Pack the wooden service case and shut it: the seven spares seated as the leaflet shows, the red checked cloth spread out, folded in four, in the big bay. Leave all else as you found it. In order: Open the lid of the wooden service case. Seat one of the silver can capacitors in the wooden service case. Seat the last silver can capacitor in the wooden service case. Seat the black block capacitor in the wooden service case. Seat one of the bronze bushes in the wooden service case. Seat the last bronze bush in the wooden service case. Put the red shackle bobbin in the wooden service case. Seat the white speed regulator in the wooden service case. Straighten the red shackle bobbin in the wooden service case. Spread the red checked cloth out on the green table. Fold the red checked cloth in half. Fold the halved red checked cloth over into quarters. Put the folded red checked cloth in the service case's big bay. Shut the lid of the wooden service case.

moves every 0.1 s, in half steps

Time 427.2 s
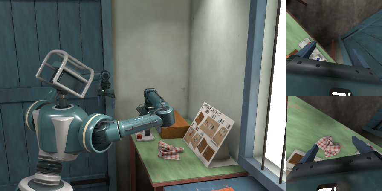C514 R512650651500600500419500559110e529604579 L441635723499600500419500559110e369590702

hold
R500498500 L500498500
R500490500e500490500 L500490500e500490500
R500478500e500478500 L500478500e500478500
R500468500e500468500 L500468500e500468500
R500460500e500462500 L500460500e500462500
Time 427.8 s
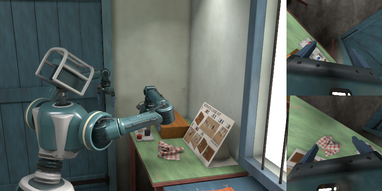C514 R512645651500600500419500559110e529600579 L441631723499600500419500559110e369586702

R500452500e500456500 L500452500e500456500
R500448500e500452500 L500446500e502452498
R500452500e500454500 L500452500e502454498
R500458500e500458500 L500458500e500458500
R500458500e500458500 L500460500e500458500
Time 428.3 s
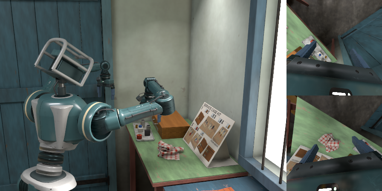C514 R512634651500600500419500559110e529588579 L441619723499600500419499559110e370574702

R500458500e500458500 L500458500e500458500
R500460500e500458500 L500458500e500460500
R500462500e500460500 L500460500e500460500
R500462500e500462500 L500464500e500462500
R500462500e500462500 L500462500e500462500
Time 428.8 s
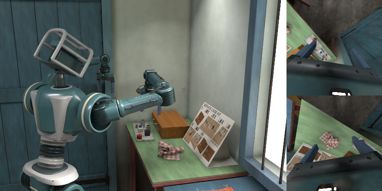C514 R512623651500600500419500559110e529578579 L441608723499600500419500559110e370563702

R500462500e500462500 L500462500e500462500
R500462500e500462500 L500462500e500462500
R500462500e500462500 L500464500e500462500
R500462500e500462500 L500462500e500462500
R500460500e500462500 L500460500e500462500
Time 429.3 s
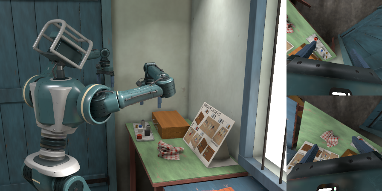C514 R512612651500600500419500559110e529568579 L441598723499600500419500559110e370553702

R500462500e500462500 L500462500e500462500
R500464500e500462500 L500462500e500462500
R500462500e500462500 L500462500e500462500
R500464500e500464500 L500464500e500462500
R500464500e500464500 L500464500e500462502
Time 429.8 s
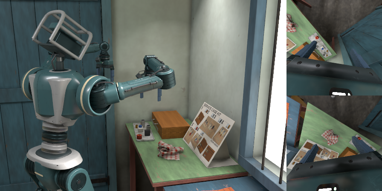C514 R512602651500600500419500559110e529558579 L441588723499600500419500559110e370543702

R500460500e500458500 L500460500e500458502
R500458500e500456500 L500460500e498458502
R500466500e502458498 L500466500e498458502
R500478500e502470498 L500476500e498470502
R500488500 L500488500e500484500
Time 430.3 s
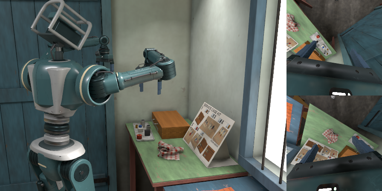C514 R512593651500600500419500559110e529547579 L441578723499600500419500559110e369533702

L500496500
hold
hold
hold
hold
B501501498
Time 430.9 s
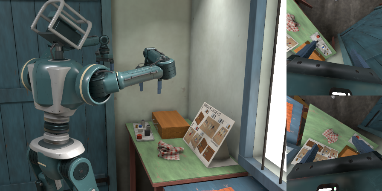C514 R512593651500600500419500559110e529547579 L441578723499600500419500559110e369533702

B504502491
B509504481
B514507471
B519509462
B524511453
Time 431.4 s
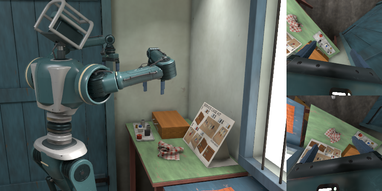C514 R518593648500600500424500565110e529547574 L453578725499600500424500565110e380533710

B528512444
B532514436
B535515430
B537516425
B539516421
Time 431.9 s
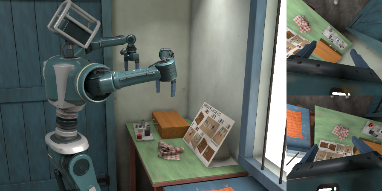C514 R532593639500600500439500579110e528547562 L484578727499600500439500579110e414533729

B541517419
B542517417
B542518415
B541517417
B541517419
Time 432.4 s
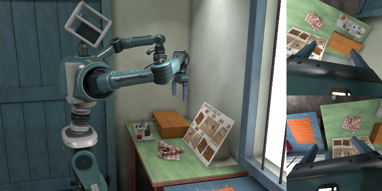C514 R550593617500600500468500595110e522547548 L534578717499600500469500595110e464533741

B539516422
B537516427
B534515432
B530513438
B526511446
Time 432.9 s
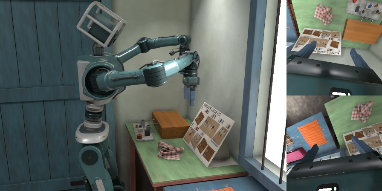C514 R559593597500600500494500600110e514547537 L569578697499600500494500600110e507533739

B522510455
B518508464
B513506473
B508504483
hold
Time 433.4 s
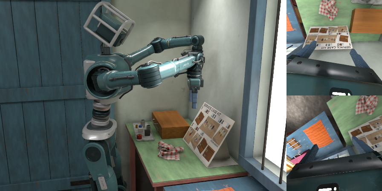C514 R562593587499600500506500600110e509547533 L583578685499600501506499600110e527533734

hold
hold
B500500499
L500502496
L499504490500504500500
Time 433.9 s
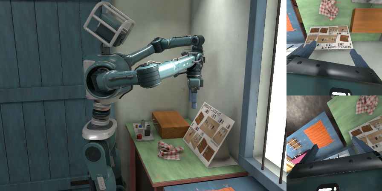C514 R561593586500600500506500600110e509547533 L584578684499600501507500600110e528533734

L497506482498506500500
L494510476498508500500e510518495
L492512468496510500500e514526495
L492516462496510500500e514526493
L489514457494512500500e515526489
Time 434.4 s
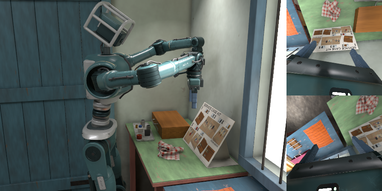C514 R561593586500600500506500600110e509547533 L582581677499600498514502599110e530537732

L487516451492514499500e515532489
L485516447490516499500e517536487
L484516445488516499500e517542487
L482514441486516497500e519548485
L480512439484516497500e517554485
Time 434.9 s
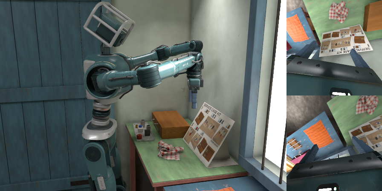C514 R561593586500600500506500600110e509547533 L578585663500599489528511595110e535547729

L478508439482516497500e515558485
L478506441480514497500e511562487
L478502443478512495500e511566483
Re500500500 L481496449474510496500e507572484
L483492455470506496500e503578484
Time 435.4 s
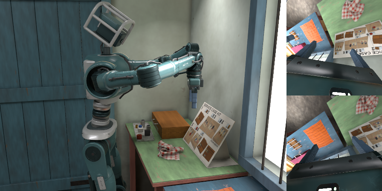C514 R561593586500600500506500600110e509547533 L573586649500596472539526589110e538564725

L490490463470502496500e499580482
L494486472468498496500e493580484
L499484484466494498500e489582483
L506484498464490498500e481586487
L515488511464484498500e475586488
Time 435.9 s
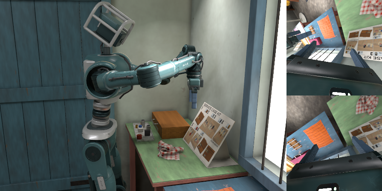C514 R561593586500600500506500600110e509547533 L571582642504582443538552577110e536585720

L522492527464478500500e469586488
L527498542466472502500e463586486
L532508558468466504500e455584487
L533520574470462506500e449582487
L534532592472458508500e443580490
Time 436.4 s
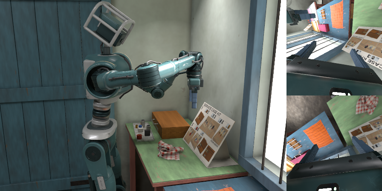C514 R561592586500600500506500600110e509547533 L578582653519563425520572566110e525607717

L531544604475456510500e439576490
L524558617479452513500e433570490
L512570627483448515500e429566490
L501580636485446517500e425560491
L487590639489446519500e421554491
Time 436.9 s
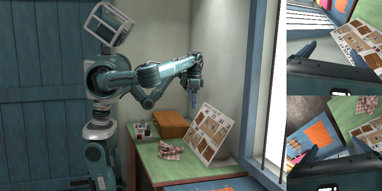C514 R561593586500600500506500600110e509547533 L583599686548552429481585549110e507625715

L473598642493446522500e421548493
L457600643495446522500e421542493
L441598640498448524500e421536493
L424594635502450524500e421528493
L414590628504452526500e423524493
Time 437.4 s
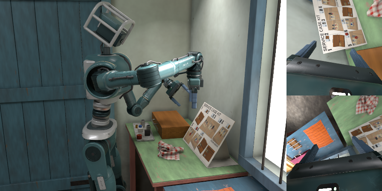C514 R561593586500600500506500600110e509547533 L572622719564560452448580530110e486636713

L403584620506452526500e427518493
L399574611508456526500e432514494
L396562599508460524500e435510494
L395552589508462524500e440506496
L399544579507466522500e446504495
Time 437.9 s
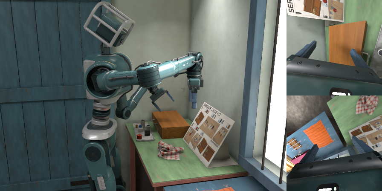C514 R561593586500600500506500600110e509547533 L542643751561578484422562506110e468639711

L404534568509470519500e452502495
L411526556509476517500e458500495
L423520545507478516500
L434516536505482514500
L448510529505486510500
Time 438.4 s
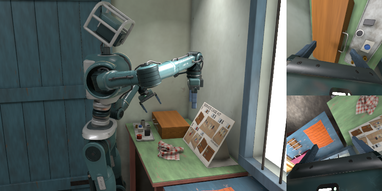C514 R561593586500600500506500600110e509547533 L520650765550587502414550491110e457639710

L463506520505490508500
L479504511502494506500
L490502505
hold
hold
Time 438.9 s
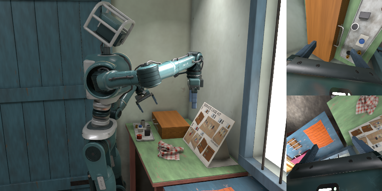C514 R561593586500600500506500600110e509547533 L514651769546588506412547488110e455639710

hold
L502512500500500500460
L504524500500500500460
L504536500500498500460
L506542500500498500460
L506546500500500500460
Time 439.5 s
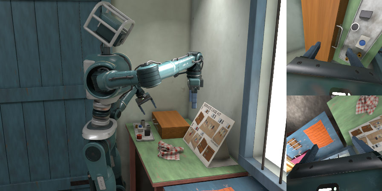C514 R561593586500600500506500600110e509547533 L515656769546588507412547487085e454639707

L506546500500500500460
L504546500500498500460
L506546500500498500464
L508544499
L510544501
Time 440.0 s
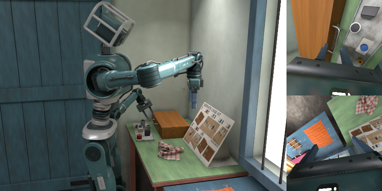C514 R561593586500600500506500600110e509547533 L517670768546588507413547486035e454639703

L514542501
L518540503
L518536503
L514528503
L508516501
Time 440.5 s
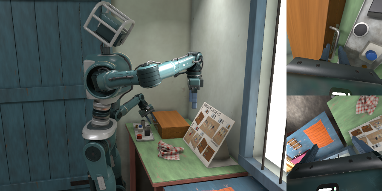C514 R561593586500600500506500600110e509547533 L521679769546588507413547487026e456640703

hold
hold
L500498500502500500474
hold
L500500500500500500500
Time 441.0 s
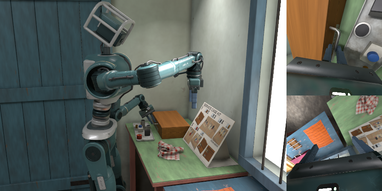C514 R561593586500600500506500600110e509547533 L521680769546588507412547487011e456640702

hold
hold
hold
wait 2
L504484502502502498500
L508466501502502494500
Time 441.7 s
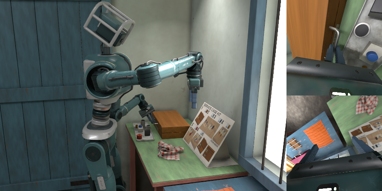C514 R561593586500600500506500600110e509547533 L521678769546588507413547486009e456640702

L514442501501502490500
L522424503503502488500
L534404506503502486500
L549394507503502484500
L561394508503502482500
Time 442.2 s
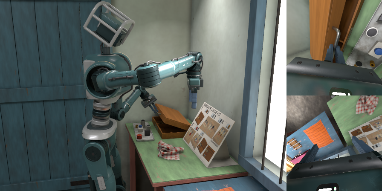C514 R561593586500600500506500600110e509547533 L528657770555583509418556486009e460640706

L571400510505502482500e562498536
L581406511505502482500e571494538
L591412512503502480500
L597426514503502482500
L601436516503502482500
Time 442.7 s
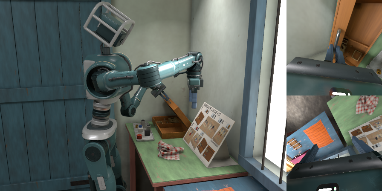C514 R561593586500600500506500600110e509547533 L548636773566574510427567489009e478638716

L605448515503500484500
L609458517503500484500
L613470517503500484500
L613482519501500486500
L603494517501500488500
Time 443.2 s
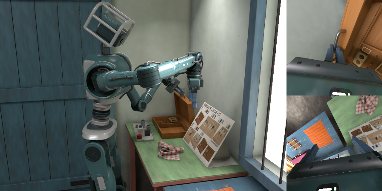C514 R561593586500600500506500600110e509547533 L580627778576564511437577491009e496630722

L589502514501498488500
L571508511501498490500
L555510511499498492500
L543510509500498494500
L533508508500498494515
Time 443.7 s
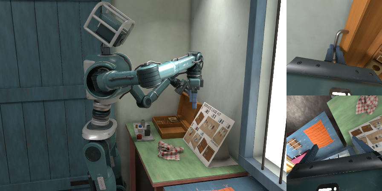C514 R561593586500600500506500600110e509547533 L597629780580559512442581492009e504625724

L518504505
hold
hold
hold
hold
hold
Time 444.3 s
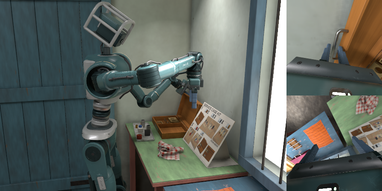C514 R561593586500600500506500600110e509547533 L598629781581558513443582491024e505624724

L486490497
L468480494502502500500
L435474492504504504500
L407478492506508508521
L393506493513516517500
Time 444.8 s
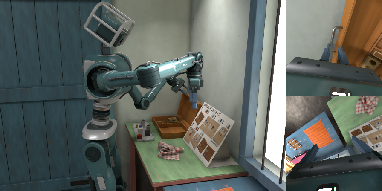C514 R561593586500600500506500600110e509547533 L589625780580559512442581494024e499628724

L392540497520524525500
L394560501524528529500
L392568503524530529500
L394570503524530529500
L392570503524530531500
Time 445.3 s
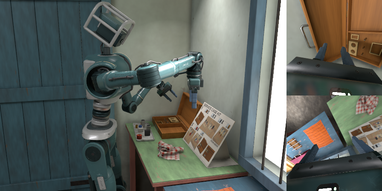C514 R561593586500600500506500600110e509547533 L557639779566575508426563525045e477635728

L394570503524530531500
L394570505524528531500
L394568505524528529500
L394568505524528531500
L394566505526528530500
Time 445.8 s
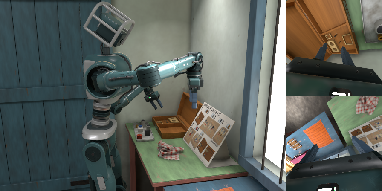C514 R561593586500600500506500600110e509547533 L532654780549587510424537553045e452635728

L394566505524528529500
L398564505524528529500
L406560506522526527500
L430544504517520519500
L452530503511512513500
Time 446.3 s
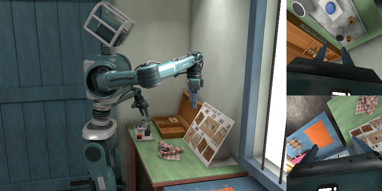C514 R561593586500600500506500600110e509547533 L506670782530594519435505576045e431630724

L478512501
L494504500
L500500500
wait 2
L500510500
L502522498
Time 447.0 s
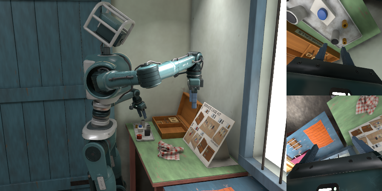C514 R561593586500600500506500600110e509547533 L501674782527594522437500578045e429629723

L502534498
L500538498
L500536500
L500528500
L500514500
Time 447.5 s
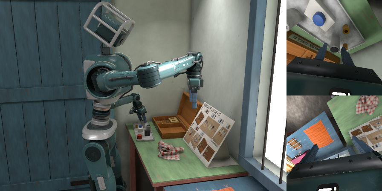C514 R561593586500600500506500600110e509547533 L502682782527594522437500578045e431630721

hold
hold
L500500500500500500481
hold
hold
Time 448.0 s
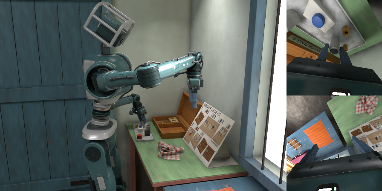C514 R561593586500600500506500600110e509547533 L501683781527594522437500578031e430630721

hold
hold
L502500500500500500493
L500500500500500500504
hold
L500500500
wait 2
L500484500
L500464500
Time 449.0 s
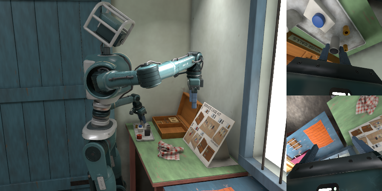C514 R561593586500600500506500600110e509547533 L502682781527594522437500578030e430630721

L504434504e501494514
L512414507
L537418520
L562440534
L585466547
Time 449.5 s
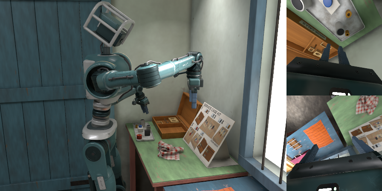C514 R561593586500600500506500600110e509547533 L509664786527594522437500578025e436629730

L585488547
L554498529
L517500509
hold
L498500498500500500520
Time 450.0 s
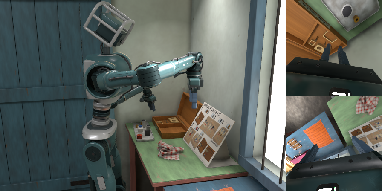C514 R561593586500600500506500600110e509547533 L520662792527594521437500578025e447628739

L494506496
L483512491
L463522480
L448530469
L438536466
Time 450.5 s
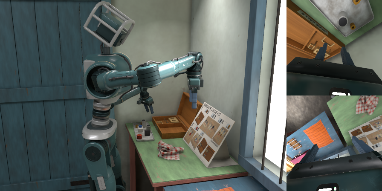C514 R561593586500600500506500600110e509547533 L514666788526594521437500578045e440629733

L440536466
L452530473
L469520482
L486510493
hold
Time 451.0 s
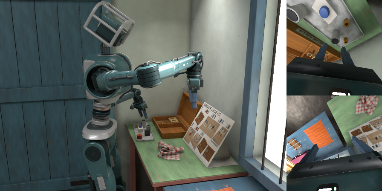C514 R561593586500600500506500600110e509547533 L503673782527594521437500578045e431629724

L500500500
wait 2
L500510500
L500522498
L500534498
L500540498
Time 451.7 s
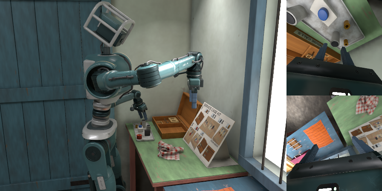C514 R561593586500600500506500600110e509547533 L503677782526594521437500578045e431629723

L500536500
L500526500
L500514500
hold
hold
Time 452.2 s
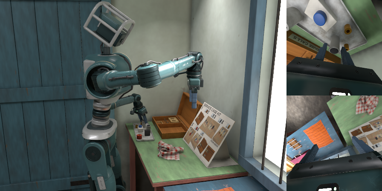C514 R561593586500600500506500600110e509547533 L503683782527594521437500578045e432630721

L498500500500500500481
hold
L500500500
hold
hold
L500500500500502500493
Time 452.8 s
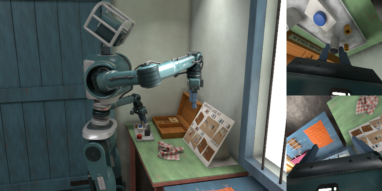C514 R561593586500600500506500600110e509547533 L503683782526594521437500578031e431630721

L500500500500502500504
hold
hold
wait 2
L500484500
L500464500
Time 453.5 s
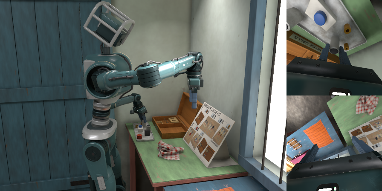C514 R561593586500600500506500600110e509547533 L503681782527594521438500578030e431630722

L504434502
L512416507
L535418520
L562438532
L583466545
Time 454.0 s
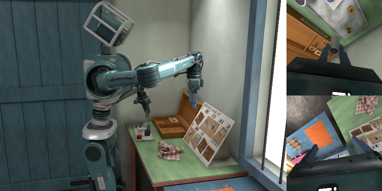C514 R561593586500600500506500600110e509547533 L510664785527594521438500578030e436628732

L592486552
L598496556
L598498556
L598498554
L598498554
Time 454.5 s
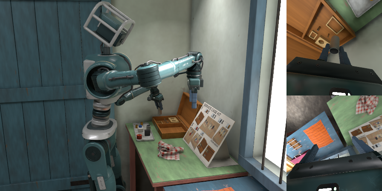C514 R561593586500600500506500600110e509547533 L537662801526594521438500578030e460625747

L600500554
L596502552
L583510547502498498500
L569522538
L546538523
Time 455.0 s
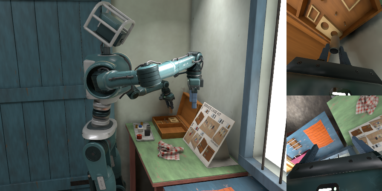C514 R561593586500600500506500600110e509547533 L559665813526594521437500578030e484615755

L527546512
L512546503
L504538500
L500522500
hold
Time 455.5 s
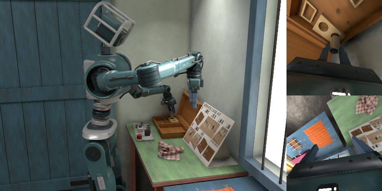C514 R561593586500600500506500600110e509547533 L561674814527594522437500578030e490614754

hold
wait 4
L502506498
L502512496
L502516496
L500516498
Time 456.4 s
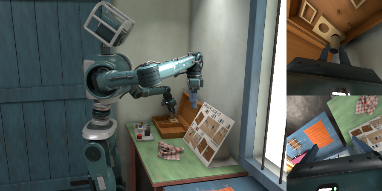C514 R561593586500600500506500600110e509547533 L561676813527594522437500578030e490614753

L500520498
L500522500
L500524500
L500522500
hold
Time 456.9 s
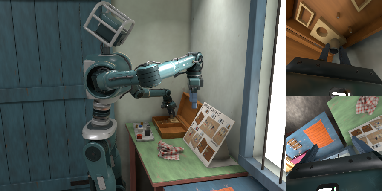C514 R561593586500600500506500600110e509547533 L561682813527594521437500578030e492614752

L502504500
hold
hold
L500502500500500500510
L500502500500500500505
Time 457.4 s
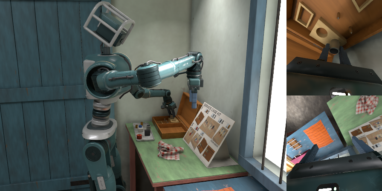C514 R561593586500600500506500600110e509547533 L561682813527594522437500578030e493614752

hold
hold
L500496500
L500484500
L498468500
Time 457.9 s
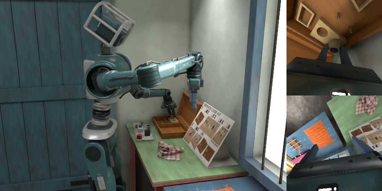C514 R561593586500600500506500600110e509547533 L561680813527594522437500578035e492614752

L498450498
L494446492500500500509
L480462473498500502500
L461484452496500504500
L450500435496502504500
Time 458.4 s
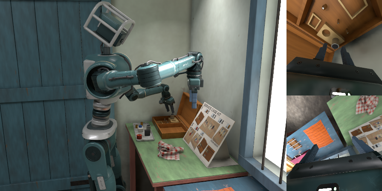C514 R561593586500600500506500600110e509547533 L557671808525594521437500578044e483618752

L446502431496502504500
L443504427496500504500e436538466
L441504428496500504500
L441506430496500506500
L441506430494500506500
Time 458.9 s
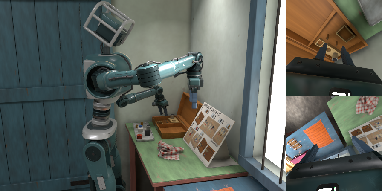C514 R561593586500600500506500600110e509547533 L540672788521596518438499578044e465627744

L443504427494500504500
L443504427496500504500
L443504427496500504500
L443504429496500506500
L443506429494500506500
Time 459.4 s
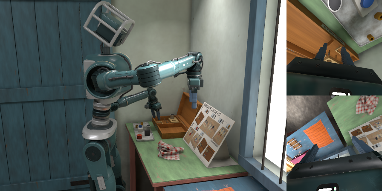C514 R561593586500600500506500600110e509547533 L525672769517597515437499578044e449631734

L443506429
L443504429496500504500
L446502431496500504500
L457502447496500504500
L470502464496500504500
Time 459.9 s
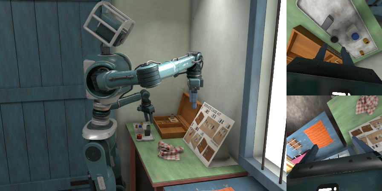C514 R561593586500600500506500600110e509547533 L512673753514598512437500578044e435631723

L487502481
hold
L500500500
hold
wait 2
L500510500
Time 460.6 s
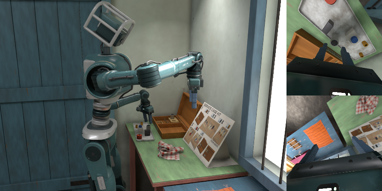C514 R561593586500600500506500600110e509547533 L511673751513599511437500578044e434631722

L500522500
L500534500
L500540500
L500536500
L500528500
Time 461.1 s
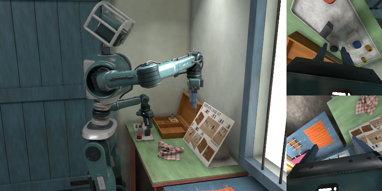C514 R561593586500600500506500600110e509547533 L511682751513599511437500578044e434631720

hold
L500504500
hold
L500500500500500500481
hold
hold
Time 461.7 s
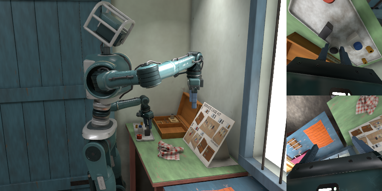C514 R561593586500600500506500600110e509547533 L511683751513599511437500578031e434632720

hold
hold
hold
L500500500500500500493
L500500500500500500504
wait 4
L500486500
L502468502
L506440506
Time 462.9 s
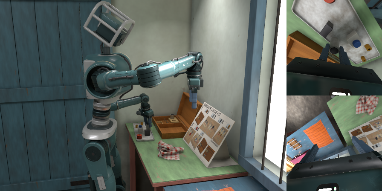C514 R561593586500600500506500600110e509547533 L511680751513599511437500578030e434631720

L515422513
L534432532
L555456553
L570480568
L577492573
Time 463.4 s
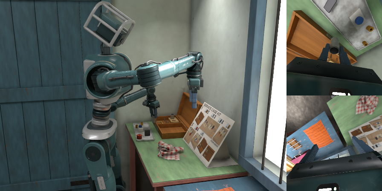C514 R561593586500600500506500600110e509547533 L524666763513599511437500578030e447632732

L579498575
L579498575
L581498577
L581498577
L581498577
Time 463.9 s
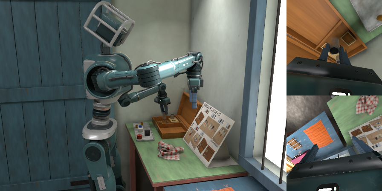C514 R561593586500600500506500600110e509547533 L545666783513599510437500578030e469627745

L579500575
L575504573
L570510568
L553522551
L534534530
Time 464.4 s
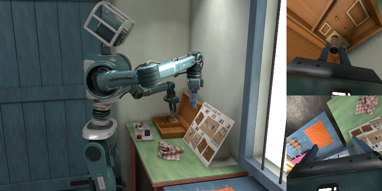C514 R561593586500600500506500600110e509547533 L561668799513599510437500578030e492615752

L517540513
L506536506
L502522502
L500508500
hold
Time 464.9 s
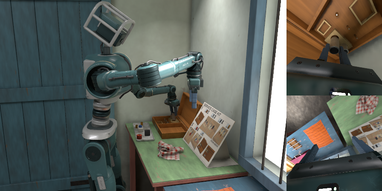C514 R561593586500600500506500600110e509547533 L563675801513599511438500578030e496613751

hold
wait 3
L500506498
L500514498
L500522498
L500524500
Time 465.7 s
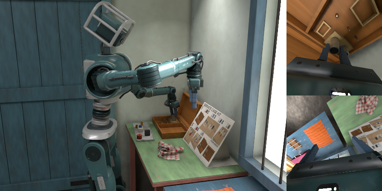C514 R561593586500600500506500600110e509547533 L563678800513599511438500578030e496613750

L500526500
L500524500
L500516500
hold
hold
hold
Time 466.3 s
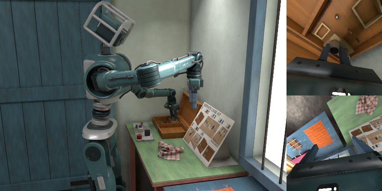C514 R561593586500600500506500600110e509547533 L563682800513599511438500578030e497613750

L500502500500500500510
L500502500500500500505
hold
hold
L500490500
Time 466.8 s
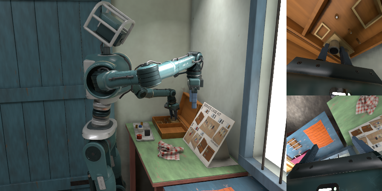C514 R561593586500600500506500600110e509547533 L563683800513599511438500578035e498613750

L500474500
L498458498
L496448494
L483454479500504500500
L463474456500510500500
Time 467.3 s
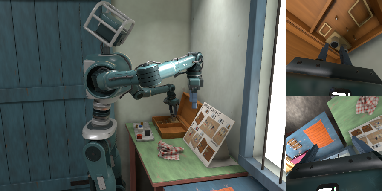C514 R561593586500600500506500600110e509547533 L562672799513598511438500579035e492615751

L442494434500516500500
L429502420500520500500
L422502413500520500500
L422504409498520500500
L422504409498520502500
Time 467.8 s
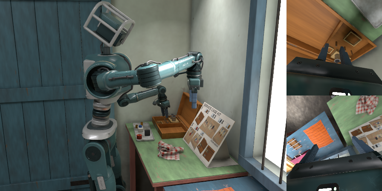C514 R561593586499600500506500600110e509547533 L542671776516598509453500588035e467626745

L422504411500522502500
L422502411500522500500
L422502411498520500500
L422504411498520500500
L422504409500522502500
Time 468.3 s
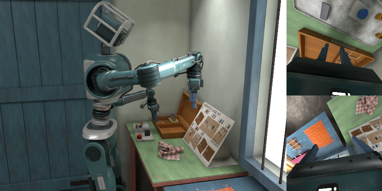C514 R561593586499600500506500600110e509547533 L522671753517598506470500595035e443629736

L426506415500520502500
L435512424498518500500
L452522445498512500500
L474530470500506500500
L489528489
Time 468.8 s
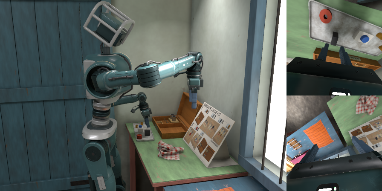C514 R561593586500600500506500600110e509547533 L509675739517598504481500598035e426625727

L498516498
hold
hold
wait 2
L500508500
L500520500
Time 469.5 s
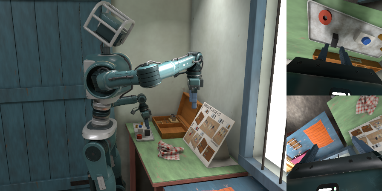C514 R561593586500600500506500600110e509547533 L509678739517598504481499598035e426625726

L502532500
L502536500e505508486
L500534498
L500526498
L500514500
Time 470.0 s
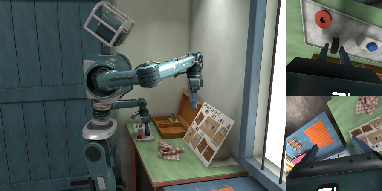C514 R561593586500600500506500600110e509547533 L509686739517598504481500598035e426627724

hold
hold
L500498500500500500480
hold
hold
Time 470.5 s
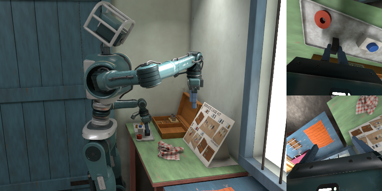C514 R561593586500600500506500600110e509547533 L509686739517598504481500598021e426627724

hold
hold
hold
L500484500500500500494
L502464502
L506438506
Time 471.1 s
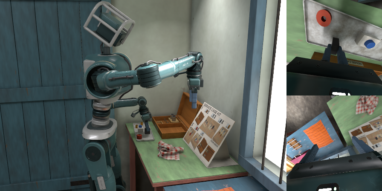C514 R561593586500600500506500600110e509547533 L509681739517598504481500598019e426626724

L517422515
L540434535
L564460556
L581482569500502500500
L587494575500502500500
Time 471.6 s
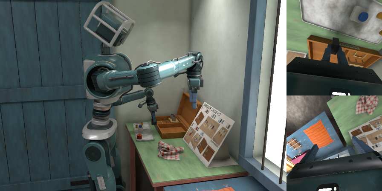C514 R561593586500600500506500600110e509547533 L522669749517598503482500598019e440628736

L587498575500502500500
L587498575
L587498575
L587498575500502500500
L587498577
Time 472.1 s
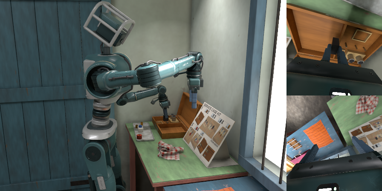C514 R561593586500600500506500600110e509547533 L547669771516599502484500599019e464625747

L585500577502502498500
L581506571
L570516560
L549530543
L530542524
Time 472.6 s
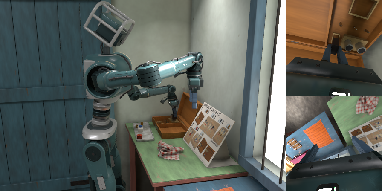C514 R561593586500600500506500600110e509547533 L564674786517599503484500599019e487617752

L515546511
L506540504
L502522500
L500508498
hold
hold
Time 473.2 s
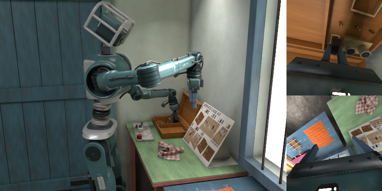C514 R561593586500600500506500600110e509547533 L565680787517598503485500599019e490617750

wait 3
L500506498
L502512498500502500500
L502516498
L502518500
L500520500
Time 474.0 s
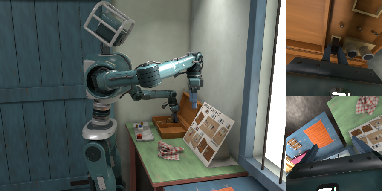C514 R561593586500600500506500600110e509547533 L565683787517598503485500599019e491617749

L500520500
L500512500
hold
hold
L500504500500500500510
L500504500500500500506
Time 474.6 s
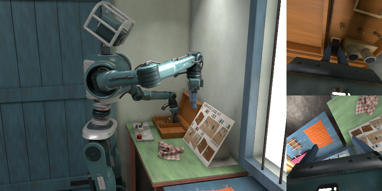C514 R561593586500600500506500600110e509547533 L565686787517598503486500599021e492617749

L500502500
hold
L500490500
L500476500
L498460500500498500500
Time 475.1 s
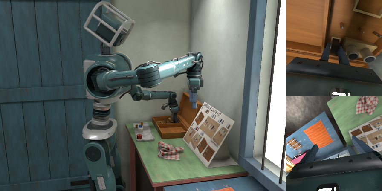C514 R561593586500600500506500600110e509547533 L565685786517598503486500599025e491617749

L494446502
L474452504500490500507
L448474505498476500500
L418494507498462500500
L399500513498454500500e411532490
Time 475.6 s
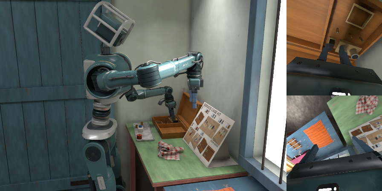C514 R561593586500600500506500600110e509547533 L558675787517598505473500596032e479620752

L389502513500450500500
L387502513500448500500
L385502513498448502500
L385502515498448502500
L385504515500448500500
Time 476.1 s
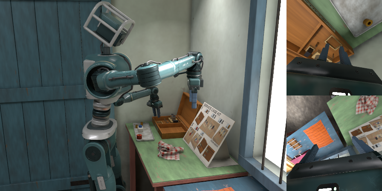C514 R561593586500600500506500600110e509547533 L526675791513598512430500571032e456626745

L385504513500448500500
L392506511500452500500
L406516510498458500500
L432528508498470502500
L466534504500484502500
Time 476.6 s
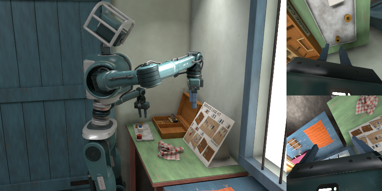C514 R561593586500600500506500600110e509547533 L500678794507598516408500539032e442629735

L490528503
L498516500
L500504500500500500500
hold
hold
hold
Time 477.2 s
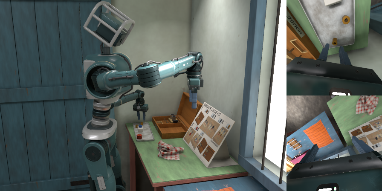C514 R561593586500600500506500600110e509547533 L498682795506598516407500536032e442629734

L500514500
L498530502
L498538500
L500536500
L500522500
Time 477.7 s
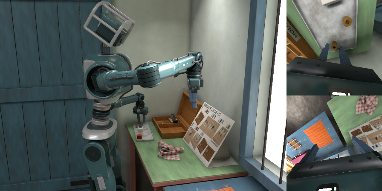C514 R561593586500600500506500600110e509547533 L498688795506598516407500536032e443630733

hold
hold
L500500500500500500481
hold
hold
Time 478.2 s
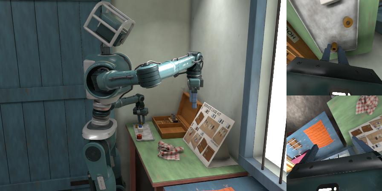C514 R561593586500600500506500600110e509547533 L498690795506598516407500536018e443630733

hold
hold
L500500500500500500494
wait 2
L500484500
L500466500
L506440504
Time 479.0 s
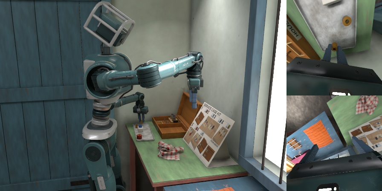C514 R561593586500600500506500600110e509547533 L498686795506598517407500536017e442630733

L516426505
L543432513
L570454524
L588478530
L598492534
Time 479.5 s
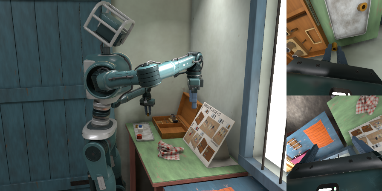C514 R561593586500600500506500600110e509547533 L514673800506599516407500536017e452628742

L602496536
L602498536
L600498534
L598502534
L580512527
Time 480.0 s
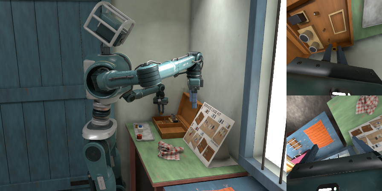C514 R561593586500600500506500600110e509547533 L540673809506599516407499536017e478620751

L555526519
L529534510
L512532503
L502520500
hold
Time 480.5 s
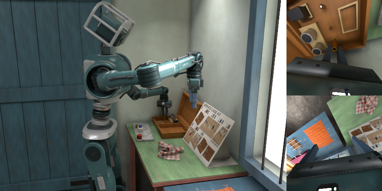C514 R561593586500600500506500600110e509547533 L546680811506598516407500537017e487616752

hold
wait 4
L500506500
L500512502
L502518502
L500520502
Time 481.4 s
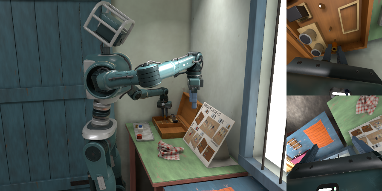C514 R561593586500600500506500600110e509547533 L546682811506598516407500537017e488616752

L500524500
L500528500
L500528500
L500524498
L500516498
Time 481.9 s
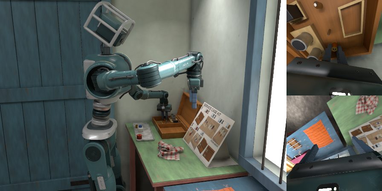C514 R561593586500600500506500600110e509547533 L546688811506598516407500537017e490616751

hold
L500502500
hold
L500502500500498500510
L500502500500498500506
hold
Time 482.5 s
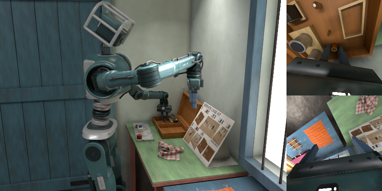C514 R561593586500600500506500600110e509547533 L545689811506598517407500536025e491616751

hold
L500496500
L500484500
L500468500
L498448500500502500500
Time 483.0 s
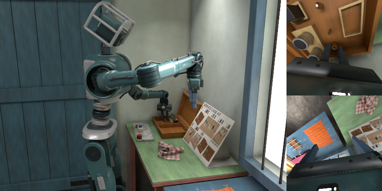C514 R561593586500600500506500600110e509547533 L546687811506598517407500536023e489616751

L492436497500506500509
L471450484500516500500
L448474469500528500500
L423494453500540500500
L408500446500548500500
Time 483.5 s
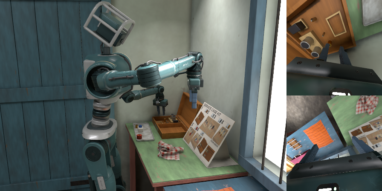C514 R561593586499600500506500600110e509547533 L536676805510598515415500553032e472622750

L402504442500552502500
L402504442500554502500
L400504440500554502500
L402502442498554500500
L402502442498554500500
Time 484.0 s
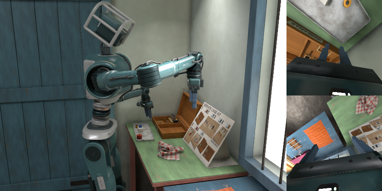C514 R561593586500600500506500600110e509547533 L510676790515598509449500586032e440624743

L404504444500552500500
L412512447500546502500
L427518457500538502500
L456526475500524500500
L479532489
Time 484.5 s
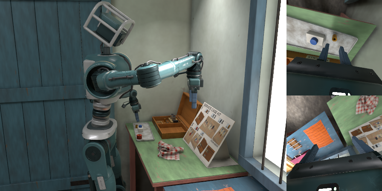C514 R561593586500600500506500600110e509547533 L491678779517598504482499598032e420617734

L494524496
hold
L500500500500502500500
L500500500
hold
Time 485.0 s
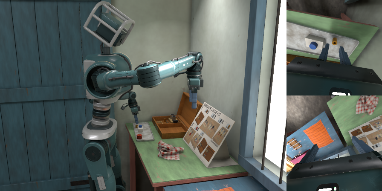C514 R561593586500600500506500600110e509547533 L489682778517598503485500599032e419617734

hold
L500514500
L500530502
L500538502
L500534502
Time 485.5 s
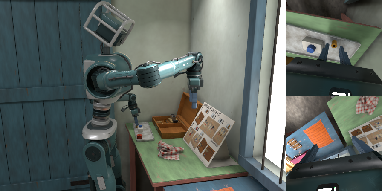C514 R561593586500600500506500600110e509547533 L489687778517598503485500599032e421619733

L500522498
hold
hold
L500498500500498500481
hold
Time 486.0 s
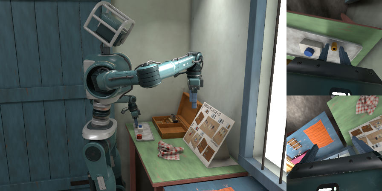C514 R561593586500600500506500600110e509547533 L489689778517598503485500599028e421619733

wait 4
L500500500500500500494
hold
hold
L500486500
L500468500
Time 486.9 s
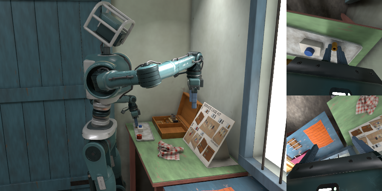C514 R561593586500600500506500600110e509547533 L489688778517598503484500599017e421619733

L506442504
L516426505
L543432515
L568454524
L590476534
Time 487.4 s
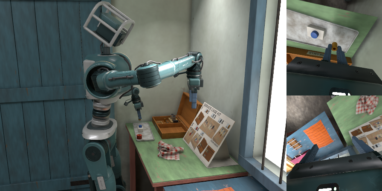C514 R561593586500600500506500600110e509547533 L497673781517598503484500599017e424617740

L600492536
L603498538
L603498538
L603498538
L603498538
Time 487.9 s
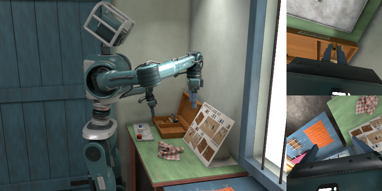C514 R561593586500600500506500600110e509547533 L524673791517599503485500599017e449618754

L600498536
L598500536
L578512529
L555524521
L531532510
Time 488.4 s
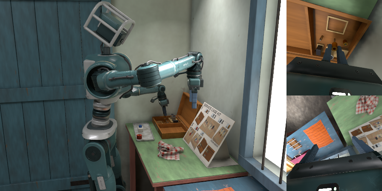C514 R561593586500600500506500600110e509547533 L546675799517599503485500599017e473614759

L514530505
L502520500
hold
hold
hold
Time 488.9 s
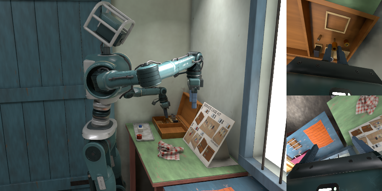C514 R561593586500600500506500600110e509547533 L548679799517598503485500599017e476615758

L500500500
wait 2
L502506498
L502512498
L500518498
L500520498
L500526500
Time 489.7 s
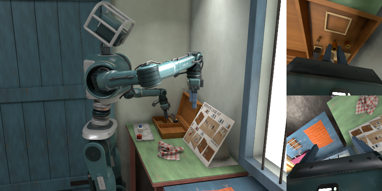C514 R561593586500600500506500600110e509547533 L548683799517598503485500599017e477615757

L502528500
L500528500
L500524500
L500514500
hold
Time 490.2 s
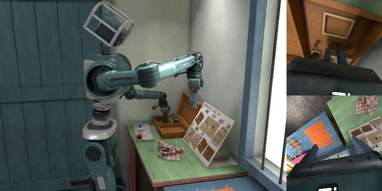C514 R561593586500600500506500600110e509547533 L548689799517598503485500599017e479616755

hold
L500502500500500500510
L500502500500500500506
hold
hold
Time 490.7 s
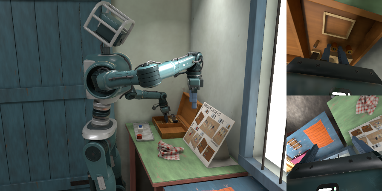C514 R561593586500600500506500600110e509547533 L548689799517598503485500599023e479616755

L500496500
L500484500
L500468500
L498448498
L494436492500500500526
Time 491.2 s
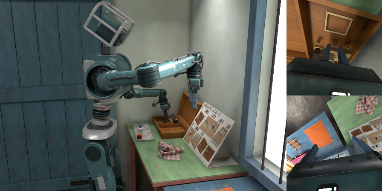C514 R561593586500600500506500600110e509547533 L548681799518598503485500599023e477616757

L478450471
L462476446e437520488
L447496423e422530475
L436500412e414530469
L432502406
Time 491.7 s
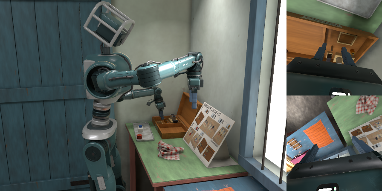C514 R561593586499600500506500600110e509547533 L537676784518598503485499599049e459620753

L432502408
L434504408
L434504406
L434502404
L432502406
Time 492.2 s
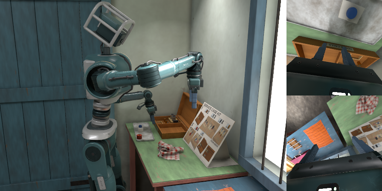C514 R561593586500600500506500600110e509547533 L518676757518598504484499599049e437623742

L434502408
L434502406498500502500
L434502406
L434504410
L438508416
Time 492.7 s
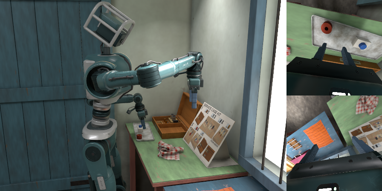C514 R561593586500600500506500600110e509547533 L502676736517598503484499599049e419620728

L449512429
L469522456
L485530479
L496522494e497502486
hold
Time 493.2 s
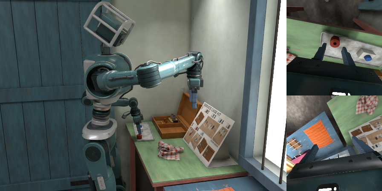C514 R561593586500600500506500600110e509547533 L495681725517599503484500599049e412617719

hold
L500500500
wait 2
L502516502
L502532504
L502538504
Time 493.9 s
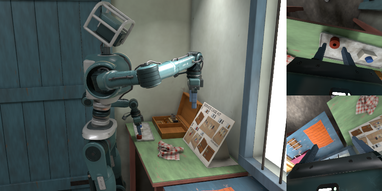C514 R561593586500600500506500600110e509547533 L495684725517599503484500599049e412618718

L500534502
L500522500
hold
hold
L500500500500500500481
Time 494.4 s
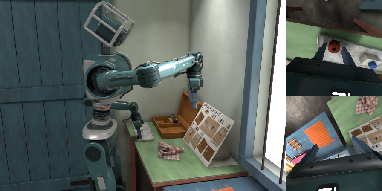C514 R561593586500600500506500600110e509547533 L495689726517599503485500599049e413619718

hold
hold
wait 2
L500500500500500500496
hold
hold
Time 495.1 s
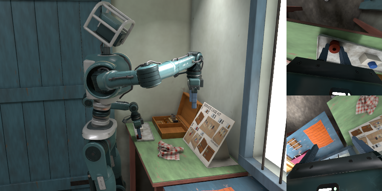C514 R561593586500600500506500600110e509547533 L495689726517599503485500599032e413619718

L500484500
L500464500
L504436506
L515422517
L537434542
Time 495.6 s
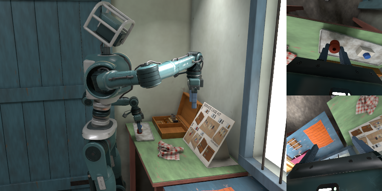C514 R561593586500600500506500600110e509547533 L496678727517598503484500599032e413618721

L558460562
L571482578
L577494583
L578498585
L578498587
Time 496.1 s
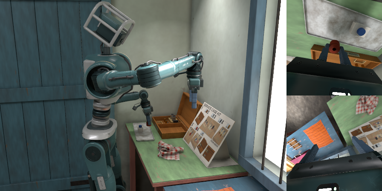C514 R561593586500600500506500600110e509547533 L512672744517599502484500599032e431624736

L578498587
L578500585
L577498583
L578498585
L578498585
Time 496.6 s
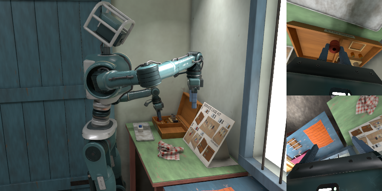C514 R561593586500600500506500600110e509547533 L532672767517599502485500599032e453623749

L575500583
L565508572
L550518557
L528528532
L513532513
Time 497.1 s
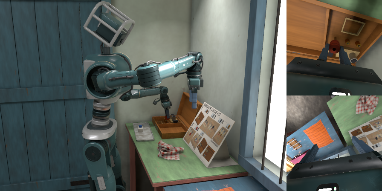C514 R561593586500600500506500600110e509547533 L549675785517599502485500599032e472619754

L502522502
L500508500
hold
hold
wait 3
L498500498498500504500
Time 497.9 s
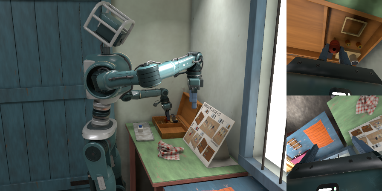C514 R561593586500600500506500600110e509547533 L550679786517599503485500599032e472619754

L494502496497500508500
L494508496497500508500
L496518498
L498528498498500502500
L500534500
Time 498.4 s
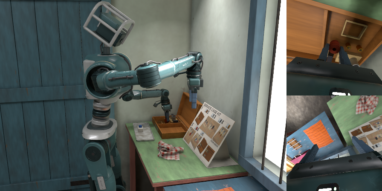C514 R561592586500600500506500600110e509547533 L548681785512599501485501599032e475619754

L500542498
L500542498
L500530498
hold
hold
hold
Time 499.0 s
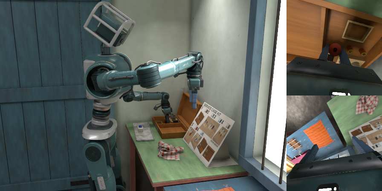C514 R561593586500600500506500600110e509547533 L549687785513599500485502599032e476620752

L496506498500500502508
hold
hold
hold
L500492500
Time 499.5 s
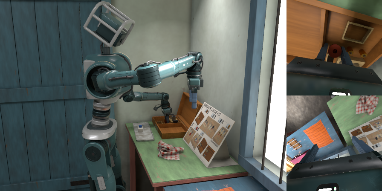C514 R561593586500600500506500600110e509547533 L548688785512599500485501599040e476620752

L500478500
L500458500
L498440498
L484444493500500500532
L461466482
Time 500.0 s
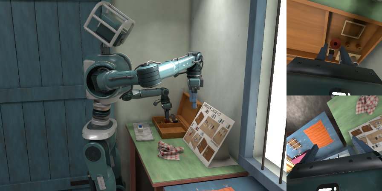C514 R561593586500600500506500600110e509547533 L547677784512599501485501599040e472618755

L442488474500502498500e431514490
L428498467
L422502465500502498500
L420504465500502498500
L420504465502504498500
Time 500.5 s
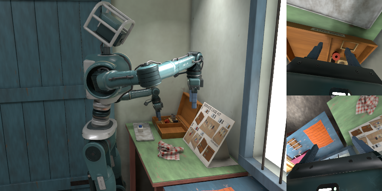C514 R561593586500600500506500600110e509547533 L529675776514599501486501599072e451621751

L420504465502504498500
L419504463
L421504463500502498500
L422504465500502498500
L422504467500502498500
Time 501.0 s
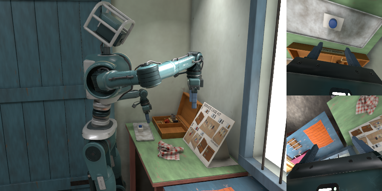C514 R561593586500600500506500600110e509547533 L508676767516599502489500599072e429620741

L430504470500502498500
L448504477500502498500
L469502486
hold
hold
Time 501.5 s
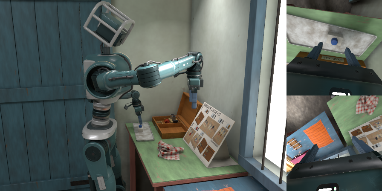C514 R561593586500600500506500600110e509547533 L496676762517598502490500599072e418616734

hold
hold
hold
L500514498
L500528498500502500500
L500540500
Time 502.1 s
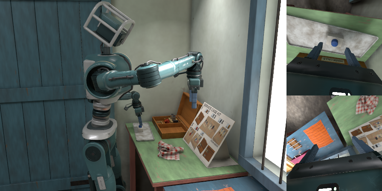C514 R561593586500600500506500600110e509547533 L496679762517598501490500600072e418617733

L500544500
L500542500
L500534500
L500518500
hold
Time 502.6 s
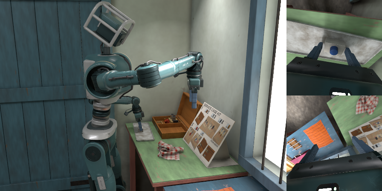C514 R561593586500600500506500600110e509547533 L496688762517599501491500600072e420619732

hold
L500500500500500500481
hold
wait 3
L500500500500500500493
L500500500500500500504
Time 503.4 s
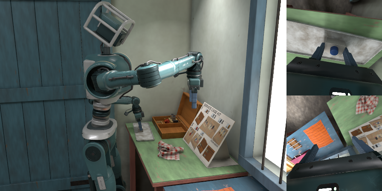C514 R561593586500600500506500600110e509547533 L496688762517598501491500600057e420619732

hold
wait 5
L500484500
L502466500
L508442505
L517430515e507492522
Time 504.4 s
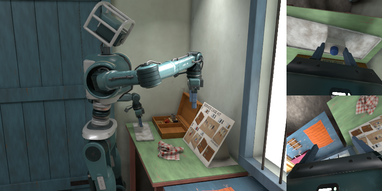C514 R561593586500600500506500600110e509547533 L498680763517598502491500600057e419617734

L538440536500498500500
L562466556500496500500
L577486569
L583494573502496500500
L585498573502496500500
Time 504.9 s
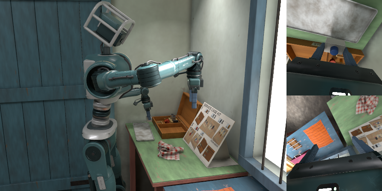C514 R561593586500600500506500600110e509547533 L515673778517599502488500599057e435619747

L583498573500496500500
L579502571500496500500
L572510566
L553524549502498498500
L532534530502498498500
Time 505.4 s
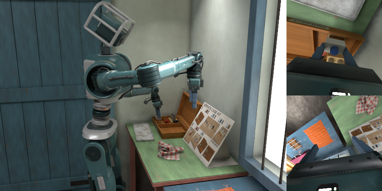C514 R561593586500600500506500600110e509547533 L533677794517599502485500599057e457617757

L515540513
L506534504
L502522500
hold
hold
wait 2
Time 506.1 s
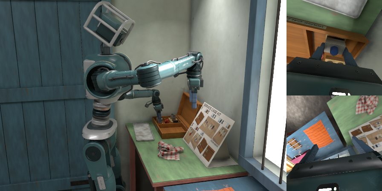C514 R561593586500600500506500600110e509547533 L534683795517598503485500599057e461618756

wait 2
L498504500
L496510500
L498516500
L500516500
L500518500500498500500
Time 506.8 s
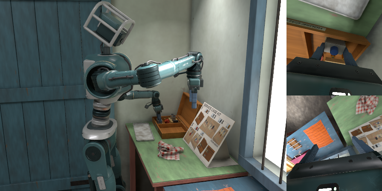C514 R561593586500600500506500600110e509547533 L534685795517598503485500599057e462618755

L500518500
L500512500500500500500
hold
hold
L500502500500500500510
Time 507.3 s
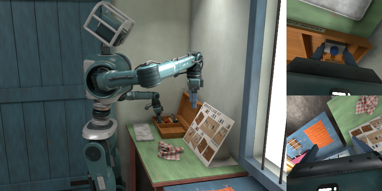C514 R561593586500600500506500600110e509547533 L534688795517598503484500599057e462619754

L500502500500500500505
hold
hold
L500496500
L500486500
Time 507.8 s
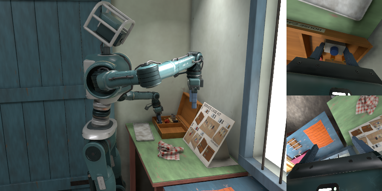C514 R561593586500600500506500600110e509547533 L534688795517598503484500599062e462619754

L500472500
L500456500
L502446496502500496487
L515456485503500482500
L528476470504500466500
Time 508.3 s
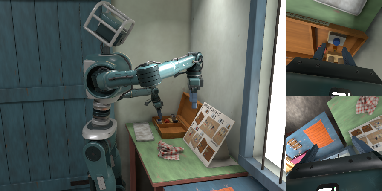C514 R561593586500600500506500600110e509547533 L536677793526597504484500599049e458618755

L538490462507500451500
L539494459509500447500
L530494468507500457500
L521496479504500472500
L509498491
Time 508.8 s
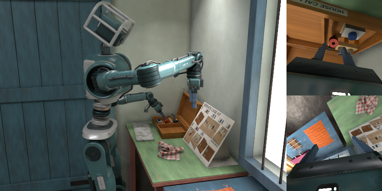C514 R561593586500600500506500600110e509547533 L543675786556582509484500599049e448626743

hold
hold
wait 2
L506508500
L512516499
L516524501
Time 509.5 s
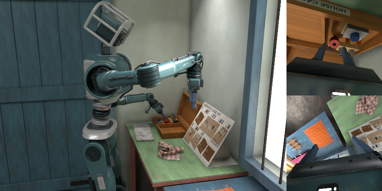C514 R561593586500600500506500600110e509547533 L545678785558581509484500599049e449627742

L516528503
L514526503
L512520501
L508512499
hold
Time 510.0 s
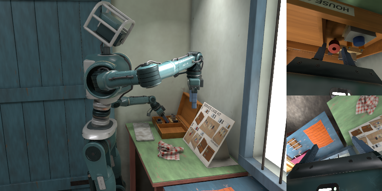C514 R561593586500600500506500600110e509547533 L548683785557581509484500599049e453628742

hold
L500500500500500498481
hold
L498500500500500500500
hold
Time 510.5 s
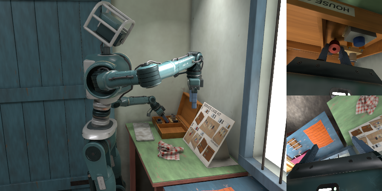C514 R561593586500600500506500600110e509547533 L548683785558581509484500599033e453628742

hold
hold
L500500500499500510497
L502498500497500520500
L504498500496500528500
L504498502496500530500
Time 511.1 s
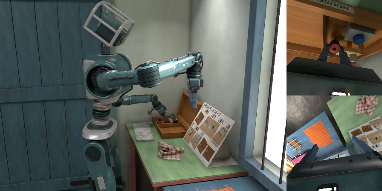C514 R561593586500600500506500600110e509547533 L548683785548588508485500599032e457626745

L504496502496500532500
L502496502496500534500
L504496500494500534500
L504498500496500532500
L502498502496500530500
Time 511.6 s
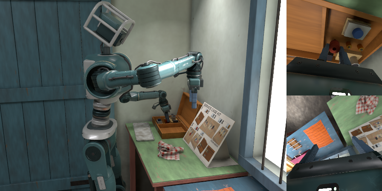C514 R561593586500600500506500600110e509547533 L549682786522597504485499599032e471621752

L502498502498500524500
L500498500499500514500
L500500500
hold
hold
hold
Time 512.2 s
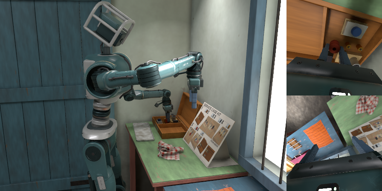C514 R561593586500600500506500600110e509547533 L550682786508600503485498599032e478619753

L500506500498500498500
L500514498498500494500
L500524498
L502528500
L502528502
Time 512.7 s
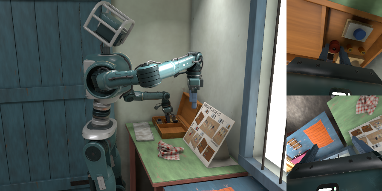C514 R561593586500600500506500600110e509547533 L550686785511599502485500599032e477620752

L500524500
hold
L500504500
hold
L500504500500500500505
R502502502500500500460 L500504500498500500510
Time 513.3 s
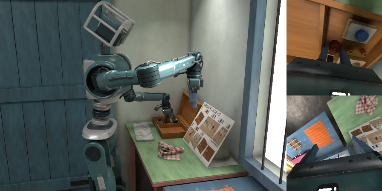C514 R561593586500600500506500600110e509547533 L550689786511599502485500599033e478620751

R509510511500496500460 L500504500498500500507
R520520525500494500460 L500500500500500500500
R535540544500488500460 L500482500
R548554561500482500460 L500464500
R555562571500480500460 L500438500
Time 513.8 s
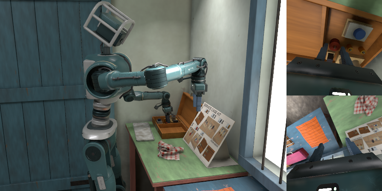C514 R568600594499600500498500600070e516550540 L550686785511599502485500599040e477620752

R553560571500480498460 L500418496e487492515
R541546553500484498464 L505402482500502500500
R528530534500490498500 L509404457500504502486
R515514515 L518418431500508504500
R504506506 L524438408498510504500
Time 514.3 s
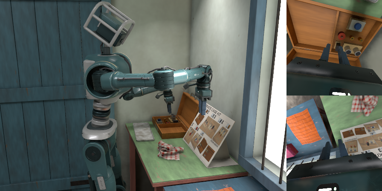C514 R577611607500600500487500599025e524555553 L553661775510600502489499599026e476618755

L528450398498512502500
L528452398500512502500
L530452398500512504500e539498489
L530452398498510504500e542480505
L528450398498510502500e545466517
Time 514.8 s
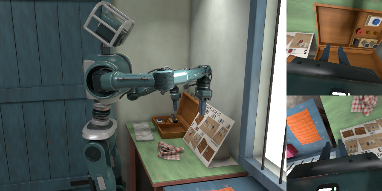C514 R577611607500600500487500599025e524555552 L560648748507600501499499600026e484617753

L526452400498512502500e549460517
L528452398498512504500e559458510
L528450398500510504500e568456502
R500500500 L528452398500510502500e572458493
L528452398498512502500e575456483
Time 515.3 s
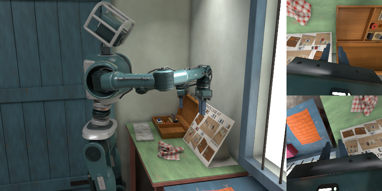C514 R577611607500600500487500599025e524555552 L567637724505600501508498600026e500607754

L528452398498512504500e577454475
L530450400498510502500e578450467
L530450398498510502500e576448461
L528450398498512502500e573444455
L528450398498512504500e573438447
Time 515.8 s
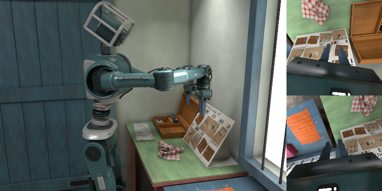C514 R577611607500600500487500599025e524555552 L575623695502600500519499598026e520593745

L528452400498510504500e567434444
L528452402500510502500e562424440
L526454406500510502500e550428441
L519464429498508500500e537440452
L513476453498506500500e520456471
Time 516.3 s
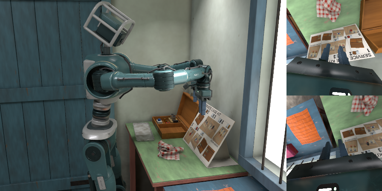C514 R577611606500600500487500599025e524555552 L581612673500600500527500596026e535576730

L507490480
hold
hold
L500500500500500500500
B499500501
B493500510
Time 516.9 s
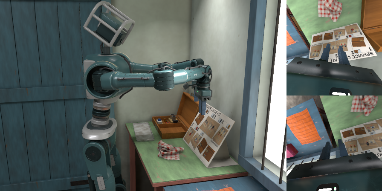C514 R577611607500600500486500599025e524555552 L582611671500600500528500596026e536573728

B483498527
B471497545
B461495558
B457495564
B458495562
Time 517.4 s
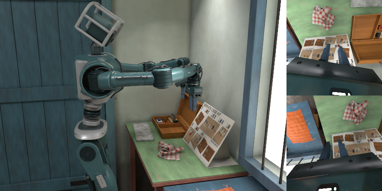C514 R566611627500600500471500596025e523555565 L560611692500600500512500599026e506573740

B464496554
B474497539
B487499520
hold
hold
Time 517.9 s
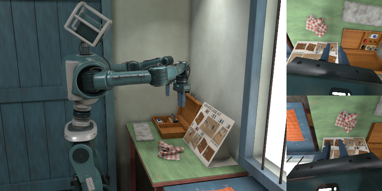C514 R555611641500600500459500591025e520555574 L542611704500600500500500600026e482573746

hold
hold
hold
hold
hold
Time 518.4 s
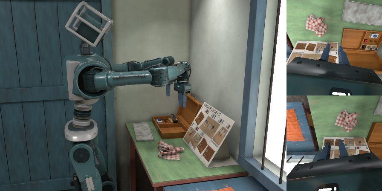C514 R556611641500600500460500592025e521555574 L543611704500600500500500600026e483573746

R500502500 L500502500
R500508500e500508500 L500508500e500508500
R500520500e500520500 L500520500e500520500
R500534500e500534500 L500534500e500534500
R500544500e500542500 L500544500e500542500
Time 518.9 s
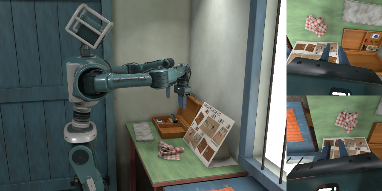C514 R556615641500600500460500592025e521559574 L543615704500600500500500600026e483577746

R500554500e500548500 L500554500e498550500
R500548500e500546500 L500548500e498546500
R500542500e500542500 L500542500e500540500
R500540500e500540500 L500540500e500540500
R500540500e500540500 L500540500e500540500
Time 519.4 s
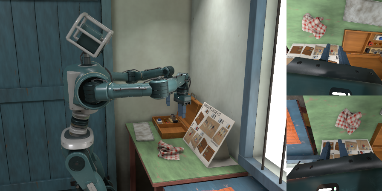C514 R556627641500600500460500592025e521571574 L543627704500600500500500600026e483589746

R500540500e500540500 L500540500e500540500
R500538500e500540500 L500538500e500538500
R500536500e500538500 L500536500e500538500
R500538500e500538500 L500538500e500538500
R500540500e500538500 L500540500e500540500
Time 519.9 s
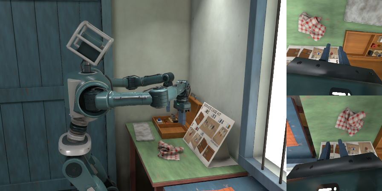C514 R556637641500600500460500592025e521581574 L543638704500600500500500600026e483599746

R500540500e500540500 L500540500e500540500
R500538500e500540500 L500538500e500540500
R500540500e500540500 L500538500e500540500
R500540500e500540500 L500538500e500540500
R500534500e500538500 L500536500e500538500
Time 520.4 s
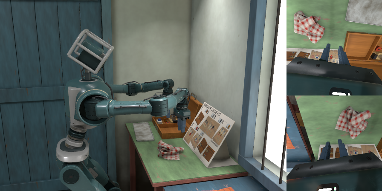C514 R556647641500600500460500592025e521591574 L543647704500600500500500600026e483609746

R500526500e500532500 L500528500e502532500
R500514500e500518500 L500514500e502518500
hold
hold
hold
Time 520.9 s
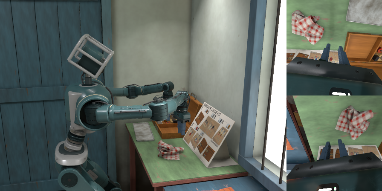C514 R556651641500600500460500592025e521596574 L543651704500600500500500600026e483614746

hold
hold
Le500486504
Le497470510
Le499454510
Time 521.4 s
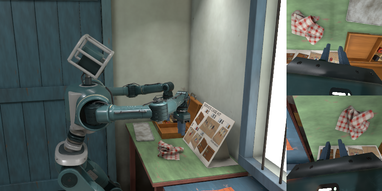C514 R556652641500600500460500592025e521596574 L543652704500600500500500600026e483611747

Le499450508
Re500498500 Le496450506
Le498450502
Le498450500
Le498456498
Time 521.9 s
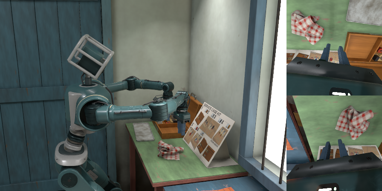C514 R556651641500600500460500592025e521596574 L543652704500600500500500600026e482598748

hold
hold
hold
R500504500500488500500 L495508492500510500500
R500510500500472500500 L491518485500524500500
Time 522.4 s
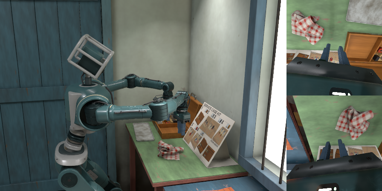C514 R556651641500600500459500591025e521596574 L543652704500600500501500600026e482595748

R498520502500450500500 L482534471500544500500
R496526504500432500500 L475546461500562500500e508516494
R496530504500420500500 L469556452500576500500e507518492
R496530504500418500500e502514504 L469560448500582500500
R496532504500418500500e502508506 L466562446500582500500
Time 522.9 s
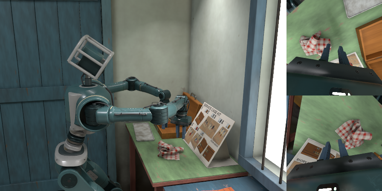C514 R555657641500600500418500557025e521600574 L537663695500600500549500587026e483600746

R496530506500416500500e502510506 L468560446500582500500
R496532504498416500500e500520502 L467560450500580500500
R498528504500416498500e502516502 L473550456500572500500
R496532504500416500500e500512502 L478540467500554500500
R496530504500416500500 L489522479500534500500
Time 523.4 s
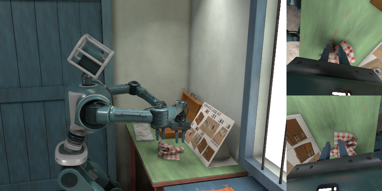C514 R554666643500600500403500478025e521603575 L528678681500600500595500532026e487606742

R494532504500416500500 L493512488500516500500
R496530504500416500500 L498504496
R496530504500418500500
R496530504500418498500
R496530504500418498500e500508504
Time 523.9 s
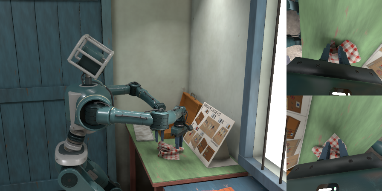C514 R553673644500600500438500422025e521608576 L528679680500600500597500525026e487607741

R496528504498422500500e501506508
R498522504498440500500e501506508
R498516502500460500500
R500506500500480500500
hold
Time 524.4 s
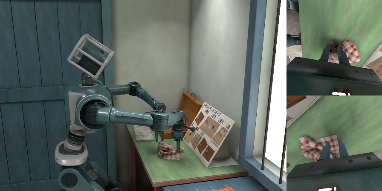C514 R552679645500600500487500401025e521609577 L528679680500600500597500525026e487607741

hold
hold
R498514500 L500514498
R496530502 L500530496500498500500
R494550502500502500500 L498548494
R494556502 L497556492500496500500
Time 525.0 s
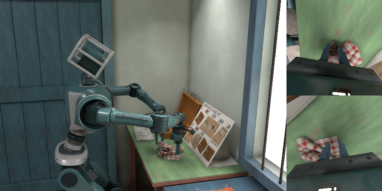C514 R552683645500600500488500401025e521612578 L528683679500600500597500526026e487610740

R496548500500502500500 L498550494
R500534498 L500534496
R500526500 L500524500
R500520500 L500520500
R500512500 L500512500
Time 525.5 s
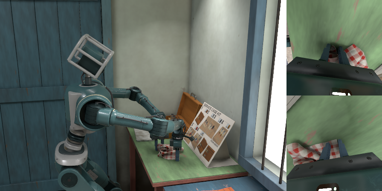C514 R551693645500600500486500401025e520617579 L527693678500600500596500527026e488615738

L500508500500500500497
L500508500500500500490
hold
L504508502500500498509
hold
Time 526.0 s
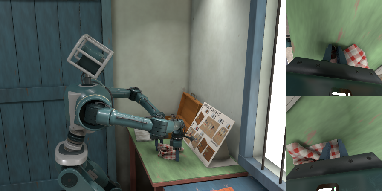C514 R551693645501600500486500401025e520617579 L527693678500600500596500527019e488615738

hold
hold
R500506498
R500504498500500500475 L496506498500500502490
L496506498500500502490
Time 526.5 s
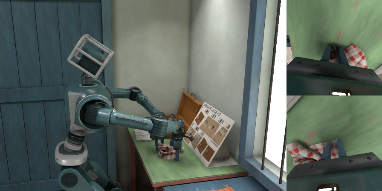C514 R551693645501600501487501401019e520617579 L527693678500600500596500527021e488615738

L500506500500500500490
L502506502500500498492
L502506502500500498492
hold
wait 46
R500492498498508502500 L502494504500502500500
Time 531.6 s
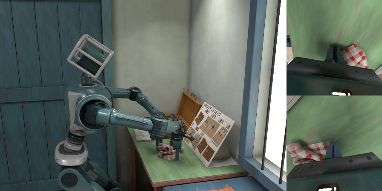C514 R551693645501600501487501401002e520617579 L527693678500600500596500527007e488615738

R500474494498516502500e501480492 L502478504
R497444490500528500500e503466482 L498448504500506500500
R491418485500540500500e500454468 L492422505500508498500
R475406480500546500500 L480410503500508498500
R458408475500546500500 L470408504500506500500
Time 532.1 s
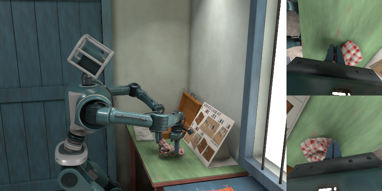C514 R549678642500600500460500408002e521609573 L525679679500600500597500522007e486607742

R444410470500546502500 L460408503
R436414468500544502500 L452412503e482450525
R432416468500542502500 L450414501e483450519
R432416468500540502500 L450414501e481454519
R434416466500542502500 L450414501e481454515
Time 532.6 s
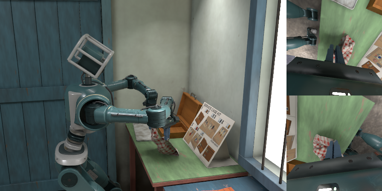C514 R533655634500600500428501430002e517598560 L514656680501600500598499521007e482595748

R434416466500542502500 L450414501
R434418466500542502500 L450414499
R432416466500542502500e474454466 L448414499
R430418468498540502500e474452472 L446418499
R426422469498538502500e472454472 L440426498
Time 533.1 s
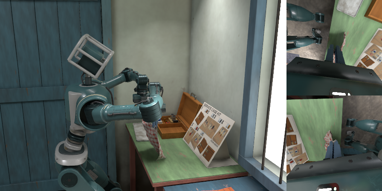C514 R516633625500600500408501462002e510587550 L500633680500600500598500521007e476583751

R418444469500532502500 L430448494
R414466471500524500500 L425470491
R429488481 L439490490
R453502489500504502500 L461504492
R476520496 L482520495
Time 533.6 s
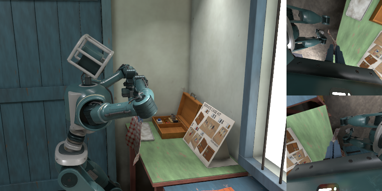C514 R498625618501600500402501479002e505582544 L484626678500600500598500521007e473578752

R490536499 L494538498
R498564500 L498564500e508526503
R502586502 L502586500e512536503
R514596503 L514596501e514546503
R530594506 L528594506
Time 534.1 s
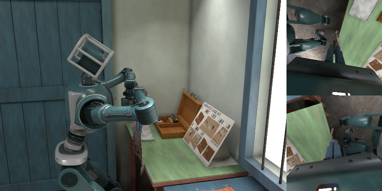C514 R497640618500600500402500479002e507590544 L484640678500600500598500521007e476586753

R549584509 L547584511
R563576512e511532509 L563574514
R571570515 L571570515
R573568515 L573568515
R575566515 L575566515
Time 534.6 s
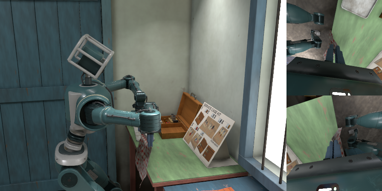C514 R513663622499600500402499479002e510600547 L500663681500600500598500521007e478598753

R577564515 L577564515e513528487
R579558515 L577558517
R579550517 L579550519
R583540519 L583540519
R585532519e519510541 L585534519
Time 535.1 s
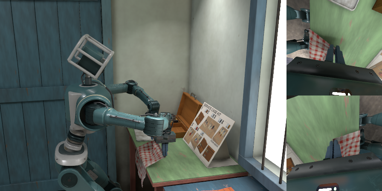C514 R531677626499600500402499478002e514607555 L518677685499600500598501521007e482606748

R585528517 L585528517
R585528517 L585528519
R585528519 L585528519
R585526519 L585528519
R585526519 L585526517e529518446
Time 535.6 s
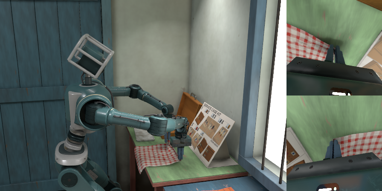C514 R556686631499600500402499478002e519611568 L543686691499600500598501521007e488612739

R585526519500502498500 L585526517e526518440
R573524517 L575524515e524520438
R559520514 L561522512
R545516509 L545516509
R532512506 L532514506
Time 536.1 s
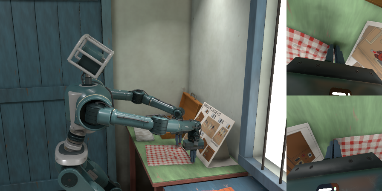C514 R573692635500600500402500479002e521617584 L560692694499600500598501521007e494617723

R518506505 L518506503
hold
L500500500
hold
hold
L498500506
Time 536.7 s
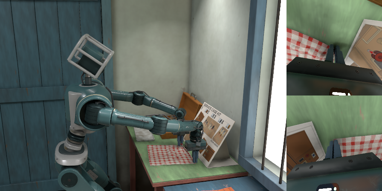C514 R575693635500600500402500479002e521617587 L562693695500600500598500521007e495618720

R500500498500500500524 L499500512
L497500516
R500498498 L497500514500500500519
R500484500 L499500510
R500468500500502500500 L500498504
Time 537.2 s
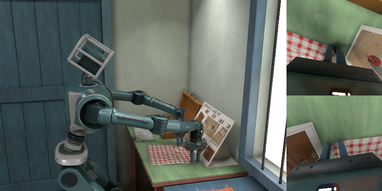C514 R575691635500600500402500479026e521617586 L562693698500600500598500521017e494618723

R500464500502520498500 L500484500
R500468502506542496500e500476474 L498466496500498500500
R500478502510560493500 L487454483500486500500
R500486500510570493500 L474452464500470500500
R500492500512574493500 L456452441500452500500e497464522
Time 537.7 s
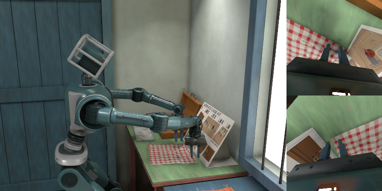C514 R575684635505600504402504518026e521613580 L559685694500600500595500531026e493613727

R500494502512574493500 L443454423500438500500e495462518
R500494500512576493500 L439458418498432502500e499468508
R500494500510576493500 L443462423498436502500
R502496498510576493500 L458472443500452502500
R502494500512574493500e499488488 L474480464500470500500
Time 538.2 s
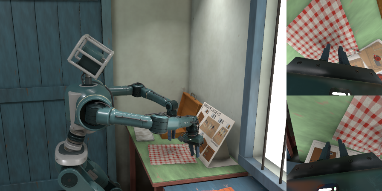C514 R576683635516599506436505576026e521612575 L546674676500600500567500575026e493605729

R500494498512574493500 L487492483498484500500
R502492498510572493500
R500496498508560495500
R500498498506542496500
R500500498504522498500
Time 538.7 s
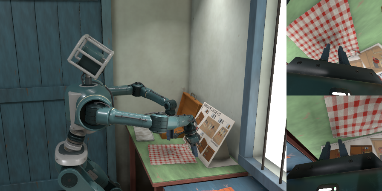C514 R576681635523597503483501599026e520610573 L544673674500600500561500579026e493605729

hold
hold
L493502488500494500500
L484506473500488500500
L469512450500476500500
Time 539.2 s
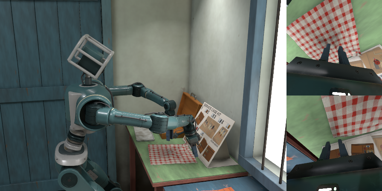C514 R576681634524597503489500599026e520610573 L543673672500600500559500581026e494605728

L457516431500466500500
L446518415500458502500e513506457
L442518410500454502500e513504451
L442518408500452500500e513508445
L442520408500454500500e512510437
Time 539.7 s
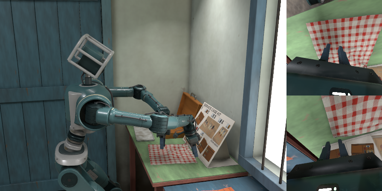C514 R576681634524597503489500599026e520610573 L529678650500600500525500597026e497607716

L446520413500456500500e508516439
L451518419500460500500e504516444
L462512440498470500500e503514454
L476508463500480500500e500504474
L489502483500490500500
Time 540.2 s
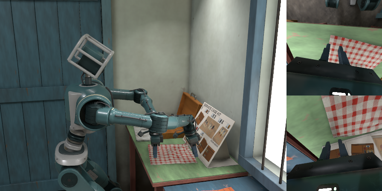C514 R576681634524597503489500599026e520610573 L518682632500600500494500600026e498610703

hold
hold
hold
hold
R496510504 L498512500
R493522508 L496524500
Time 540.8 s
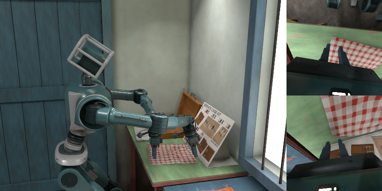C514 R575683635524597503489500599026e520611573 L517683631500600500493500600026e498611702

R491532511 L494538500
R495536508 L492544499
R500534504 L494540498
R506530502 L496528500
R512520501 L500520500
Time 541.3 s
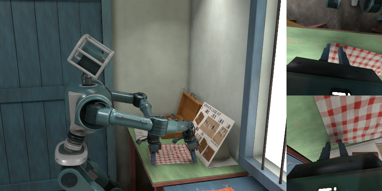C514 R575691636524597503489500599026e520615576 L516693631500600500493500600026e497616701

R514514503 L500516500500500500474
R514510503 L500510500
R510512501
hold
hold
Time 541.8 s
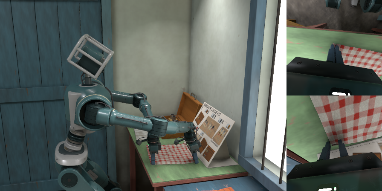C514 R577693637524597503489500599026e520617578 L516693631500600500493500600002e497617701

R500508498498500500490
R500508498498500500490
R500508496498500500490
R500508496500500500492
R502508496500500500495
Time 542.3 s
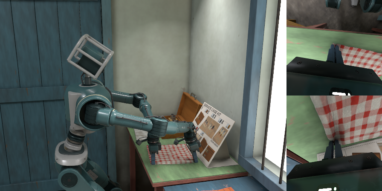C514 R577693638525597504489499599003e520617578 L516693631500600500493500600002e497617701

hold
hold
R500508496
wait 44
R497500484498496502500 L501506486500496500500
R492488476498490502500 L502502470500490500500
R491470483500490500500e500474472 L501496454498486500500
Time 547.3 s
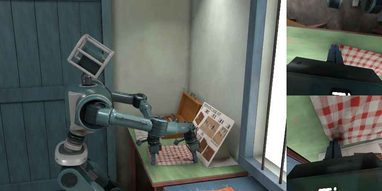C514 R577692635524597504486500599003e520616575 L516693628500600501490499599002e497617698

R490450503500492500500 L499486450498486500500
R492434527500494500500 L498470470500488500500
R491426547 L498456496e504468502
R486420569 L496440524
R483424585 L491426547
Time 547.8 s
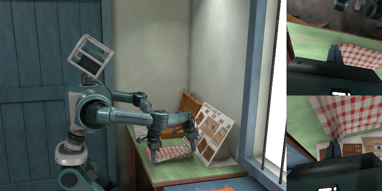C514 R575677641524597505481500598003e521608578 L516686623500600500482500598002e498612696

R482444599 L486422567
R481466611 L483424583500498502500
R479488616e497494608 L478444600e491462603
R479504616e487502611 L477466610e479468608
R483526603e481516607 L477490616
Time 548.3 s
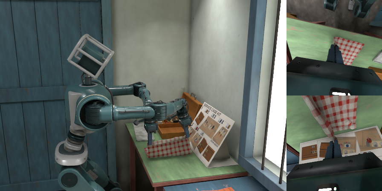C514 R569667671523597504481500598003e521605602 L511667647500600500481501598002e496602720

R484546591 L477506614
R487560575 L479528606
R490564561 L482546591
R495556542 L487560575
R496542526500500498500 L490564561
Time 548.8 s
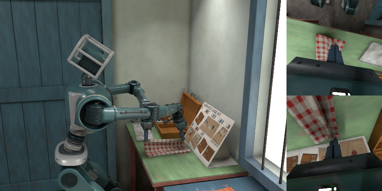C514 R565681690523597505481500598003e512614625 L506675672500600500481500598002e486605744

R499522510 L493556541e478518531
L494542526
L499522512
hold
hold
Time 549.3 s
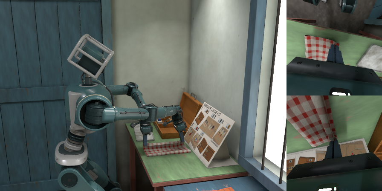C514 R565684691524597505481500598003e511616627 L505685679500600500481500598002e482609748

R500500500
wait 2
R508506501 L504506506
R514514501 L511514511
R514526501 L513526513
R512532499 L511532511
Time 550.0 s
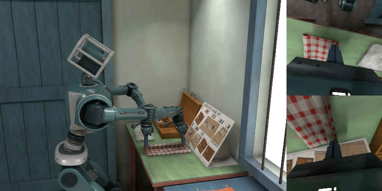C514 R567687691524597504481500598003e507618632 L507687680499600500481500598002e482610748

R506532498 L506532508
R500524498500500500523 L502526504500500498524
R500514498 L500514500
hold
hold
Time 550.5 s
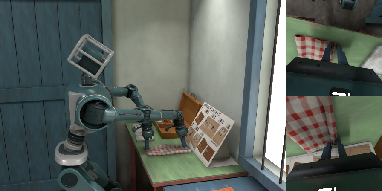C514 R568692691524597505481500598020e502621638 L508692681500600500481500598020e481613748

hold
hold
R500498500 L500498500
R502484502e507494492 L500486500
R502464502 L500470500
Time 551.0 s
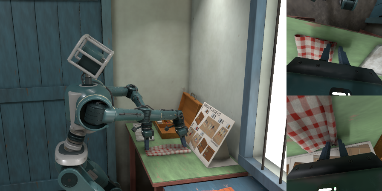C514 R568691691524597505481500598026e503620637 L507691681500600500481500598026e481612748

R500440498500498500500 L502450500500504500500
R493428488500492500500 L502440500500510500500
R482444473500478502500 L500452498498520498500
R473470458498466502500 L500474498498530496500
R466484446498458502500 L500488498498538496503e496484506
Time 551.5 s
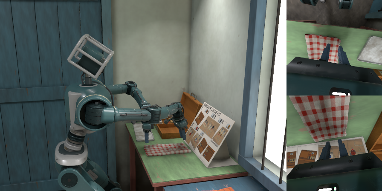C514 R565677686523597507468500595026e516615617 L508680681502600499495501600026e480607750

R455488431498444502500 L500492498496550494500
R442488415498430504500 L498496496495562492500
R432492412496424504500 L498500496495568490500
R423496419496422504503 L500502496494570492500
R410506434496422504500e494498404 L500504496494568492500e493498512
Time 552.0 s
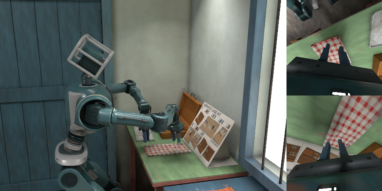C514 R550674666514597517420501561029e521615584 L507679680506600492547504588029e478606753

R397512450498424504500e491498424 L500504496495568492500
R388520469498428502500 L498504496495568490500
R383526481498432502500 L498506496493568490500
R385526489498438502500 L498506496494568492500
R399522492498446502500 L498504496495564492500
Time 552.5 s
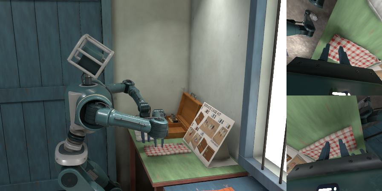C514 R525677658503598521400501507029e519616571 L507680679506598484587503550029e476606756

R428516495500460502500 L498502498497550492500
R456510497500476502500 L498502498498534496500e500494500
R478506497500488502500 L498502498498518498500
hold
hold
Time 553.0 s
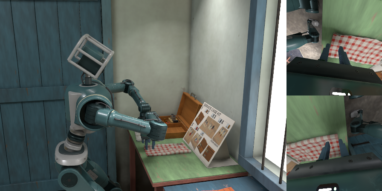C514 R511680656496598521402500481029e518618570 L507681679504598479598500518029e475605756

hold
R498510502 L500510502
R496524506 L500524504
R493540510 L502540506500498500500
R491548513e499518520 L502550506
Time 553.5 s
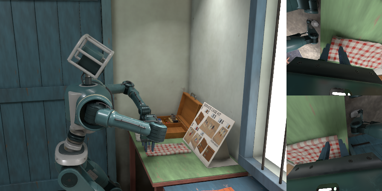C514 R510685658496598521402500481029e518621571 L507685679504598479598500519029e475608756

R493544510500498498500e499516516 L502542504
R496532506 L500530502
R498522502500500500500 L500522500
R500516500 L500518500
R500510500
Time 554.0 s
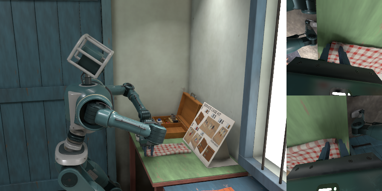C514 R509692659497598521402501481029e518624574 L507693680505598479598499519028e475612755

L500512500500500502497
R500510500498500502471 L500512500500500502490
L496512500500500502490
L494512500500500504490
L492512501500500504492
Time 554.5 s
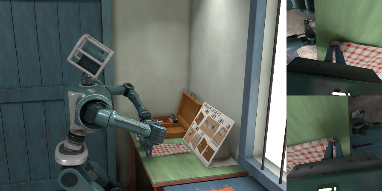C514 R509692659497598521402501481005e518624574 L508693680506598480598498519009e475612755

L494512500500500504495
R498510496
L494512500
hold
hold
L494512500500500504490
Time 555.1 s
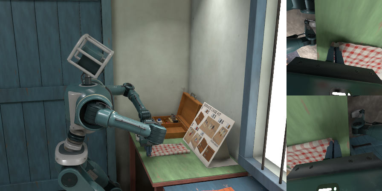C514 R509692659497598521402501481002e518624574 L508693680505598480598499519003e475612755

hold
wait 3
R504494498 L500496502
R512474499 L506476504
R524444502 L522446505
R534422506500500500500 L535422508
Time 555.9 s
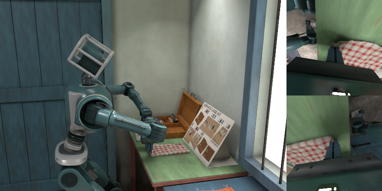C514 R511689660496598520402500481002e519621574 L509689680504598480598500519003e475609756

R553412511 L553412513e506450500
R571414513 L571414515
R591430516 L591430518500500500500
R607450519e508470530 L608450521
R616476521e507482542 L616478523
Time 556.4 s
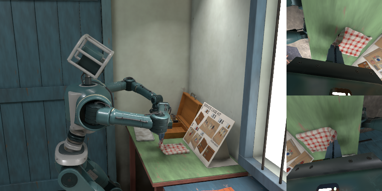C514 R529668663496598520402500481002e521611578 L527669684503598479598501519003e479600752

R618500521e505494552 L618500525
R609526519e504508562 L610526523
R599544518 L600544522
R581560513 L581560519
R567570510 L565570516
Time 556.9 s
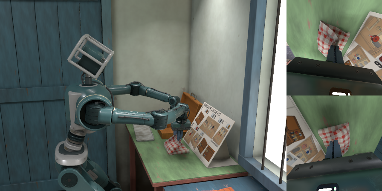C514 R556672668495598521402499481002e521614593 L554673689503598479598501519003e489607737

R547564507 L545564511
R528550502 L529548508
R514528499 L512526505
L504512504
hold
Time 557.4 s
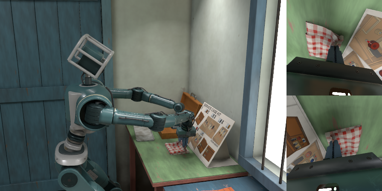C514 R565684670496598521402500481002e520618601 L563684691503598479598501519003e492614729

hold
hold
R504516500 L502516504
R508528499 L506530504
R508536499 L504536504
R506534498500500500523 L502534504502500500522
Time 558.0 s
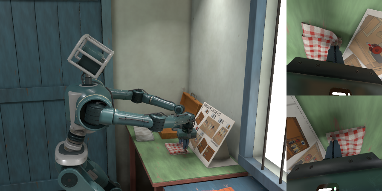C514 R566688670496598521402500481002e519620604 L564689691503598479598501519003e493616727

R502524498 L500522504
hold
R498502502
hold
hold
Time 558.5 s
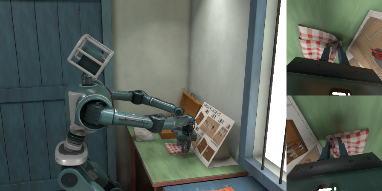C514 R566690670496598521402500481025e518622605 L564691691503598480598501519025e493618726

R500498500 L500498500
R500484500 L500486500e498486506
R500466500 L500470500e499476510
R498440496498502500500 L498448498e499466516
R493424488498504500500 L494434496500500500519
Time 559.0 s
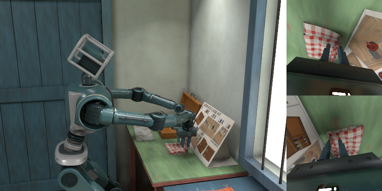C514 R566681670496598520402500481025e519619603 L563684691504598480598500519025e493613728

R477432461496510500500e515462429 L479446487504500500500
R462448434494518500500e514462401 L464468476508500501500
R452462413490524501500 L452490471512500503500
R448464405488526503500 L448500469512500503500
R444466403488526503500 L446506467512500503500
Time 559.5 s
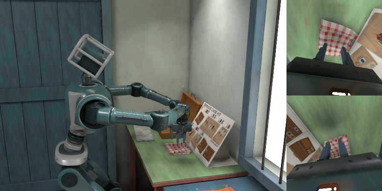C514 R556669651499599513400499500025e521610579 L553678685502599488598500519044e491606733

R444466401488526503500 L446506465512500503500
R443466399488528503500 L446506465512500503500
R446464401488528503500 L448506467512500503500e505482492
R446466405488526503500 L456504473510500503500
R450468411490524503500e465476424 L469502480508500501500
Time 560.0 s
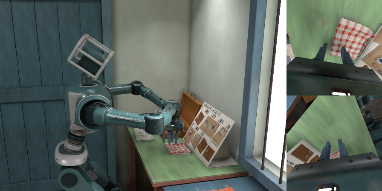C514 R541659625501600503403500523025e515604555 L540679677500600499598500519044e492603732

R462476432492518503500 L483502491504500502500
R475484455494512500500
R487494479496506502500
hold
hold
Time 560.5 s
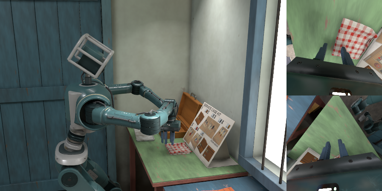C514 R537656617500600500405500531025e510602547 L539679676500600500598500519044e492602731

R502502500500500500500
hold
R500500500
hold
L504512502
L508526505500502500500
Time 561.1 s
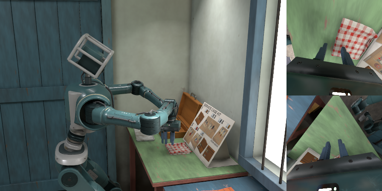C514 R537656617500600500405500531025e510602547 L539681676500600500598500519044e492603731

L513544511500504500500
L515552515500506500500
L513548511
L508536507
L504524504
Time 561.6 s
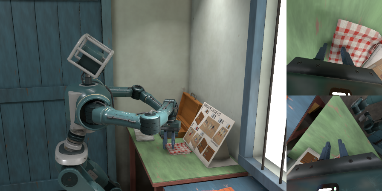C514 R537656617500600500405500531025e510602547 L542692679499600500599501516044e493610729

L502518502
L500512500
hold
L498506500500502500460
L498506500500502500460
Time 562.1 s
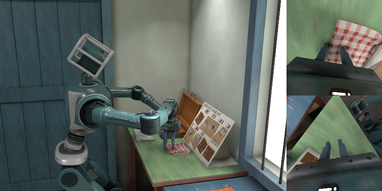C514 R537656617500600500405500531025e510602547 L543693679501600500599499516035e493611729

L498506500500500502460
hold
hold
hold
hold
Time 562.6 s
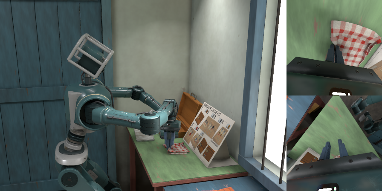C514 R537656617500600500405500531025e510602547 L542693679500600500599500516004e493611729

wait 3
L500488500
L502468502
L508432501
R500500500 L512404503e501446510
L514386503e498438506
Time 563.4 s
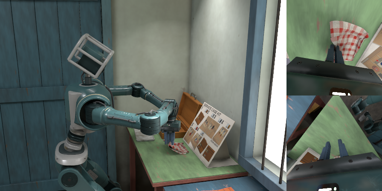C514 R537656617500600500405500531025e510602547 L544683679500600500599500516004e493604731

L514384503e496438502
L515384509e494442502
L514388523e491450509
L513406551e482458525
L511432579e474470540
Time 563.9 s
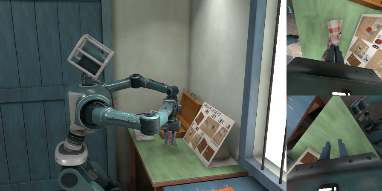C514 R537656617500600500405500531025e510602547 L548652685500600500599500516004e490590733

L509462602e469488552
L505486614500502500500e468500556
L504500618e464504556
L502502620e465504550
L502502618e471506542
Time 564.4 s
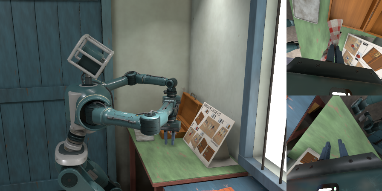C514 R537656617500600500405500531025e510602547 L549647714500600500599500515004e481589747

L504502618e472508536
L503504616e478510529
L504504618e478510525
L503504616e487508517
L504504618e491510511
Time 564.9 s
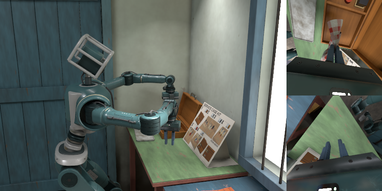C514 R537656617500600500405500531025e510602547 L550647742500600500599500515004e475591755

L503504614e496512504
L503502608502502500500e506510496
L501502582
L501502552
L504500524
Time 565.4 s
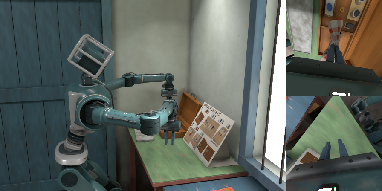C514 R537656617500600500405500531025e510602547 L550648768500600500599500514004e477594754

hold
L500500500
hold
hold
B504496500
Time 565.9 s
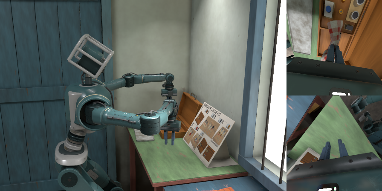C514 R537656617500600500405500531025e510602547 L551648770500600500599500514004e477594754

B511488500
B518479501
B523473501
B526470501
B525471501
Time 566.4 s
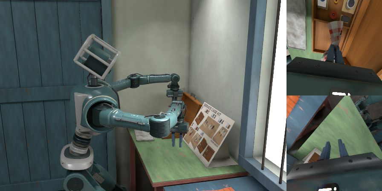C514 R548656609500600500405500530025e521602538 L561648761500600500599500514004e488594745

B522475501
B516482501
B508491500
hold
hold
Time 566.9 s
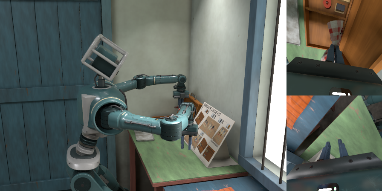C514 R557657603500600500405500530025e530602532 L570648755500600500599500515004e496594739

hold
hold
hold
hold
L498516500
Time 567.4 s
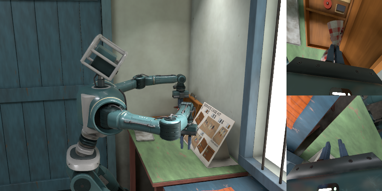C514 R557656603500600500405500530025e530602532 L570648755500600500599500515004e496594739

L498534498
L494556498
L490572497
L482578497
L472574496
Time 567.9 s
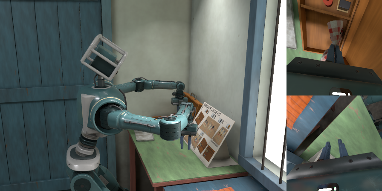C514 R557656603500600500405500530025e530602532 L567663755500600500599500515004e493601742

L457568493e460518537
L449562491e452510539
L443558492
L443556492
L447546491
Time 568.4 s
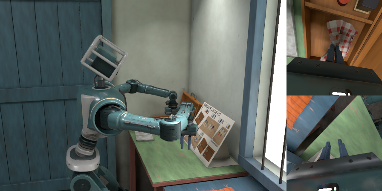C514 R557657603500600500405500530025e530602532 L556678753500600501599500515004e481605752

L455538493
L462532494
L464530494
L468524496
L474518496500500500517
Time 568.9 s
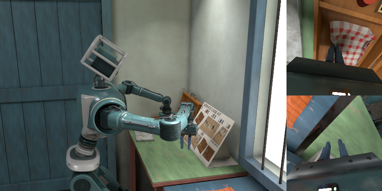C514 R557656603500600500405500530025e530602532 L544688751500600500599500515004e473607756

L484510497
hold
hold
hold
hold
L500484500
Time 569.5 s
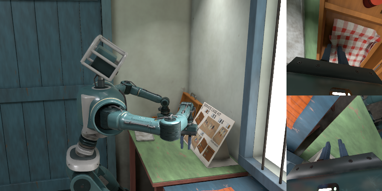C514 R557656603500600500405500530025e530602532 L542689751500600500599500515021e471608757

L500466500
L502444500
L504430502500500498500e488470507
L515420509499500492500
L527418518501500484503
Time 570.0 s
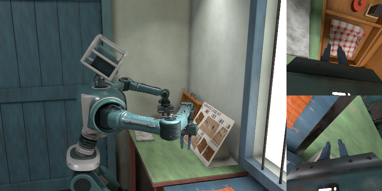C514 R557656603500600500405500530025e530602532 L543674752503600500599497515021e469602758

L546418531504500472500
L563416542507500459500
L573416545507500453500
L575414547507500453500
L575414547507500453500e494488502
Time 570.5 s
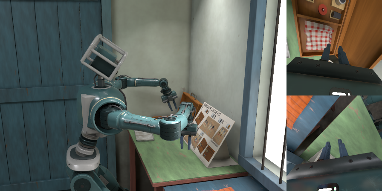C514 R557656603500600500405500530025e530602532 L559652762536593505592464513024e464599760

L573414547507500453500e492486501
L573412547507500451500
L571414546507500453500
L569414544507498455500
L561422540507498459500
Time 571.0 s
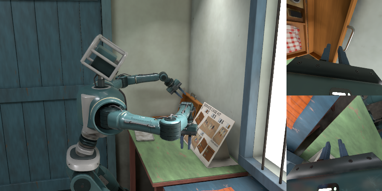C514 R557656603500600500405500530025e530602532 L578630774570570510569429510024e465597759

L546442529506500470500
L527464520503500480500
L513484509501500490500
hold
hold
hold
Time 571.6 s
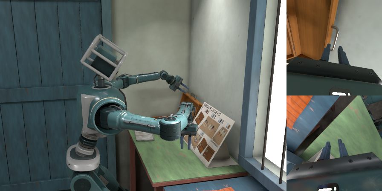C514 R557656603500600500405500530025e530602532 L585621778581557512557418508024e467598758

L500500500
L502500500
L514506503
L526512506
L541520509
L549524511
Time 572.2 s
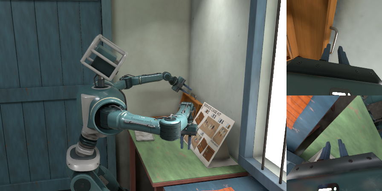C514 R557656603500600500405500530025e530602532 L592624780581558512557418508024e473598756

L549528509
L543526507
L534522506
L528518504
L516512503
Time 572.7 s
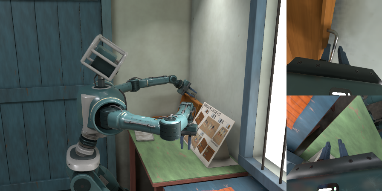C514 R557656603500600500405500530025e530602532 L601630781581558512557418508024e486602749

hold
hold
L498500500500500500475
hold
L500500500
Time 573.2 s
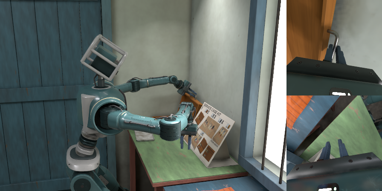C514 R557656603500600500405500530025e530602532 L601631782581558512557418508009e486602748

hold
hold
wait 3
L486490497e479486515
L466486494498500502500
L435480488498500506500
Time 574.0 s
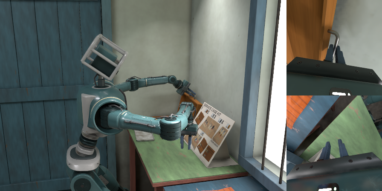C514 R557656603500600500405500530025e530602532 L598630781580558512558419508009e482600751

L411482486497500510500
L393488483497500512500
L387498481497500514500
L385512481497500514500
L387526481497500514500
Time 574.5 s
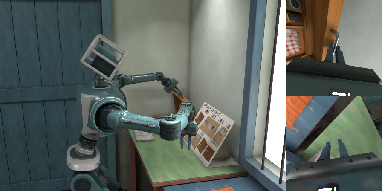C514 R557656603500600500405500530025e530602532 L572628777574566512565425509009e456598762

L389540481497500516500
L393552483497500516500
L399564482495500518500
L407576484495500520500
L413586486497502520500
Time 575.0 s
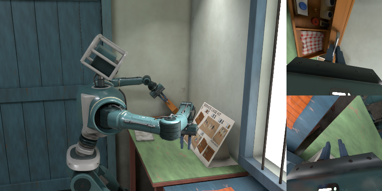C514 R557656603500600500405500530025e530602532 L544640773565575510575434511009e433602763

L421594487497502520500
L433600488497502518500
L443604490497502518500
L457600493499502516500
L470590494499502514500
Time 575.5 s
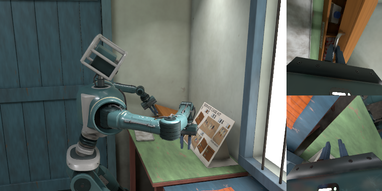C514 R557656603500600500405500530025e530602532 L528663771554584508583445513009e424603762

L482572495499502510500
L490556497501502508500
L498538498500502506500
L500528498
L502520500500502504500
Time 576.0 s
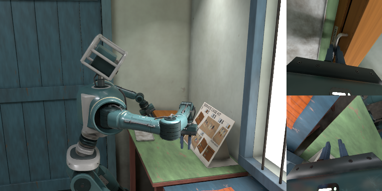C514 R557656603500600500405500530025e530602532 L523678770548588507587452514009e426604762

L502520500500502504513
L504514500
hold
L502502502502500500500
hold
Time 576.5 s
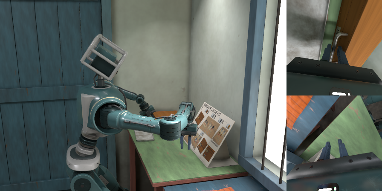C514 R557656603500600500405500530025e530602532 L523681770546588507587453513021e427604762

hold
L498488500
L490474499
L480456497
L474442494500500500538
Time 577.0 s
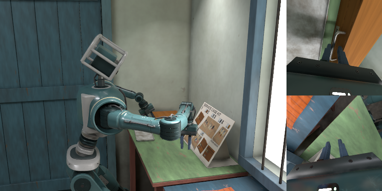C514 R557656603500600500405500530025e530602532 L521677769546588507587453513022e424603762

L477430487
L485422481
L494418472
L502420470
L504440474
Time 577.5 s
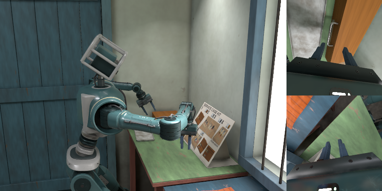C514 R557656603500600500405500530025e530602532 L518656764547588507587453513060e417602760

L505462484
L503482492
hold
hold
hold
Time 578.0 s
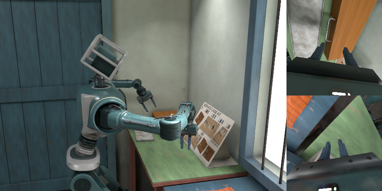C514 R557656603500600500405500530025e530602532 L518650761546588507587453513060e417602760

hold
hold
hold
hold
hold
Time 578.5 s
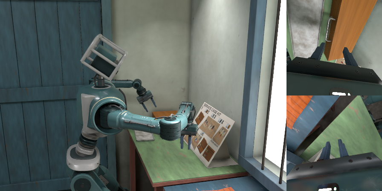C514 R557656603500600500405500530025e530602532 L518650762546588507587453513060e417602760

done
